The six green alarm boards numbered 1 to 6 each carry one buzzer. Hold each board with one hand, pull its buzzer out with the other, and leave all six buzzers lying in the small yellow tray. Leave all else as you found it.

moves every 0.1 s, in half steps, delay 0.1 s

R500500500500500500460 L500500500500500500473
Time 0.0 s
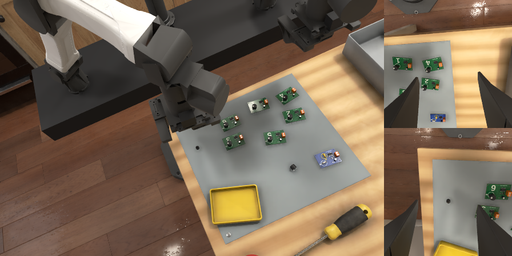C560 R471648346501600500592499538075 L540636381500600500593500538075

R513502501502504500460 L500508492500494502500
R529506501508508498461 L499520482503486505500
R549508500514518497500 L497530472504476509500
R565512502519524495500 L495534466507468513500
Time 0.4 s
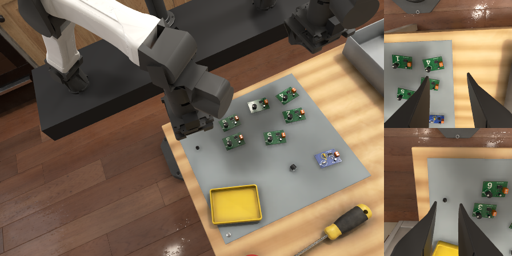C560 R475648346502600503594497535023 L540638379498600501590501543048

R570512500523530494500 L497534466508464514500
R566510501525532494500 L498532468508462514500
R561508503525534494500 L498532469508460514500
R557510504525532494500 L499530471508460514500
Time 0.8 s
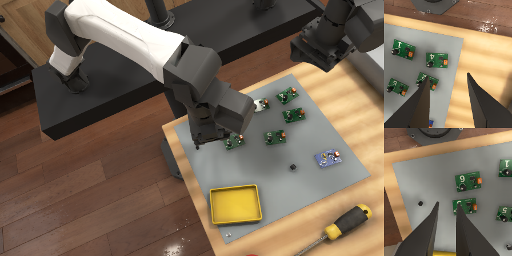C560 R488650346508598516598489516023 L540644373488599504577506563048

R554510503525532494500 L499530471508460514500
R554510501525532494500 L499528471508462514500
R550508502526534495500 L499528471508462514500
R549508504526534495500 L497526474508460514500
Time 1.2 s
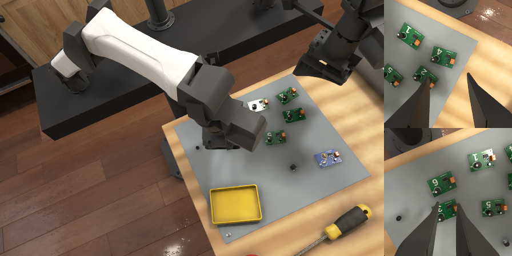C560 R498652346518594529598483493023 L540650368478597505558509581048

R549506504526532495500 L497526474508460514500
R550506502525532494500 L497526472508460514500
R554506501525532494500 L497528472508462514500
R558506500525532492500 L499528471508462514500
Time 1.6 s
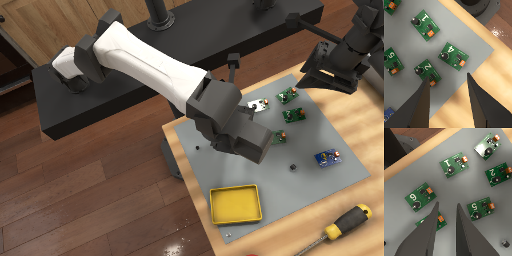C560 R508654346528588539594483470023 L539655363468595503535509593048

R559508497525532494500 L499530471508462514500
R560508499525532494500 L498530469510460514500
R566508500525532494500 L496532468510460514500
R575508501525532492500 L497534466508460514500
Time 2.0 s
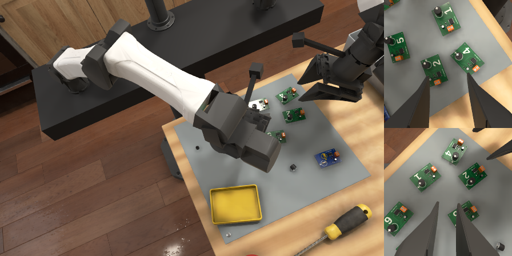C560 R519655346541579545584486448023 L539660358459591499510505599048

R570510500523528494500 L500538467507466513500
R560510501519522495500 L499538473505472511500
R542506502512514497500 L497530482504482507500
hold
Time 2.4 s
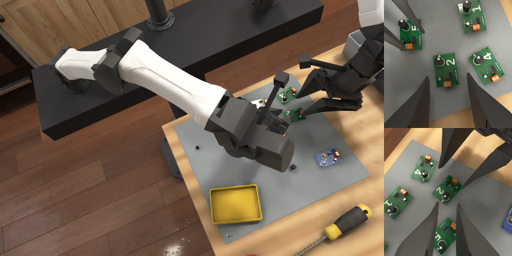C560 R531657346552571547574490433023 L539667352453588493489501599048

L500506498500496502500
L500502500
hold
L500506500
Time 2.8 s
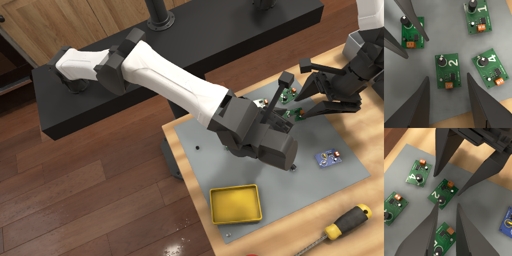C560 R533657346553571547573491432023 L539668352452587493486501599048

L500514500
L498524500500498500500
L498530499
L500528498
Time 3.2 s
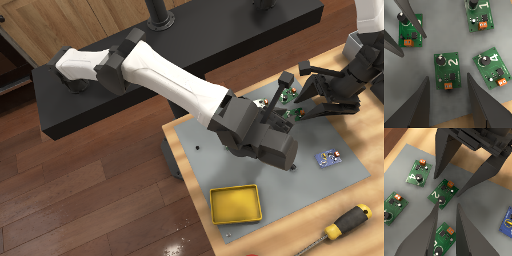C560 R533657346553571547573491432023 L538671352452587492486501599048

L500520500
L498512500
hold
L500506502502498500500
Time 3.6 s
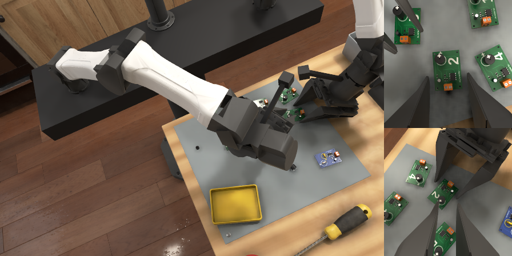C560 R533657346553571547573491432023 L538674352452587492485501599048

hold
L500506500502500500497
hold
L500506502501500498497
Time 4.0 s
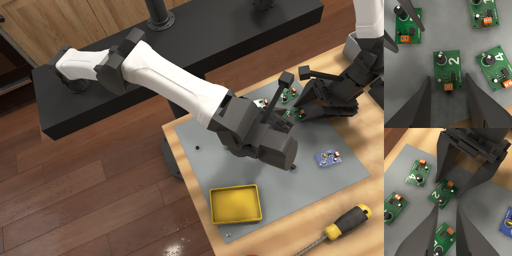C560 R533657346553571547573491432023 L538674352451587492485500599045

L500506502500500498500
L500506502501500498497
hold
L502506501501500498497
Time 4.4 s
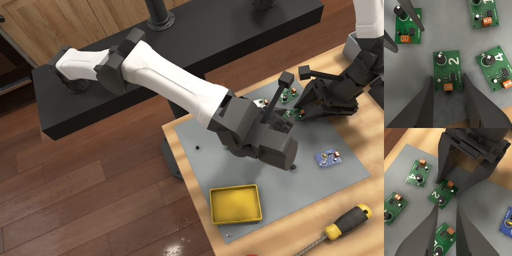C560 R533657346553571547573491432023 L538674352451587492484500599039

hold
L500506502501500498497
hold
hold
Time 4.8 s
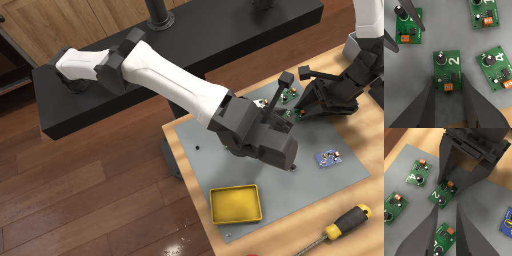C560 R533657346553571547573491432023 L538674351452587492484501599035

R500502500501500498500 L500500502
R498504499499498494500 L500490502
R498504500498498492500 L499476494500496498500
L494462483496490499500
L487462474495486497500
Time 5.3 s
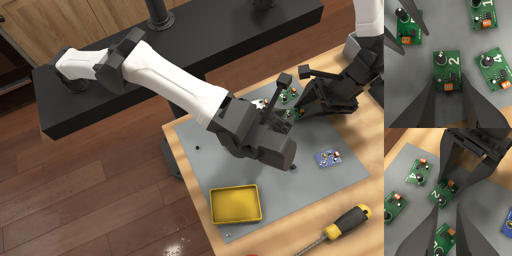C560 R533658346554570547573489432023 L538672351452587492484500599035

L482472470496488499500
L483484475498492499500
L490494486498496500500
L497496495
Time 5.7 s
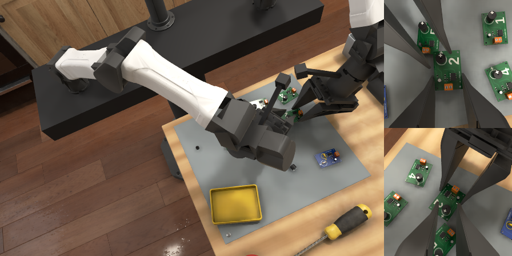C560 R533658346555570547573488433023 L535667346454588486476503597035

hold
L498498499500500500493
R500502500499502496500
R500514500497502495500 L500498498500500500493
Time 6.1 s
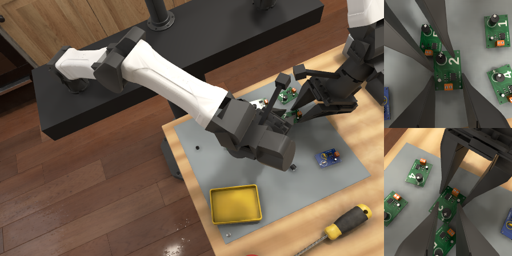C560 R533658346555570547573488433023 L535667346454587485476504597034

R498522499495504495500
R499522496
R500512494
L500500500
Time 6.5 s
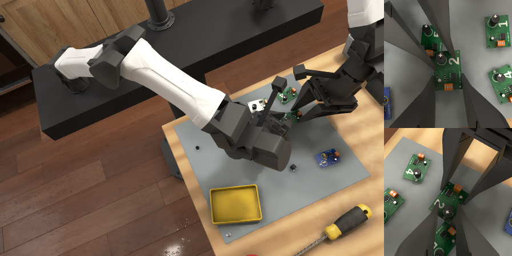C560 R532662346557569544571485431023 L535667346454587485476504597034

R501502498
hold
R500502500500500500486
hold
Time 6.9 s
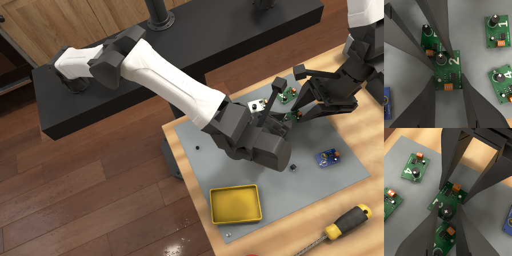C560 R532662346557569544571484432019 L535667346454587485476504597034

hold
R500504498500500500497
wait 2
R500496500
R500490500
R498484499
R498478500
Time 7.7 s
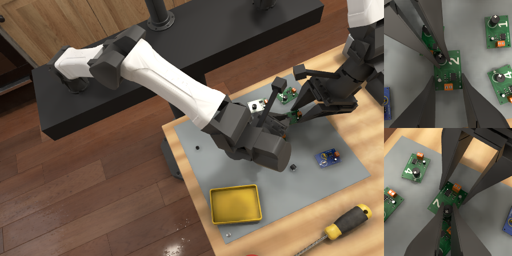C560 R532661346557569544571484432011 L535667346453587485476504597034

R500472502
R500466502
R503464503 L507506502
R505464505
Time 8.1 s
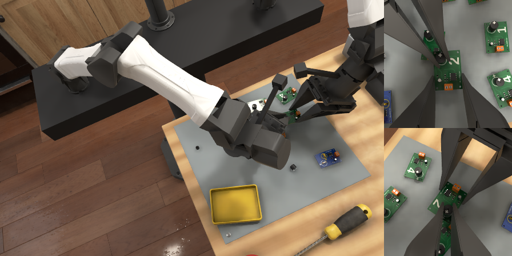C560 R531659346556571543571486431011 L534666345451586484476504597034

hold
hold
hold
R500492502 L504502499500500498500
R500492500 L504504501
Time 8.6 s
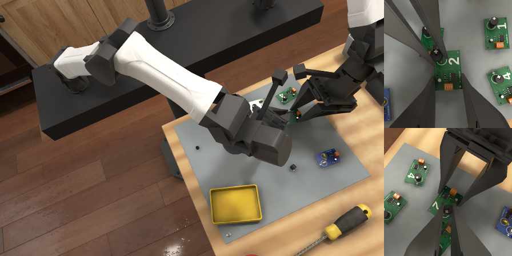C560 R532655346557570543571484432011 L535666346453587485476503597034

R491498488500500500500 L510510514501506498500
R479502468498502500500 L515518527504510499500
R462508440495504503500 L518530528504514501500
R447512416493506506500 L516540521504514501500
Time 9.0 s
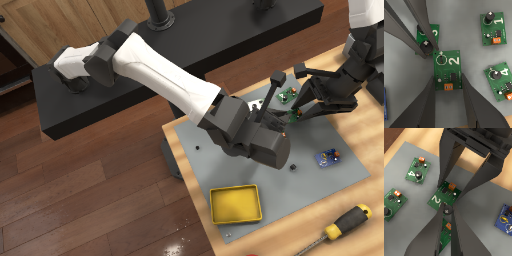C560 R530655344557570543571484431011 L536668348453587487479503598034

R440516402490506509500 L511536512
R441520398488508511500 L506524507502504500500
R438522394487508512500 L500512502
R434524395488510511500
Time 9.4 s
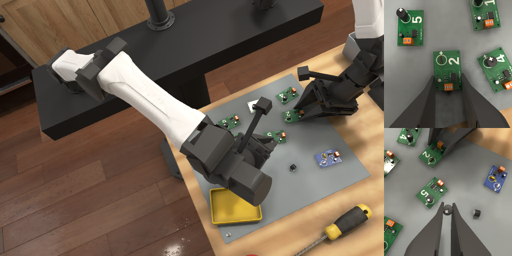C560 R520658326556575536569483429011 L538674351452587492485501599034

R435524399490508511500
R439528406490508511500
R451536430494506510500
R466544457498504507500
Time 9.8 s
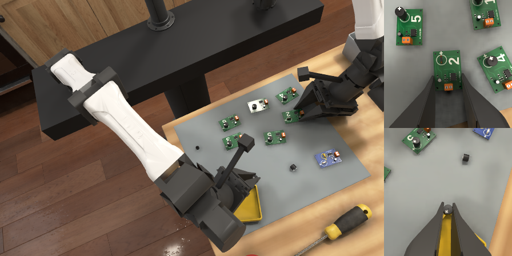C560 R509662307553581526566480427011 L538674351452587492485500599034

R482542480
R490534494501500504500
hold
hold
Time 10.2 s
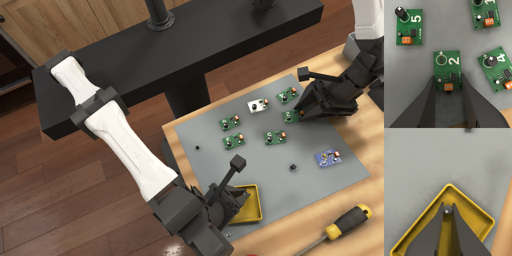C560 R505669301551582525565482426011 L538674351452587492485500599034

hold
R503502495
hold
hold
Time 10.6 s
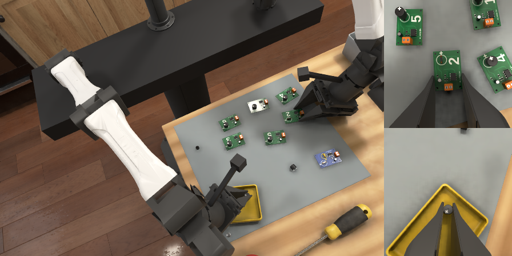C560 R505669301551583525565482426011 L538674351452587492485500599034

R500504498498500500512 L502504500500502500514
hold
hold
hold
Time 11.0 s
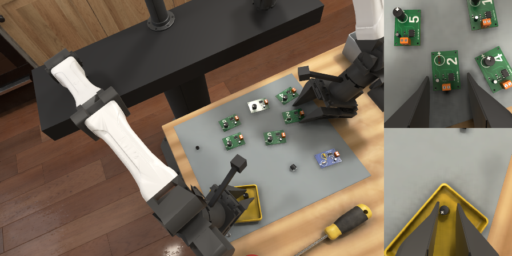C560 R505670301551582524565481426023 L538674352451587493486499599048

R500498498 L503502497
R500486498 L503490497
R501474504500500500500 L498476492
R508460523505500497500 L484462479499502496500
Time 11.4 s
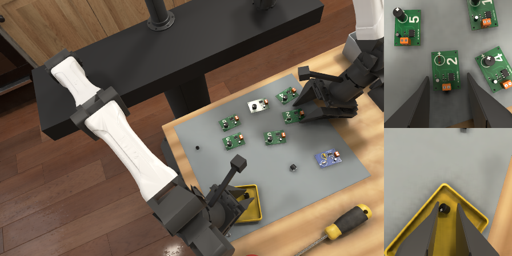C560 R505669301551582524565481426023 L538674351451587493486500599048

R518450545510500491500 L468456465500506492500
R530454575514500484500 L449468445501510489500
R538462600519500477500 L435486432501510489500
R541472609521498476500 L444504442500508494500
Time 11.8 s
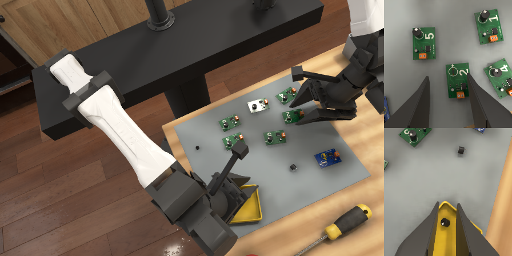C560 R508662309555578530564484425023 L533667345455589495489501599048

R542476607519498479500 L459514463501506496500
R535480588514498484500 L477512483
R525486566509500487500
R514490540
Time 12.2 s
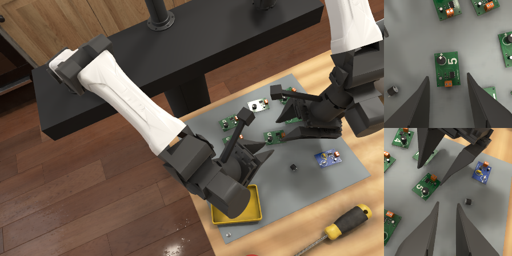C560 R515658328563567539563486424023 L525668337458591496494501600048

L500502500
hold
R499502502
L502502500
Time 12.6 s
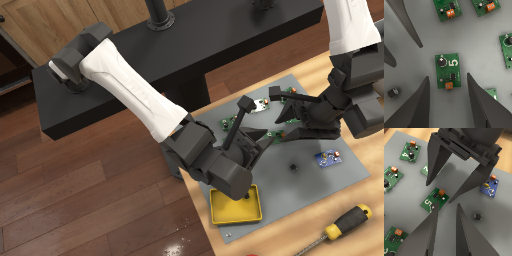C560 R517656333566564540562484423023 L524668336458591497494501600048

L502512500
L500522500
L500530500
L500534500
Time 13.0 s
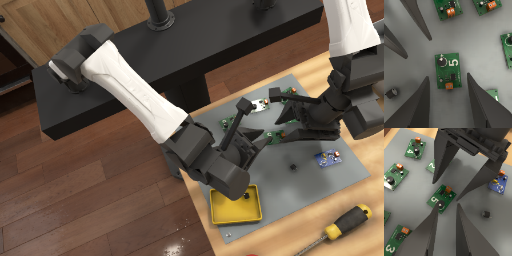C560 R517656333566564540562484423023 L524670336458591497494501600048

L500526500
L502518501
hold
hold
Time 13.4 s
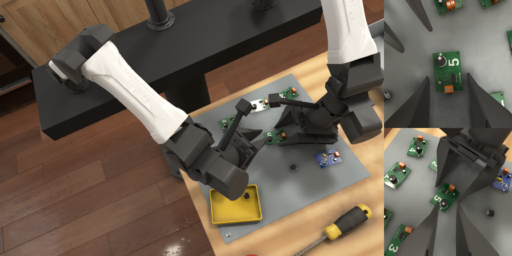C560 R516657333565564541562485423023 L524674336457590496494501600048

L502506501501500498497
hold
hold
L502508501500500498497
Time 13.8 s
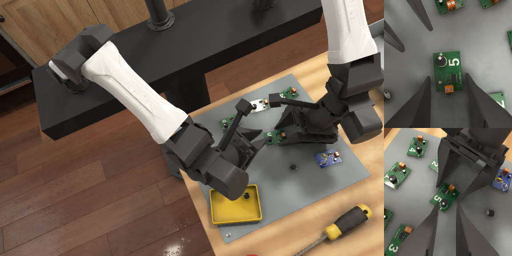C560 R516657333565564541562485423023 L524674336457590497494501600045

hold
L503508503501500498497
hold
L502506501501500498497
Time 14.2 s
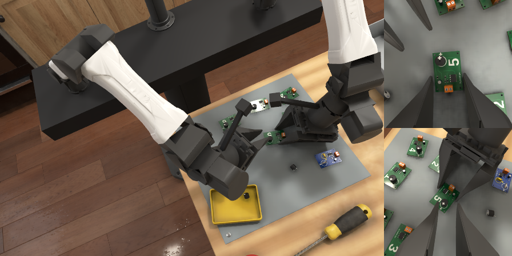C560 R516657333565564541562485423023 L524674336457590496493501600039

hold
L504508499501500496497
hold
hold
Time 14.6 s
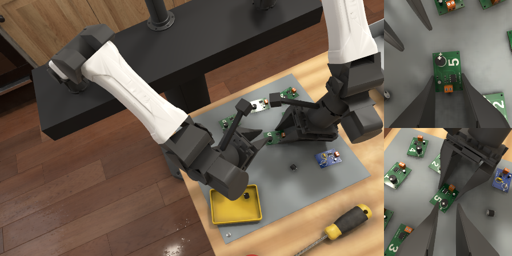C560 R516657333565564541562485423023 L524674336457590496493501600034

R498502500 L502502501
R493510504502500501500 L502492501
R489516507503500503500 L497478495497494497500
R487516507503500503500 L486462487493486498500
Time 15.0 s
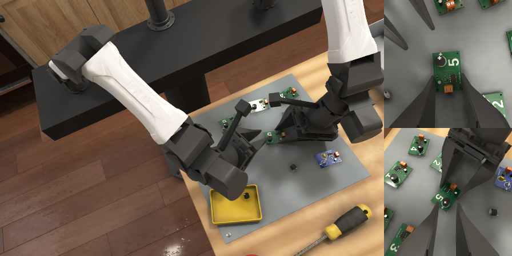C560 R515658334565564541563486423023 L524673337457590496493501600034

R489512507503500503500 L477460481491482498500
R493508504 L472470478492484500500
L477484483494488501500
L487492489496494501500
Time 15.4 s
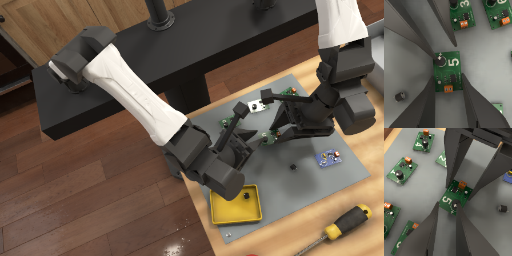C560 R514661335563565542563489423023 L520667333459590487483506598034

hold
hold
L495494497
R508498498499500496500 L495494497499500502493
R519498493497498495500
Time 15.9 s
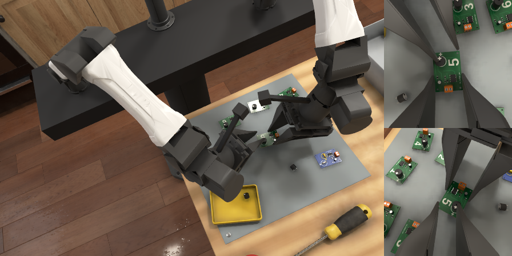C560 R514661335563565542563489423023 L519667333460591486482507598034

R524504490497498495500
R519512493497498495500
R510516498
hold
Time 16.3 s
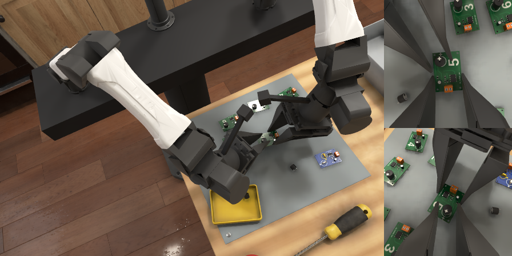C560 R517662334565564542563486424023 L519667333460591486482507598034

hold
hold
R499498504500500500486
hold
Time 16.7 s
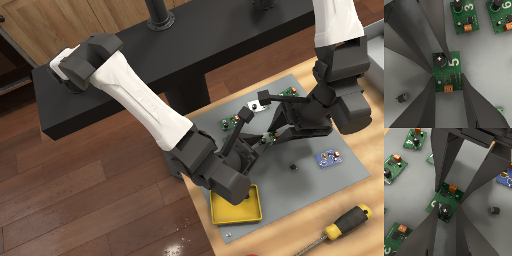C560 R517663333565564541563485424023 L519667333460590486482507598034

R499498502
R499498502
R499498502500500500497
hold
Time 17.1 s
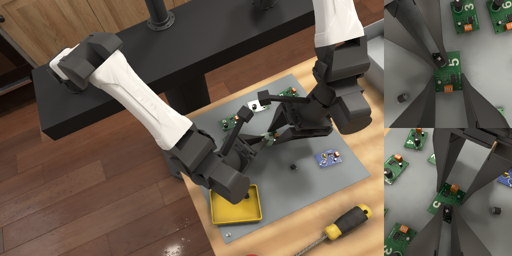C560 R517663334565564541563485424011 L519667333460591486482506598034

hold
hold
R500492502
R501486504
R501478504
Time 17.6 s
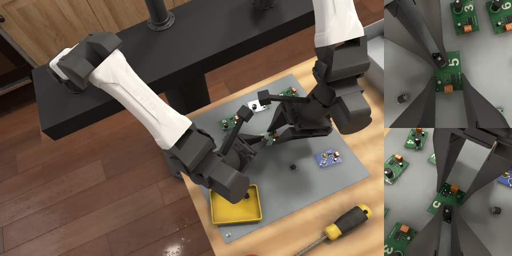C560 R517662334565564541563485424011 L519667333459590486482506598034

R501470506
R502464508
R504458507
R506458509
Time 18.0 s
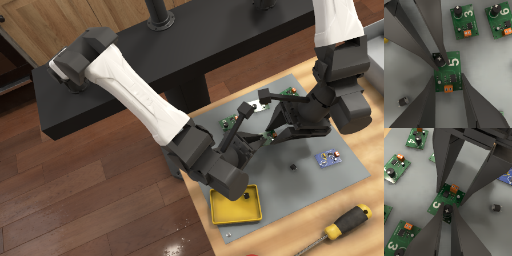C560 R516660334564567539562486423011 L518666332457589486482507598034

R506468509
R502482508
hold
R501492504
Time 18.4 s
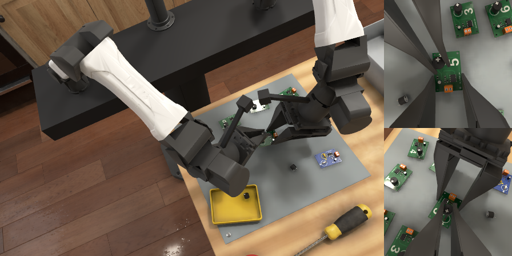C560 R517655334565565540563485424011 L518667332458590486482507598034

hold
R500494500 L504500499
R494498485500500500500 L516506506501506498500
R487506466497500503500 L527516516506512499500
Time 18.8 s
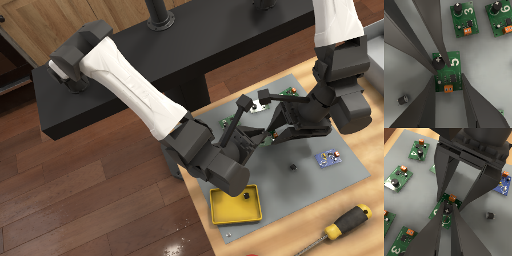C560 R517655334565564541563485424011 L519667333458590486482507598034

R476516438490500509500 L530530519510516499500
R466524416483500515500 L525540518510518499500
R458526401478502520500 L516536512
R452530395477502522500 L506526507504506499500
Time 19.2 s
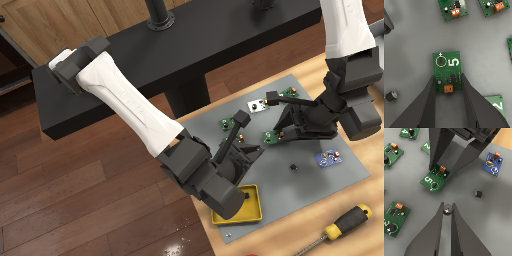C560 R512658322561571535564482425011 L524672336458590495492501600034

R450532395477502522500 L502514501
R453538407480502520500
R464546431486502516500 L500504500
R474550457493502512500
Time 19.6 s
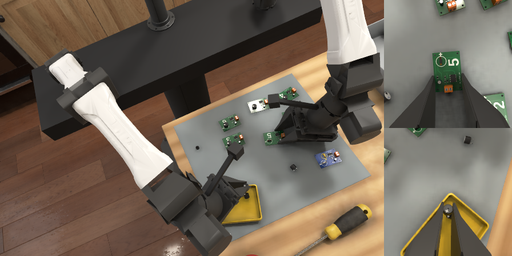C560 R504663303552582522565479427011 L524674336458591497493500600034

R487544481
R494532491499500504500
R497522495
hold
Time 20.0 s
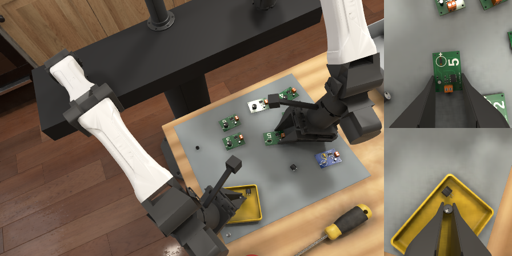C560 R502669299550584521566480427011 L524674336458591497493500600034

hold
hold
hold
R501506496498500500512 L500504500500500500514
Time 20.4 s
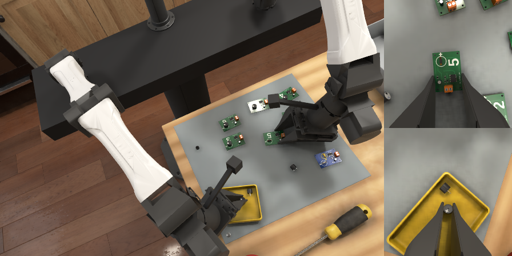C560 R502670299549585521566480427011 L524674336458591497493500600034

hold
hold
R500504498 L502504500
hold
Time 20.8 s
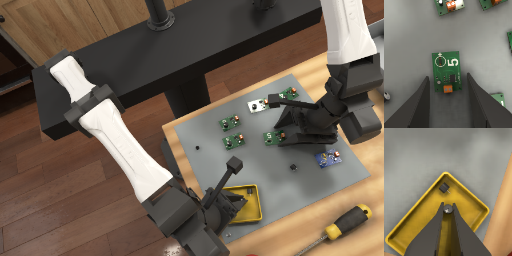C560 R502671299549585521566480427017 L524674336457590497493500600048

hold
R500502498 L500502498
R500492498 L500492500
R498478500500502500500 L498480500
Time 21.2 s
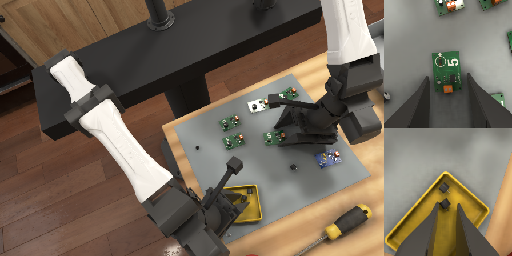C560 R502670299549585520566479427023 L524674336457590497493500600048

R496464516506504499500 L485464498498496500500
R497450536513506495500 L470456497499488502500
R494448566522510488500 L436464500499480504500
R492456589525514485500 L410478503500474506500
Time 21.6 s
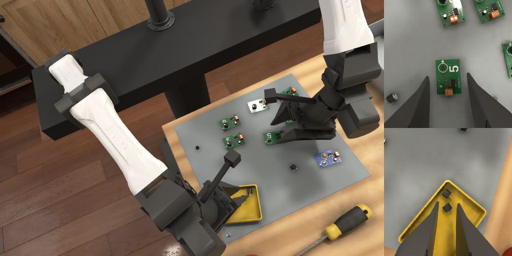C560 R501664303551583524563483424023 L520668336457590494489501599048

R489466602527514485500 L400492503498474507500
R492472603525512485500 L403500502498476507500
R493478584519510487500 L428508502499484504500
R495484561512506491500 L453512502499490502500
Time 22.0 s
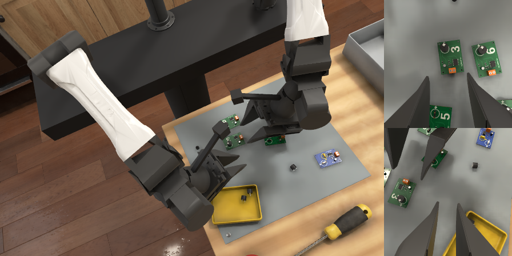C560 R499658322560573533555492417023 L502667336455588486473501596048

R497494536 L478510502
R496498517
R498500507
hold
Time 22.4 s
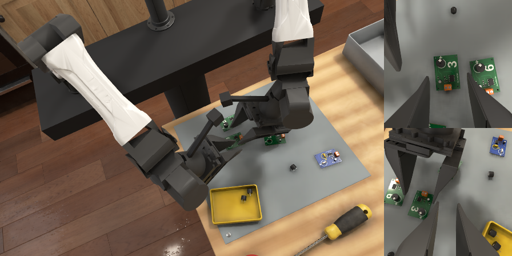C560 R499656328563570535554494416023 L498668336455588485470501595048

L500500498
L501508498
L501518498
L500528498
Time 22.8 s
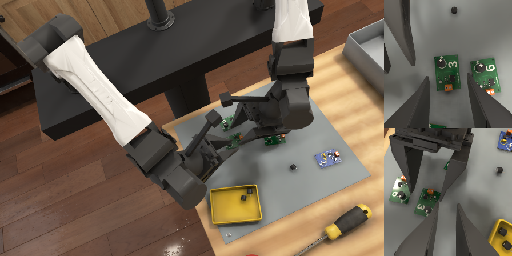C560 R499657328563570535554494416023 L498669336455588484470502595048

L501532498
L500526500
L502518500
hold
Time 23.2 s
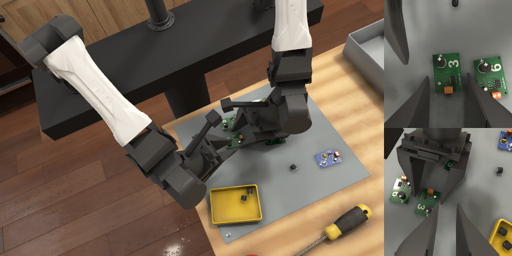C560 R499657328563570535554494416023 L498674336455588484470502595048

hold
L502506500500498498497
hold
L504508499
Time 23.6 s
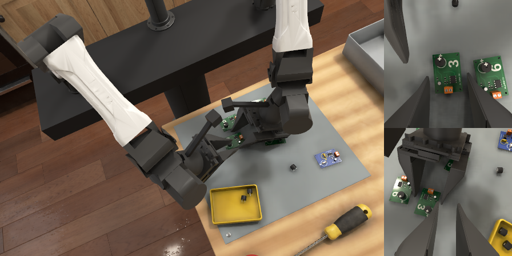C560 R499657328563570535554494416023 L497674336454587484470502596048

hold
hold
hold
L504508499501500498497
hold
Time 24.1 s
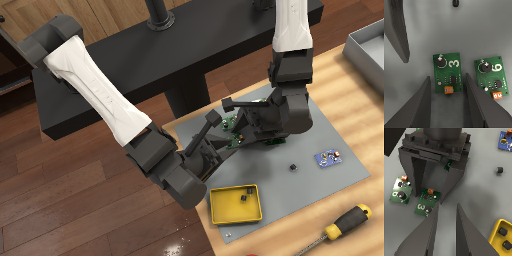C560 R499657328563570535554494416023 L498674336454587484470502595045

L502506501501498498497
hold
L502508501501498496497
hold
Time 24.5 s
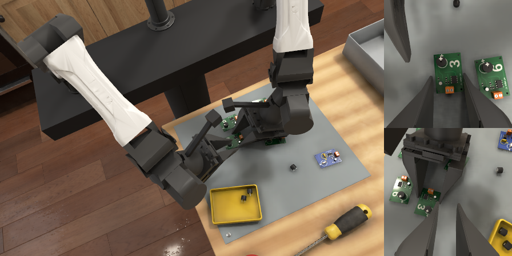C560 R499657328563570535554494416023 L497674336453587484470502595039

L503508503501500498497
hold
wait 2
R497500503 L503502503
R489504507 L502490501
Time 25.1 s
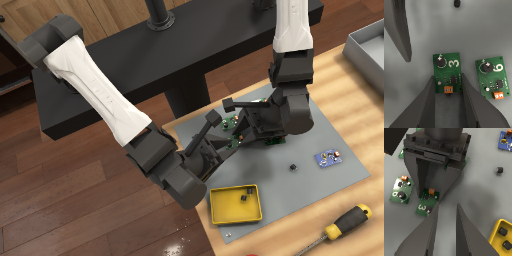C560 R499657328562570535554494416023 L498674336453587483470502595035

R488506509502500501500 L504476493502498501500
L504462474499498511500
R499500502500500500500 L503462462498498515500
L504472458498498515500
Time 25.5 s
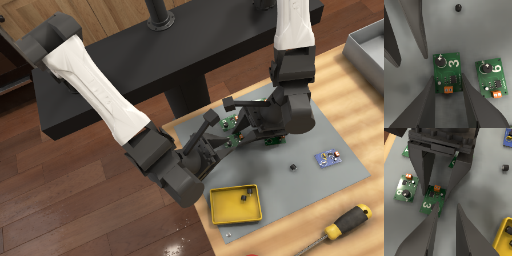C560 R497658329562570535553495416023 L498670334451586484469501595035

L502486468499498511500
L502494483
R500498500
hold
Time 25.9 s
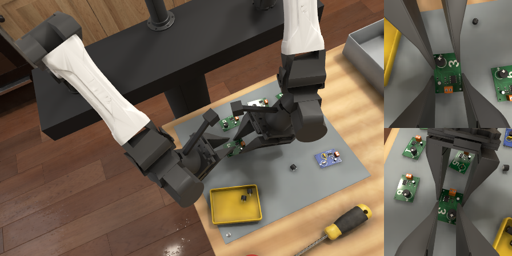C560 R497658329562570535554495416023 L499666328446582481468500595035

hold
R502508493499502496500 L498500500500500502493
R505516488500502494500
R503520489 L500500500502500500493
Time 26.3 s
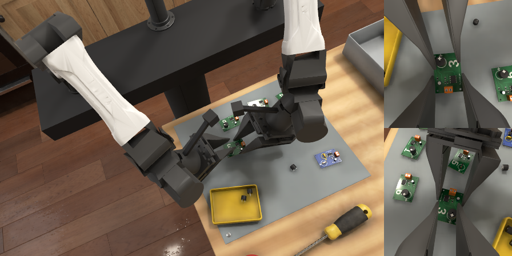C560 R497659329563569535553494415023 L499666328445582481468500595035

R500520494
hold
R502506500
hold
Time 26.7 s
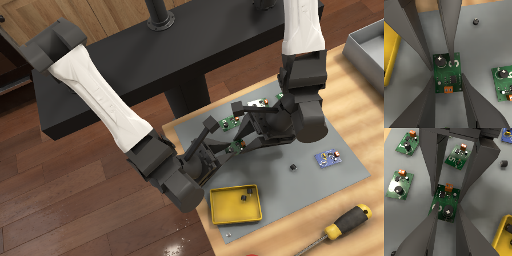C560 R497662328564569535553494415023 L499666328446582482468500595034

hold
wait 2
R500500500500500498486
hold
hold
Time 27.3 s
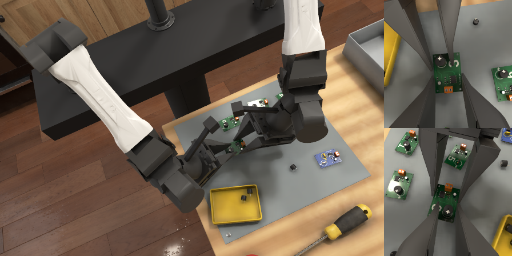C560 R497662327564568535553493415012 L499666328446582482468500595034

R500500500500500500497
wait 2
R500494500
R500490500
R502482500
R504476499502500500500 L502502500500500500500
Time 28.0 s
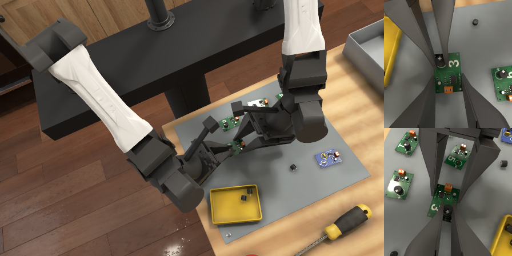C560 R497661328564568534553493415011 L499666328445582482468500595034

R506470499 L502504500
R506466499
R506464499
R509466502
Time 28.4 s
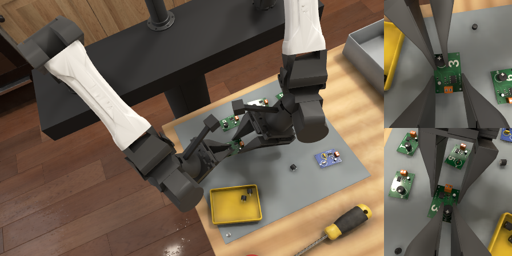C560 R497659327563570534552495415011 L498665328443580482469500595034

hold
hold
hold
R505498488500500500500 L501512520502500493500
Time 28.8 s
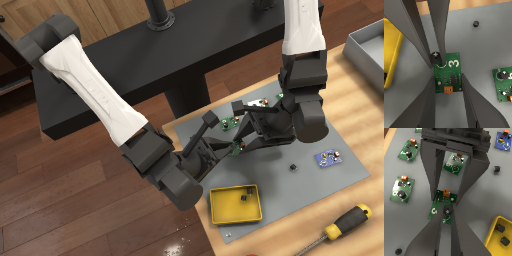C560 R498655327564569534553494415011 L498665327445581481469500595034

R509502471499502502500 L500518539505500486500
R515512447494504508500 L499530546504502483500
R519520423491508513500 L497538536502502483500
R523526405488510518500 L500538523501502489500
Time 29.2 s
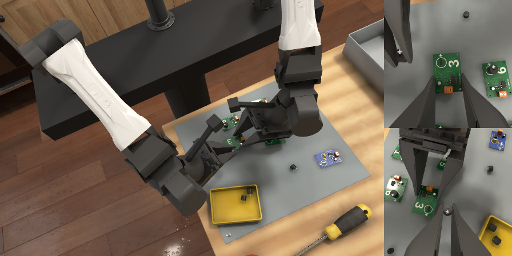C560 R499656322563571532552493415011 L498669333450585484469500595034

R524530401487510520500 L501528510
R523534403487510520500
R519536414488510518500
R510544442491508515500
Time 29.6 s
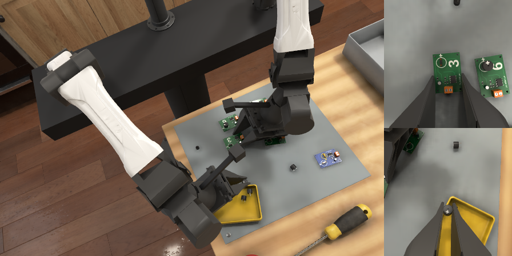C560 R505661304557580521547490412011 L498674336454587484470501595034

R503550472
R500544492500502506500
R501526498
R500510494
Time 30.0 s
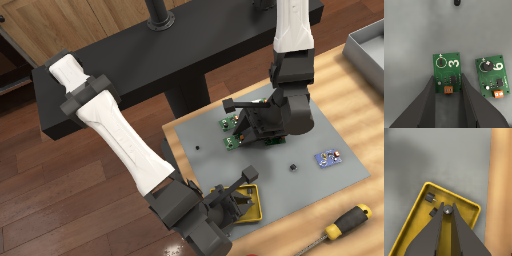C560 R506669297552584517545490411011 L498674336454587484470501595034

hold
hold
R500502498500502502512 L500506502500500498514
hold
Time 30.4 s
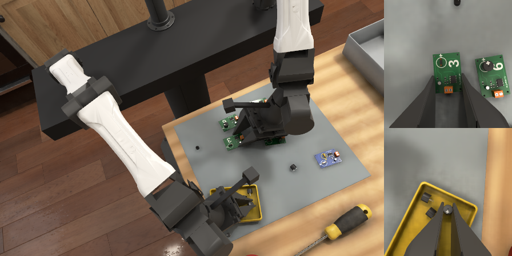C560 R506670296552584516545489411011 L498674336454587484470501595034

L503506495
hold
R500502500 L502504493
R498492500 L504496493
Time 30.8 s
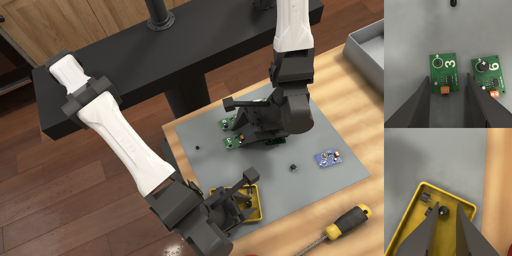C560 R506670296552584516544489411023 L498674337453587485471500596048

R497478503500500500500 L503484495
R497462521504496499500 L500466506499500494500
R492452541505494497500 L496454526502502491500
R485458572510490491500 L493464553504504491500
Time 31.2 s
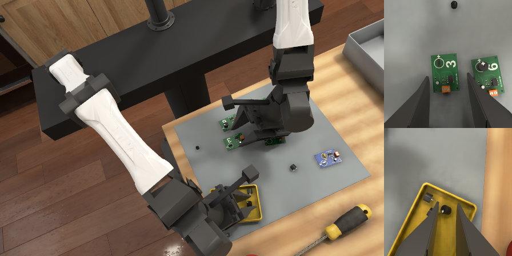C560 R506666298552584517545490411023 L498671337454588485471501596048

R480470600512488489500 L492484572503504489500
R476476616513486486500 L494504564
R476478622513484486500 L496512542501500496500
R475482620513484486500 L499512519
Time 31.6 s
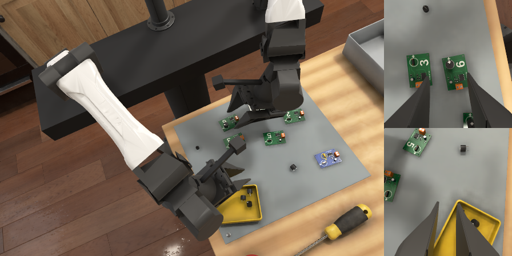C560 R502660314555579527551495414023 L496667348459590488473501596048

R474486614512486489500 L500506506500500498500
R478488590508490492500
R482492567
R492496539
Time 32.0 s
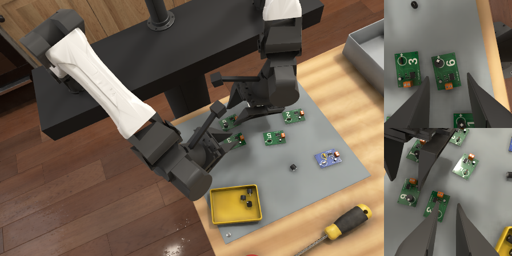C560 R498657335557573538557497418023 L496668350460591488473501596048

R494498518502498500500
hold
hold
L502516500
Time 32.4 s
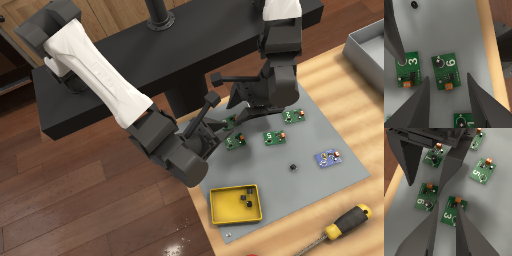C560 R496657339557572539559498419023 L496668350460591488473501596048

L502532500
L500536500
L500528498
L500516498
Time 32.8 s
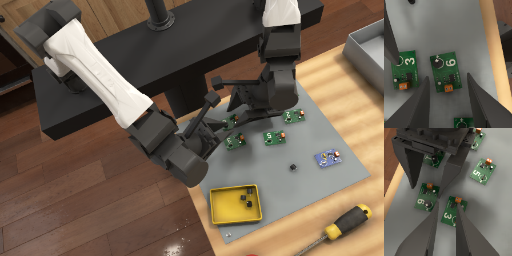C560 R497657339557572539559498419023 L496672350460591487473501596048

hold
hold
L502504500500500500494
hold
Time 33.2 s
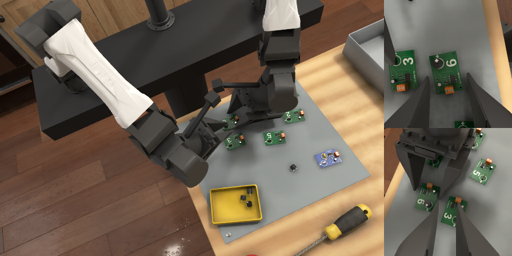C560 R497657339557572539559498419023 L496674350460591487473501596048

L500504502500500498494
hold
L500506502501500498494
hold
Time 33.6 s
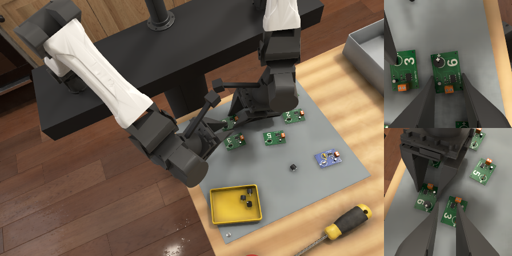C560 R497657339557572539559498419023 L496674350460590487473502596036

hold
hold
L502504501500500498494
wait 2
R500496498504502499500 L502494501502500500500
R499496496506502499500 L501478498500500502500
R500496498 L500462477499498513500
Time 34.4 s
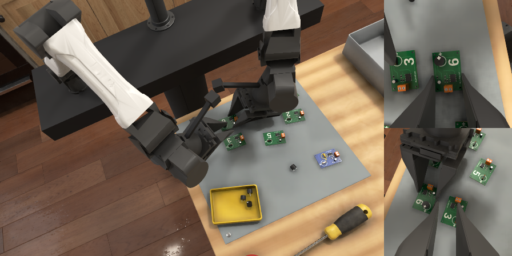C560 R496657339558572540558498419023 L496674350459590487473502596034

L500456452498494523500
L502464444498494523500
L502476452499496519500
L503488470
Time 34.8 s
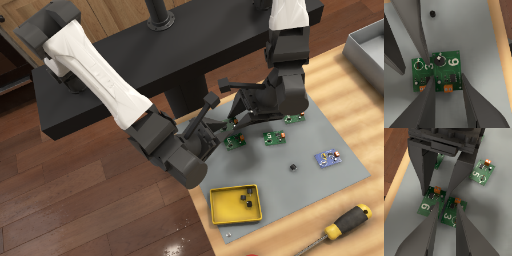C560 R496656339558571540558499419023 L496667343450585485470500595034

L501494487500500506500
hold
hold
R496510501
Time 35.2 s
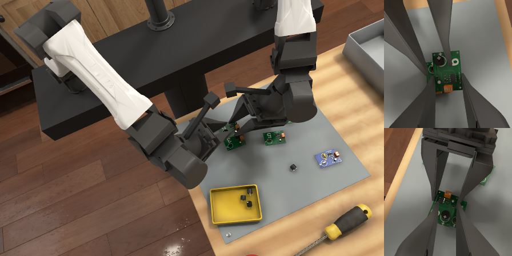C560 R496656339558571540558499419023 L497665339446583484470499595034

R492520500
R492524500
R496522499
hold
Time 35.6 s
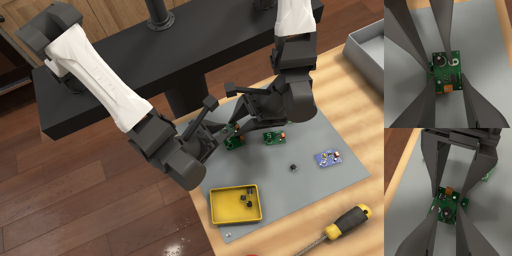C560 R495659339558571541558499418023 L497665339446583484470499595034

hold
hold
R498502500500500500486
hold
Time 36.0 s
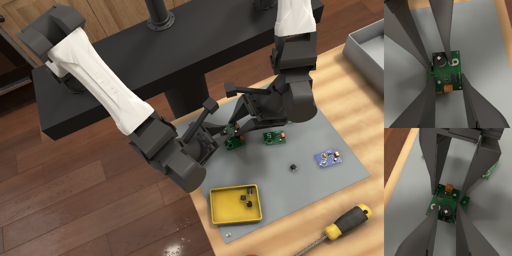C560 R495661339558571540558499418023 L497665339446583484470499595034

hold
R500500500
hold
R500500498500500498497
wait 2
R502494500
R504490499
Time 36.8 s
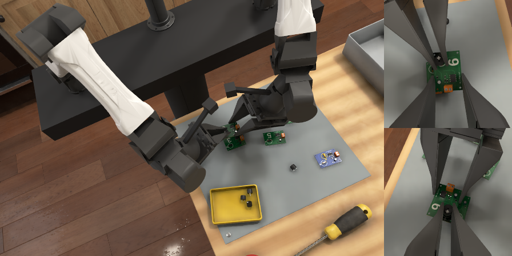C560 R495661339558570541558499418011 L497665339446583484470499595034

R503482497
R503476497
R506470500
R510466499501500496500
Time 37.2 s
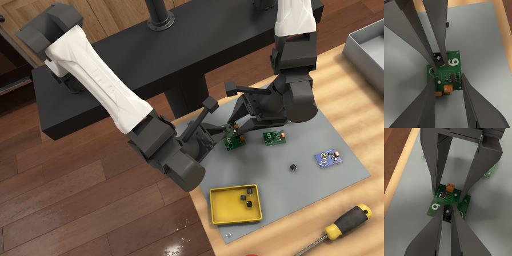C560 R495659339556572540558500418011 L496664339444581483470499595034

R510464499
R510466499 L507510504
R506480500
hold
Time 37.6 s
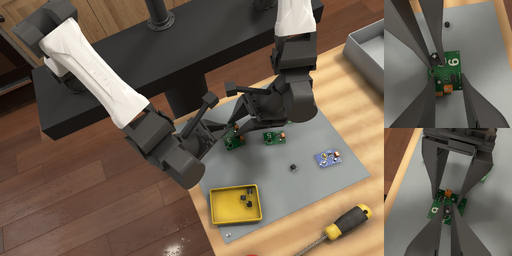C560 R496655339557572540558499418011 L496664339445582483470499595034

hold
hold
R504498484500500500500 L502508516502500493500
R505504464499502502500 L502514531503502489500
R505516433495502505500 L504518547503502481500
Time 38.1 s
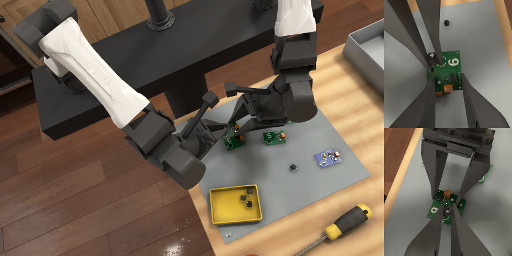C560 R496654338558571540558499418011 L496665340446583484470499595034

R503526406492504510500 L500524556502504477500
R503532390488506516500 L499534544503504479500
R502532388486506518500 L500538523502504485500
R502534388486506518500 L500530506500502492500
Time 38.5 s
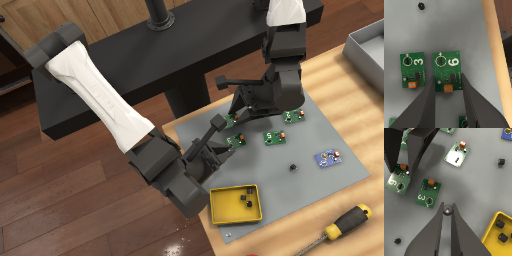C560 R497658322554577535556498417011 L496670349457589487472500596034

R502538394490506517500 L500522502
R500546421493504514500 L500512500
R499552455497502511500
R495544481
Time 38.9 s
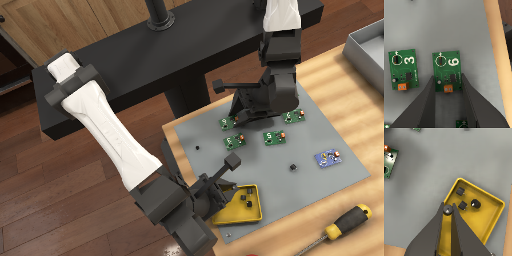C560 R499664302548584526553495415011 L496674350460591487473501596034

R499530494
R500518498
hold
hold
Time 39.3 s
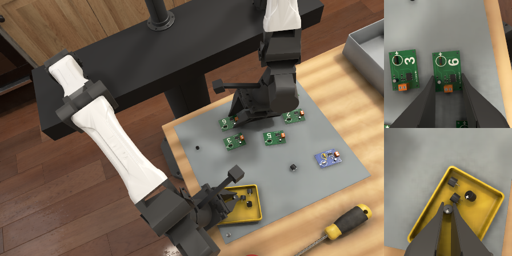C560 R498670300546585526553497415011 L496674350460591487473501596034

hold
hold
R499506496499502502512 L502504501500500498514
hold
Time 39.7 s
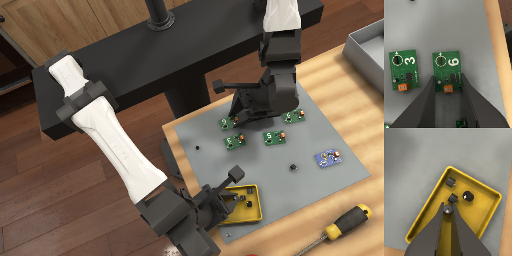C560 R498671300546585526553497415011 L496674350460591487473501596034

hold
R500504500498500500500
R500502500
R498492499 L505496495
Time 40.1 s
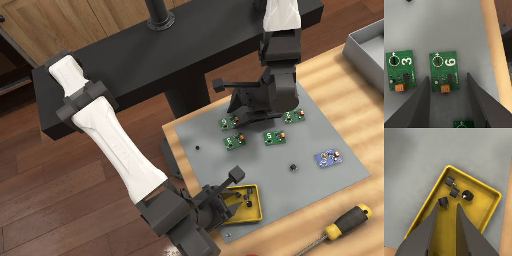C560 R498671300546585525553497415023 L496674351459590488474500596048

R498478500 L505484497
R504464517500496500500 L513468501498500499500
R511454536501494496500 L523456511498502500500
R519460567504490493500 L550464524499504504500
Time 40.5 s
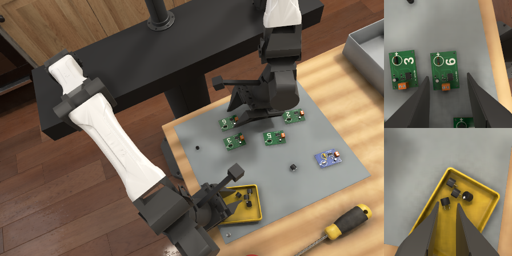C560 R498667301546585526553497415023 L497671350459591487473501596048

R526470592505488488500 L574478537500508506500
R532478607507484486500 L583492543500508508500
R534482609506482484500 L575498541498508509500
R535486611506482484500 L555508529
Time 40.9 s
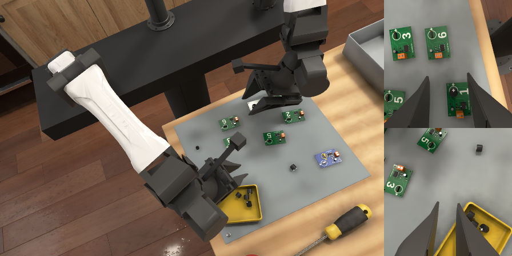C560 R503661317549581532559497420023 L508666356456589489477501597048

R535486611506484484500 L532512519
R534486609507486486500 L515512511500502502500
R532486601505488488500
R525492582504490493500
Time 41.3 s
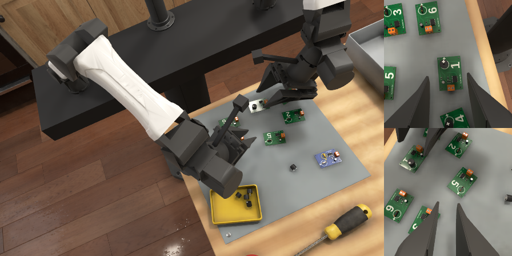C560 R509659337553574541567493426023 L516668361454588489479501598048

R517496560503494495500 L500500500
R510498532
R504498515501498498500
hold
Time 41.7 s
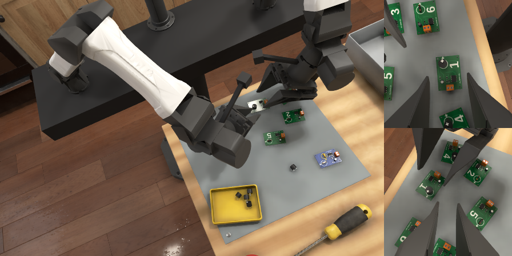C560 R513658349553572545570492429023 L516668361453588489480501598048

hold
L500510500
L502520501
L502528501
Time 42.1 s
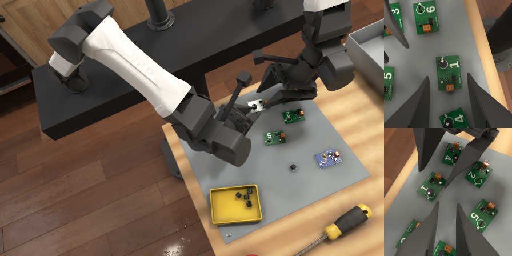C560 R513658350553571545570492429023 L516669361453588489480501598048

L500530500
L498526500
L500516500
L500508500
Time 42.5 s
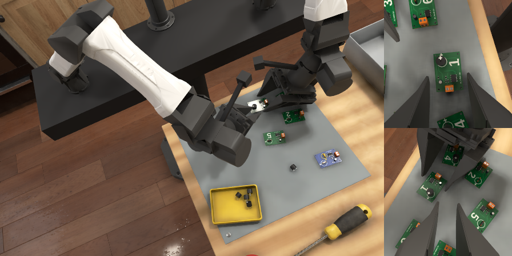C560 R513658350553571545570492429023 L517674361453588489480501598048

hold
hold
L502506500500498498497
hold
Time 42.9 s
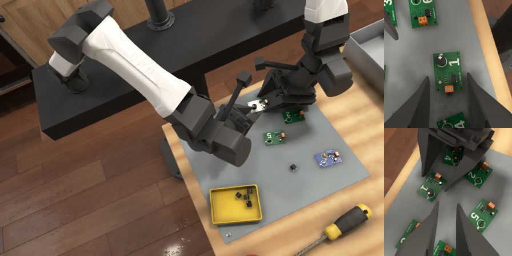C560 R513658350553571545570492429023 L516674361452587489480501598048

L502506501501500498497
hold
L502506500501500496497
hold
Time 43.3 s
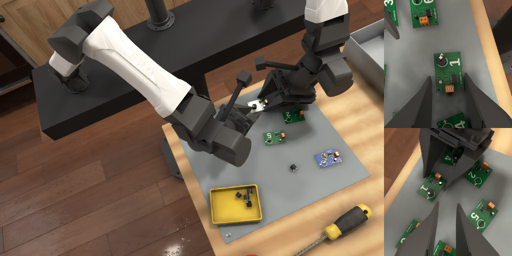C560 R513658350553571545570492429023 L516674361452587489479501598042

L502506501501500498497
hold
L502506501501500498497
hold
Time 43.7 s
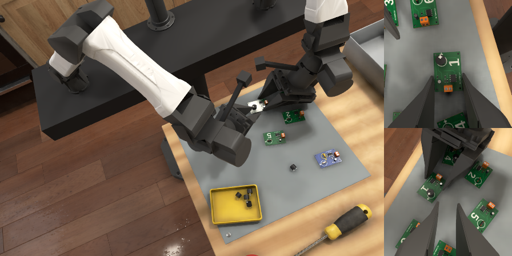C560 R513658350553571545570492429023 L516674361452587489479501598036

L502506501501500496497
hold
L502500501
R500496498501500498500 L502486501501498498500
L501472487500490500500
L496462462497478505500
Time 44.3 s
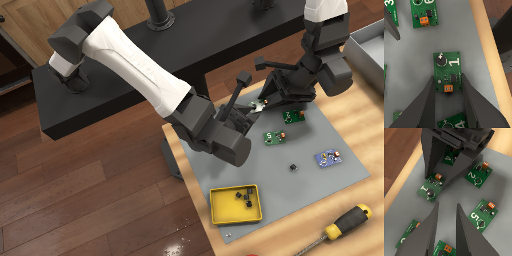C560 R513658350554571546570492429023 L516673361452587489479501598034

R502498500500500498500 L490466445496472509500
L487474441496474509500
L489484455498482507500
R500498500
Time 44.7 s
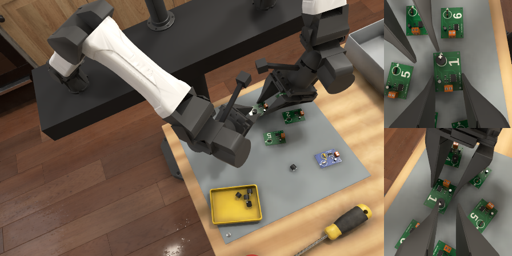C560 R513658350554571546570492429023 L515667352451585480464502593034

hold
L497498497
hold
hold
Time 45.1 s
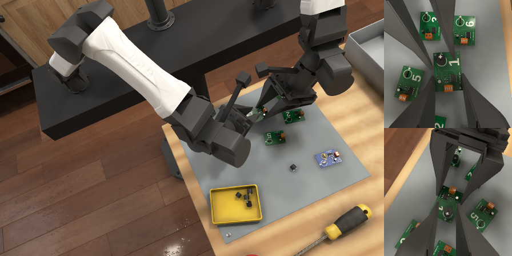C560 R513658350554571546570492429023 L514666350451584477461502592034

R500506500499502496500 L500500500500500502493
R500516500
R500520498499502496500
R501516498499502496500
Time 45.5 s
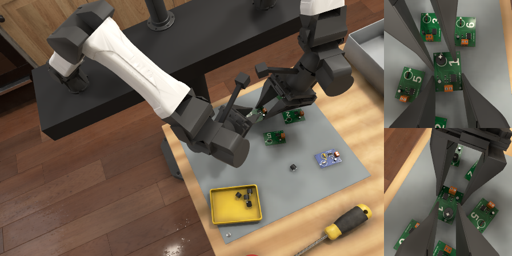C560 R513659350555570545570491429023 L514666349451584477461502592034

R501512498500502498500
hold
hold
hold
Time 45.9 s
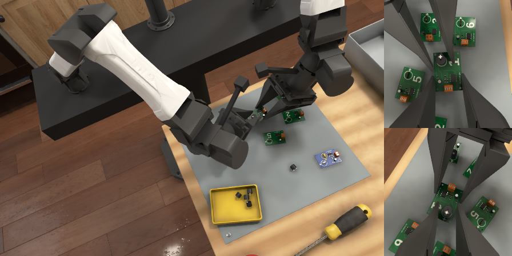C560 R513661349557570544569489428023 L514666349451584477461502592034

R500502500500500500486
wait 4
R500502500500500500497
hold
hold
R500496500
R500488500
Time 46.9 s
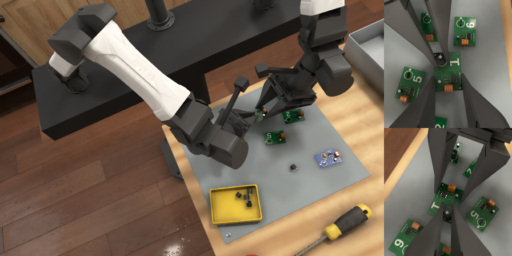C560 R513661349557570544569489428011 L514666349451584477461502592034

R500482500
R500476502
R502470501
R504466501
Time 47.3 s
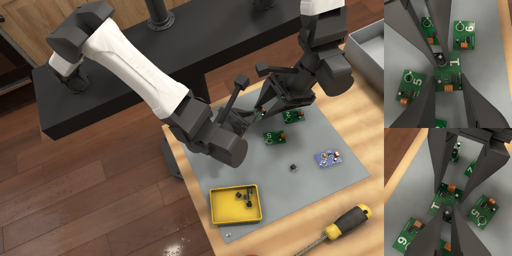C560 R513660349555571543569490428011 L514665349448583477461501592034

R507466502
R509468502
hold
R503490503
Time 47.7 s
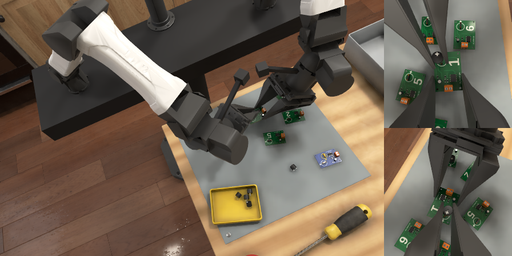C560 R513655349556571543569489428011 L514666349449583477461502592034

hold
L502504501501500498500
R500494500502500500500 L501504506
R496496485500502500500 L504506517501504498500
R492500463499502502500 L504510532503510495500
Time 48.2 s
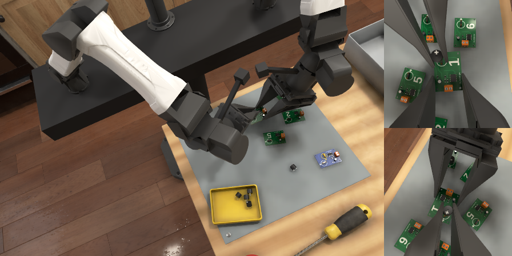C560 R513655349556571543569489428011 L514666349450584477461502592034

R483508428493506506500 L508514547502520491500
R475516403488510509500 L509518558503526489500
R473518387485512512500 L508526547504526491500
R473520381481514515500 L507532527502518493500
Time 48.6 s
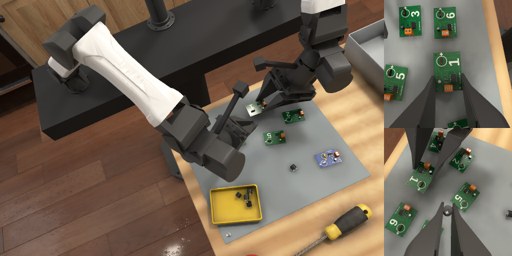C560 R511656337556574538566488426011 L515669357452586484471502596034

R470522377481516515500 L505530511501510498500
R469524378481516515500 L503522503
R467526380481514515500
R469528388485512514500 L500506500
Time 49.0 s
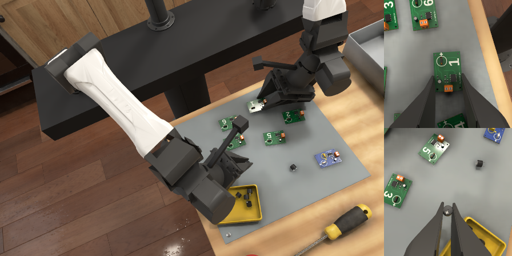C560 R506660315552583523560484422011 L516674361453588489479501598034

R476536415488510511500
R484546446494508508500
R492542475497504505500
R498528490
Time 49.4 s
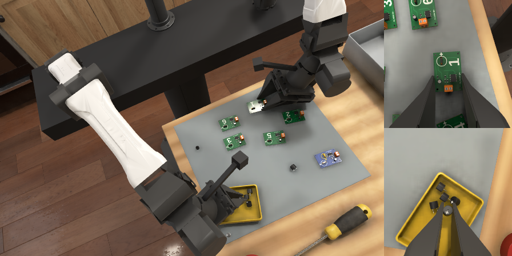C560 R501667298547588512556481419011 L516674361453588489479501598034

R500516498
hold
hold
hold
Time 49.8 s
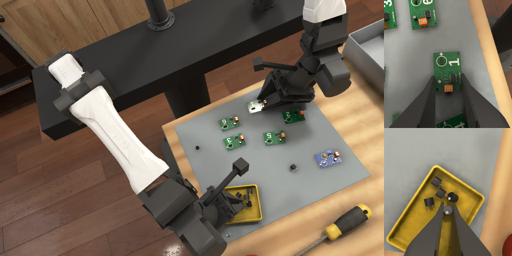C560 R501670296547588511555481419011 L516674361453588489479501598034

R500504500500500500512 L502502500500500498514
hold
R500504502
hold
hold
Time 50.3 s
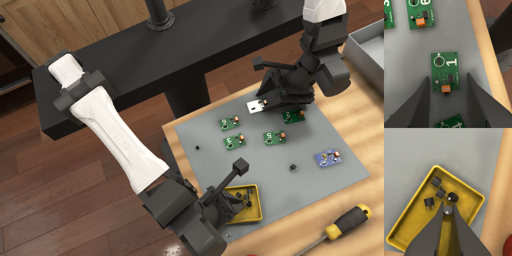C560 R501670297547588511555481419011 L516674362453588490479500598048

hold
L503502495498500499500
hold
R500496500 L502498500
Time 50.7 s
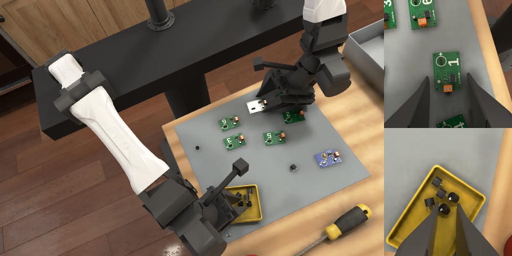C560 R501670297547588511555481419023 L516674361453588489479501598048

R500484498 L502488500
R503472505500498500500 L504474501500496498500
R513458519502496500500 L514458505500488500500
R524458543505492497500 L532458512500480500500
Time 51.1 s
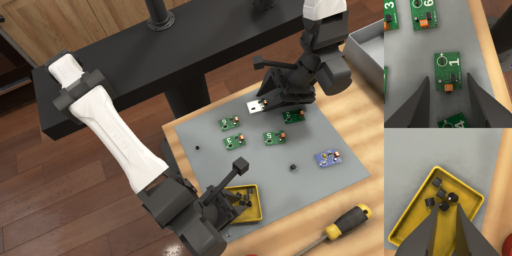C560 R502668297547588511556481419023 L516672361453588489479501598048

R537468573509488494500 L554472519500472500500
R547480593513484493500 L571486525500468502500
R551486601512484491500 L577496526500466502500
R553488600514482490500 L568504522500472502500
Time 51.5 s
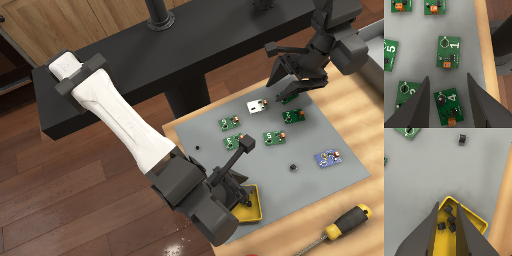C560 R508662309548586519561484422023 L525666364456588481463501593048

R553486600513480488500 L549512514500480502500
R551486601513480488500 L527512508498490500500
R549486603514480490500 L511508503
R549488603514482492500
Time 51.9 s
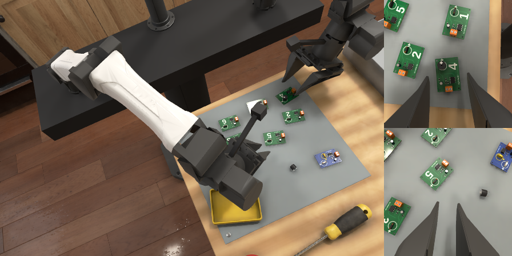C560 R517660328550580533569486429023 L535668367458587475450501587048

R552490604514482490500
R551494602514484490500
R548494597513484493500
R540494585509488496500
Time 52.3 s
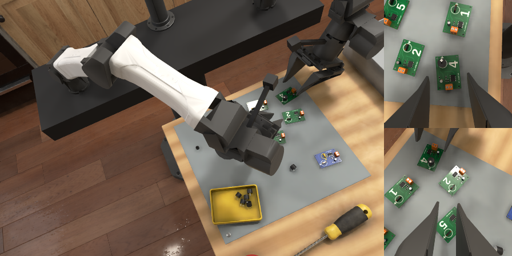C560 R526658347550573545576488436023 L536668367459587475450501587048

R532496566505492497500
R519498543504496499500
R510500522
hold
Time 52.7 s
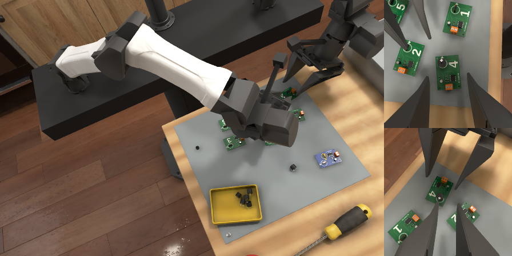C560 R532657360549570552579489440023 L536668367459587475450501587048

R500500502
hold
hold
L498510500
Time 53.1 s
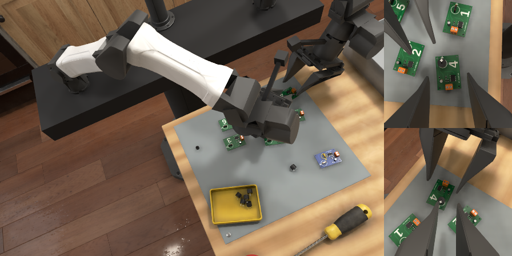C560 R533657361549570552580489440023 L536668367459587475450501587048

L496520501
L496528499
L498530499
L500524498
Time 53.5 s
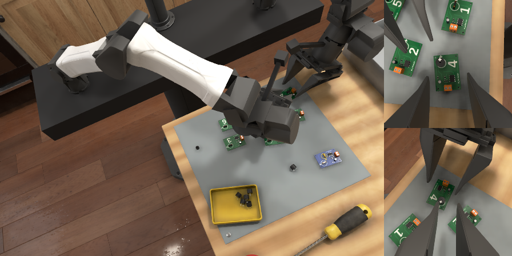C560 R533657361549570552580489440023 L535671368458587475450501587048

L500516498
L500508498
L500506500
hold
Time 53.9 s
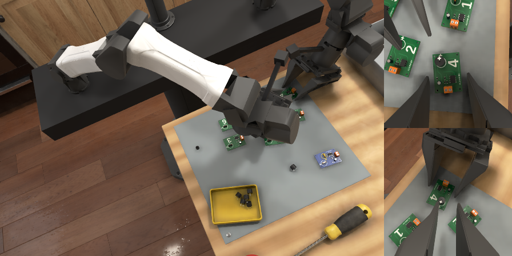C560 R533657361549570552580489440023 L535674367458587474450501587048

hold
L500506500501500498497
hold
L500506500502500500497
hold
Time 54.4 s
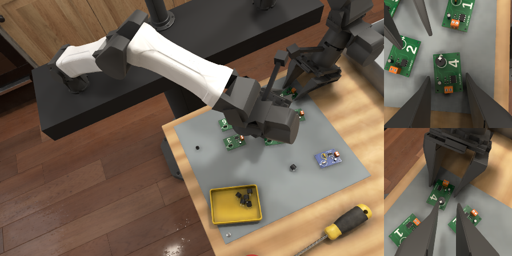C560 R533657361549570552580489440023 L535674367458587474450501586045

L500506502501500498497
hold
L500506502501500498497
hold
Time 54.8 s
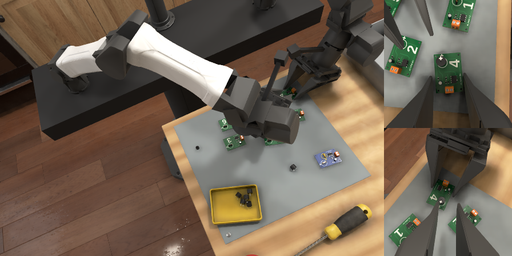C560 R533657361549570552580489440023 L536674367458587474450501586039

L500506502501500498497
hold
L500506502501500498497
hold
R502498500501500498500 L500502502
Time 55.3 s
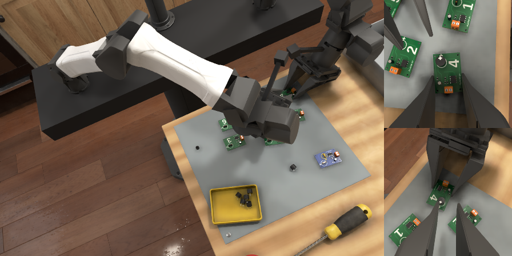C560 R533657361549570552580489440023 L535674367457586474449501586034

L501492504
R502498500501500498500 L500478498501498498500
L496464485498494500500
L492464475494490501500
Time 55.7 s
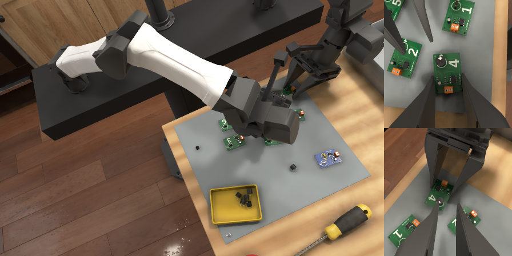C560 R533657361549569552579488440023 L535671367458587473449501586034

L488472470495492503500
L489484474497494503500
L494492483
hold
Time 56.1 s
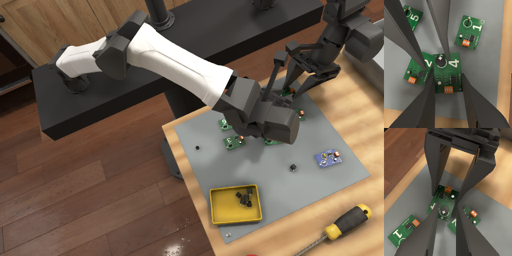C560 R533657361549569552580488440023 L533667362458585469445503583034

hold
hold
R498510500500502498500 L500498498498500500493
R499520502501502496500
R498524500
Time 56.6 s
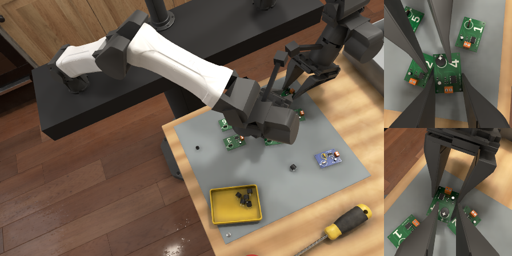C560 R533658361550569552579488440023 L533667362458585469445503583034

R498518500
R500510500500502498500
R500504500
hold
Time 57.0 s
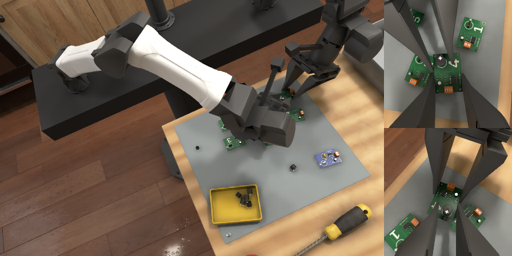C560 R532662361551568552579487440023 L533667362458585469445503583034

R500498500500500500500
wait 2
R501496498500500500486
R501494498
hold
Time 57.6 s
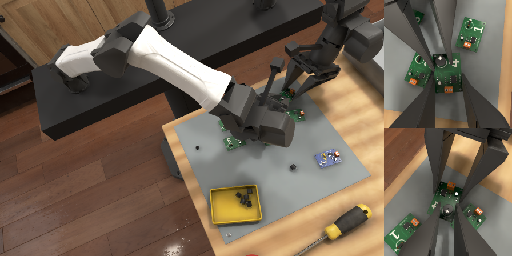C560 R532662361551568552579487439011 L533667362458585469445503583034

R502496500500500498497
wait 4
R502492500
R502486500
R502478500
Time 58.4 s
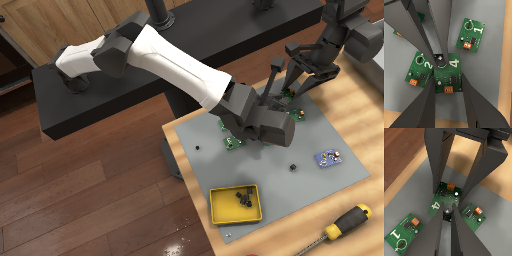C560 R532661361551569552579487439011 L533667362458585469445503583034

R502472501
R502466501
R504462501
R505460503 L507506502
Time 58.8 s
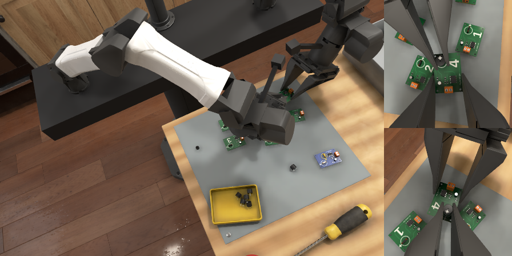C560 R532659361550571550578488439011 L532666361455583467445503583034

R505464505
R501480504
hold
hold
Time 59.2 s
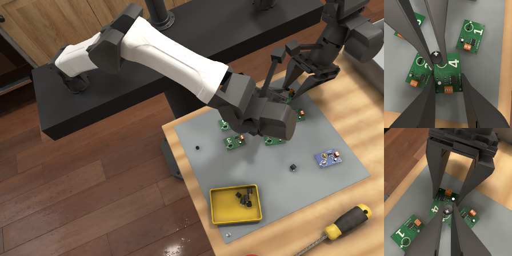C560 R532655361551569551578487439011 L533666361457585468445503583034

hold
R492496486502500500500 L508508514503502497500
R481500468500502500500 L516518529505506495500
R469506442497504503500 L514532531507510494500
R455510423493504506500 L513542526507510496500
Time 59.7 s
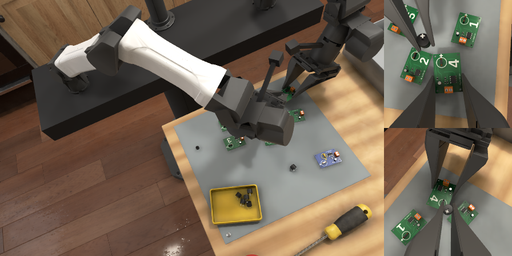C560 R530655357552569550578487439011 L534669365458586471447503584034

R447512408489506507500 L506536515
R444514403487508507500 L504526507
R443518399486510510500
R442516395486510510500
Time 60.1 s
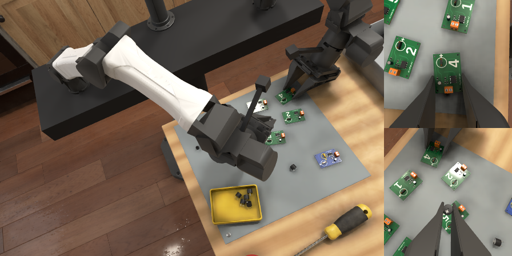C560 R521657340551575543576486436011 L535674367458587474450501586034

R442518395484510510500
R442520397484510510500
R441520398487510512500
R441520400488510511500
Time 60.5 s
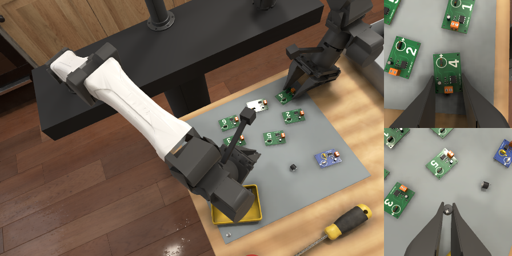C560 R510660320548582532572483433011 L535674367457587474450501586034

R443522405490508509500
R446524413490508509500
R459534436
R471542460498504507500
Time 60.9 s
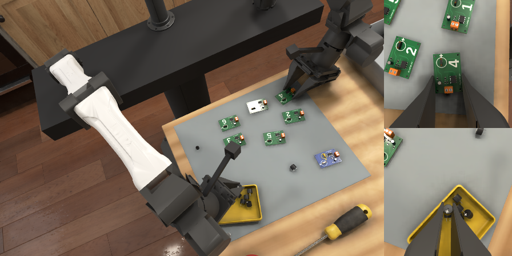C560 R501664302546586522569481430011 L535674367457587474450501586034

R485542483
R492528494
R499514494498500500500
hold
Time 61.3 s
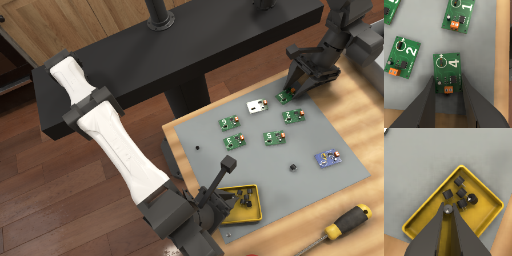C560 R498670299544587523569484430011 L535674367457587474450501586034

hold
hold
R500506498498500500512 L502506501501500498514
hold
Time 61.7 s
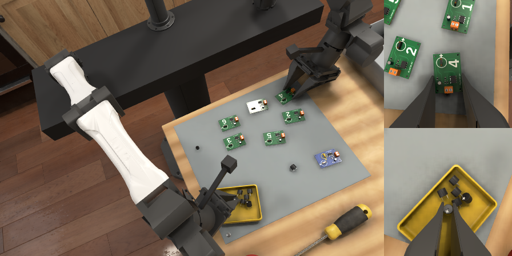C560 R498670299545587522569482430011 L535674367457587474450501586035

L505506497499500496500
hold
R497502497 L509504494
R497492497 L509494494
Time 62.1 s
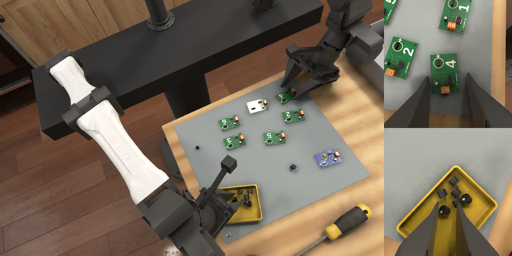C560 R498670299545586522569482430023 L535674368456586475450499587048

R498478499 L507480496
R487454507 L503456512
R473436517 L498436532
R455428532 L494432557
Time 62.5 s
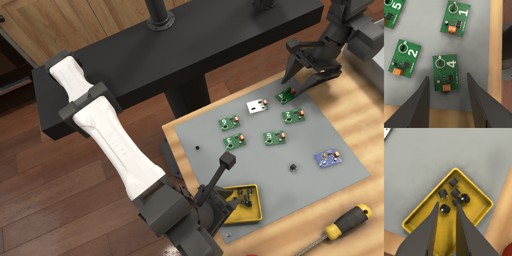C560 R497665300544587522569483430023 L535669369458587474450501587048

R443434542 L492438574
R446450541 L493452570
R460464531 L496466555
R477480516 L498480532
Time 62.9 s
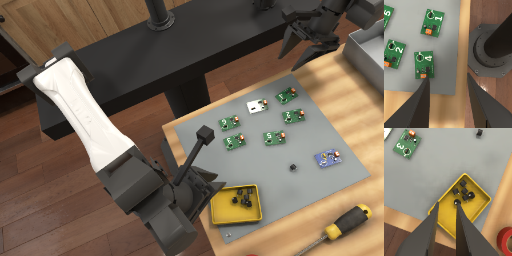C560 R487654307544587522569483430023 L534658381458587475450501587048

hold
hold
hold
hold
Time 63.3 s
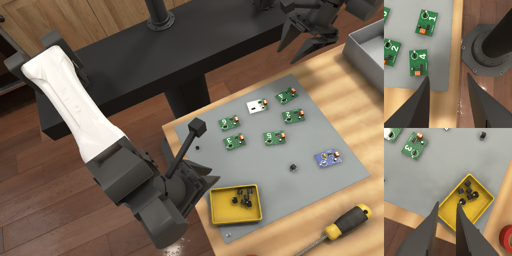C560 R486651309544587522569482430023 L533656383458587475450501586048

hold
hold
hold
hold
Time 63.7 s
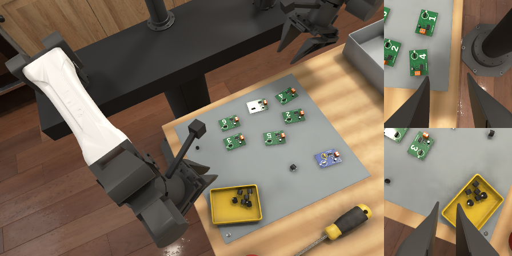C560 R485652309544587522569482430023 L533656383458587475450501586048

hold
hold
hold
hold
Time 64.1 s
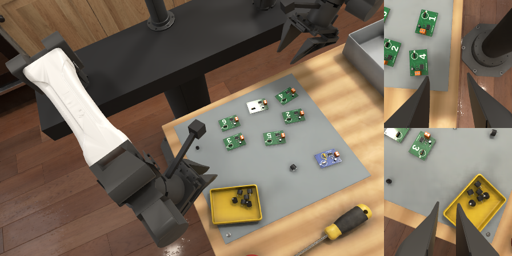C560 R485652309544587522569483430023 L533656383458587475450501586048

hold
hold
hold
hold
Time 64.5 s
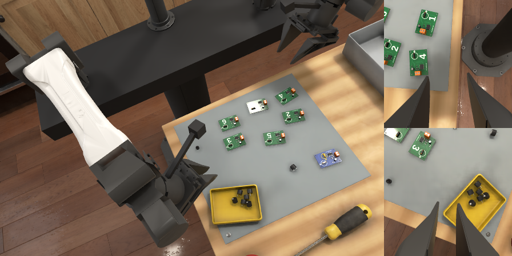C560 R485652309544587522569483430023 L533656383458587475450501586048

done
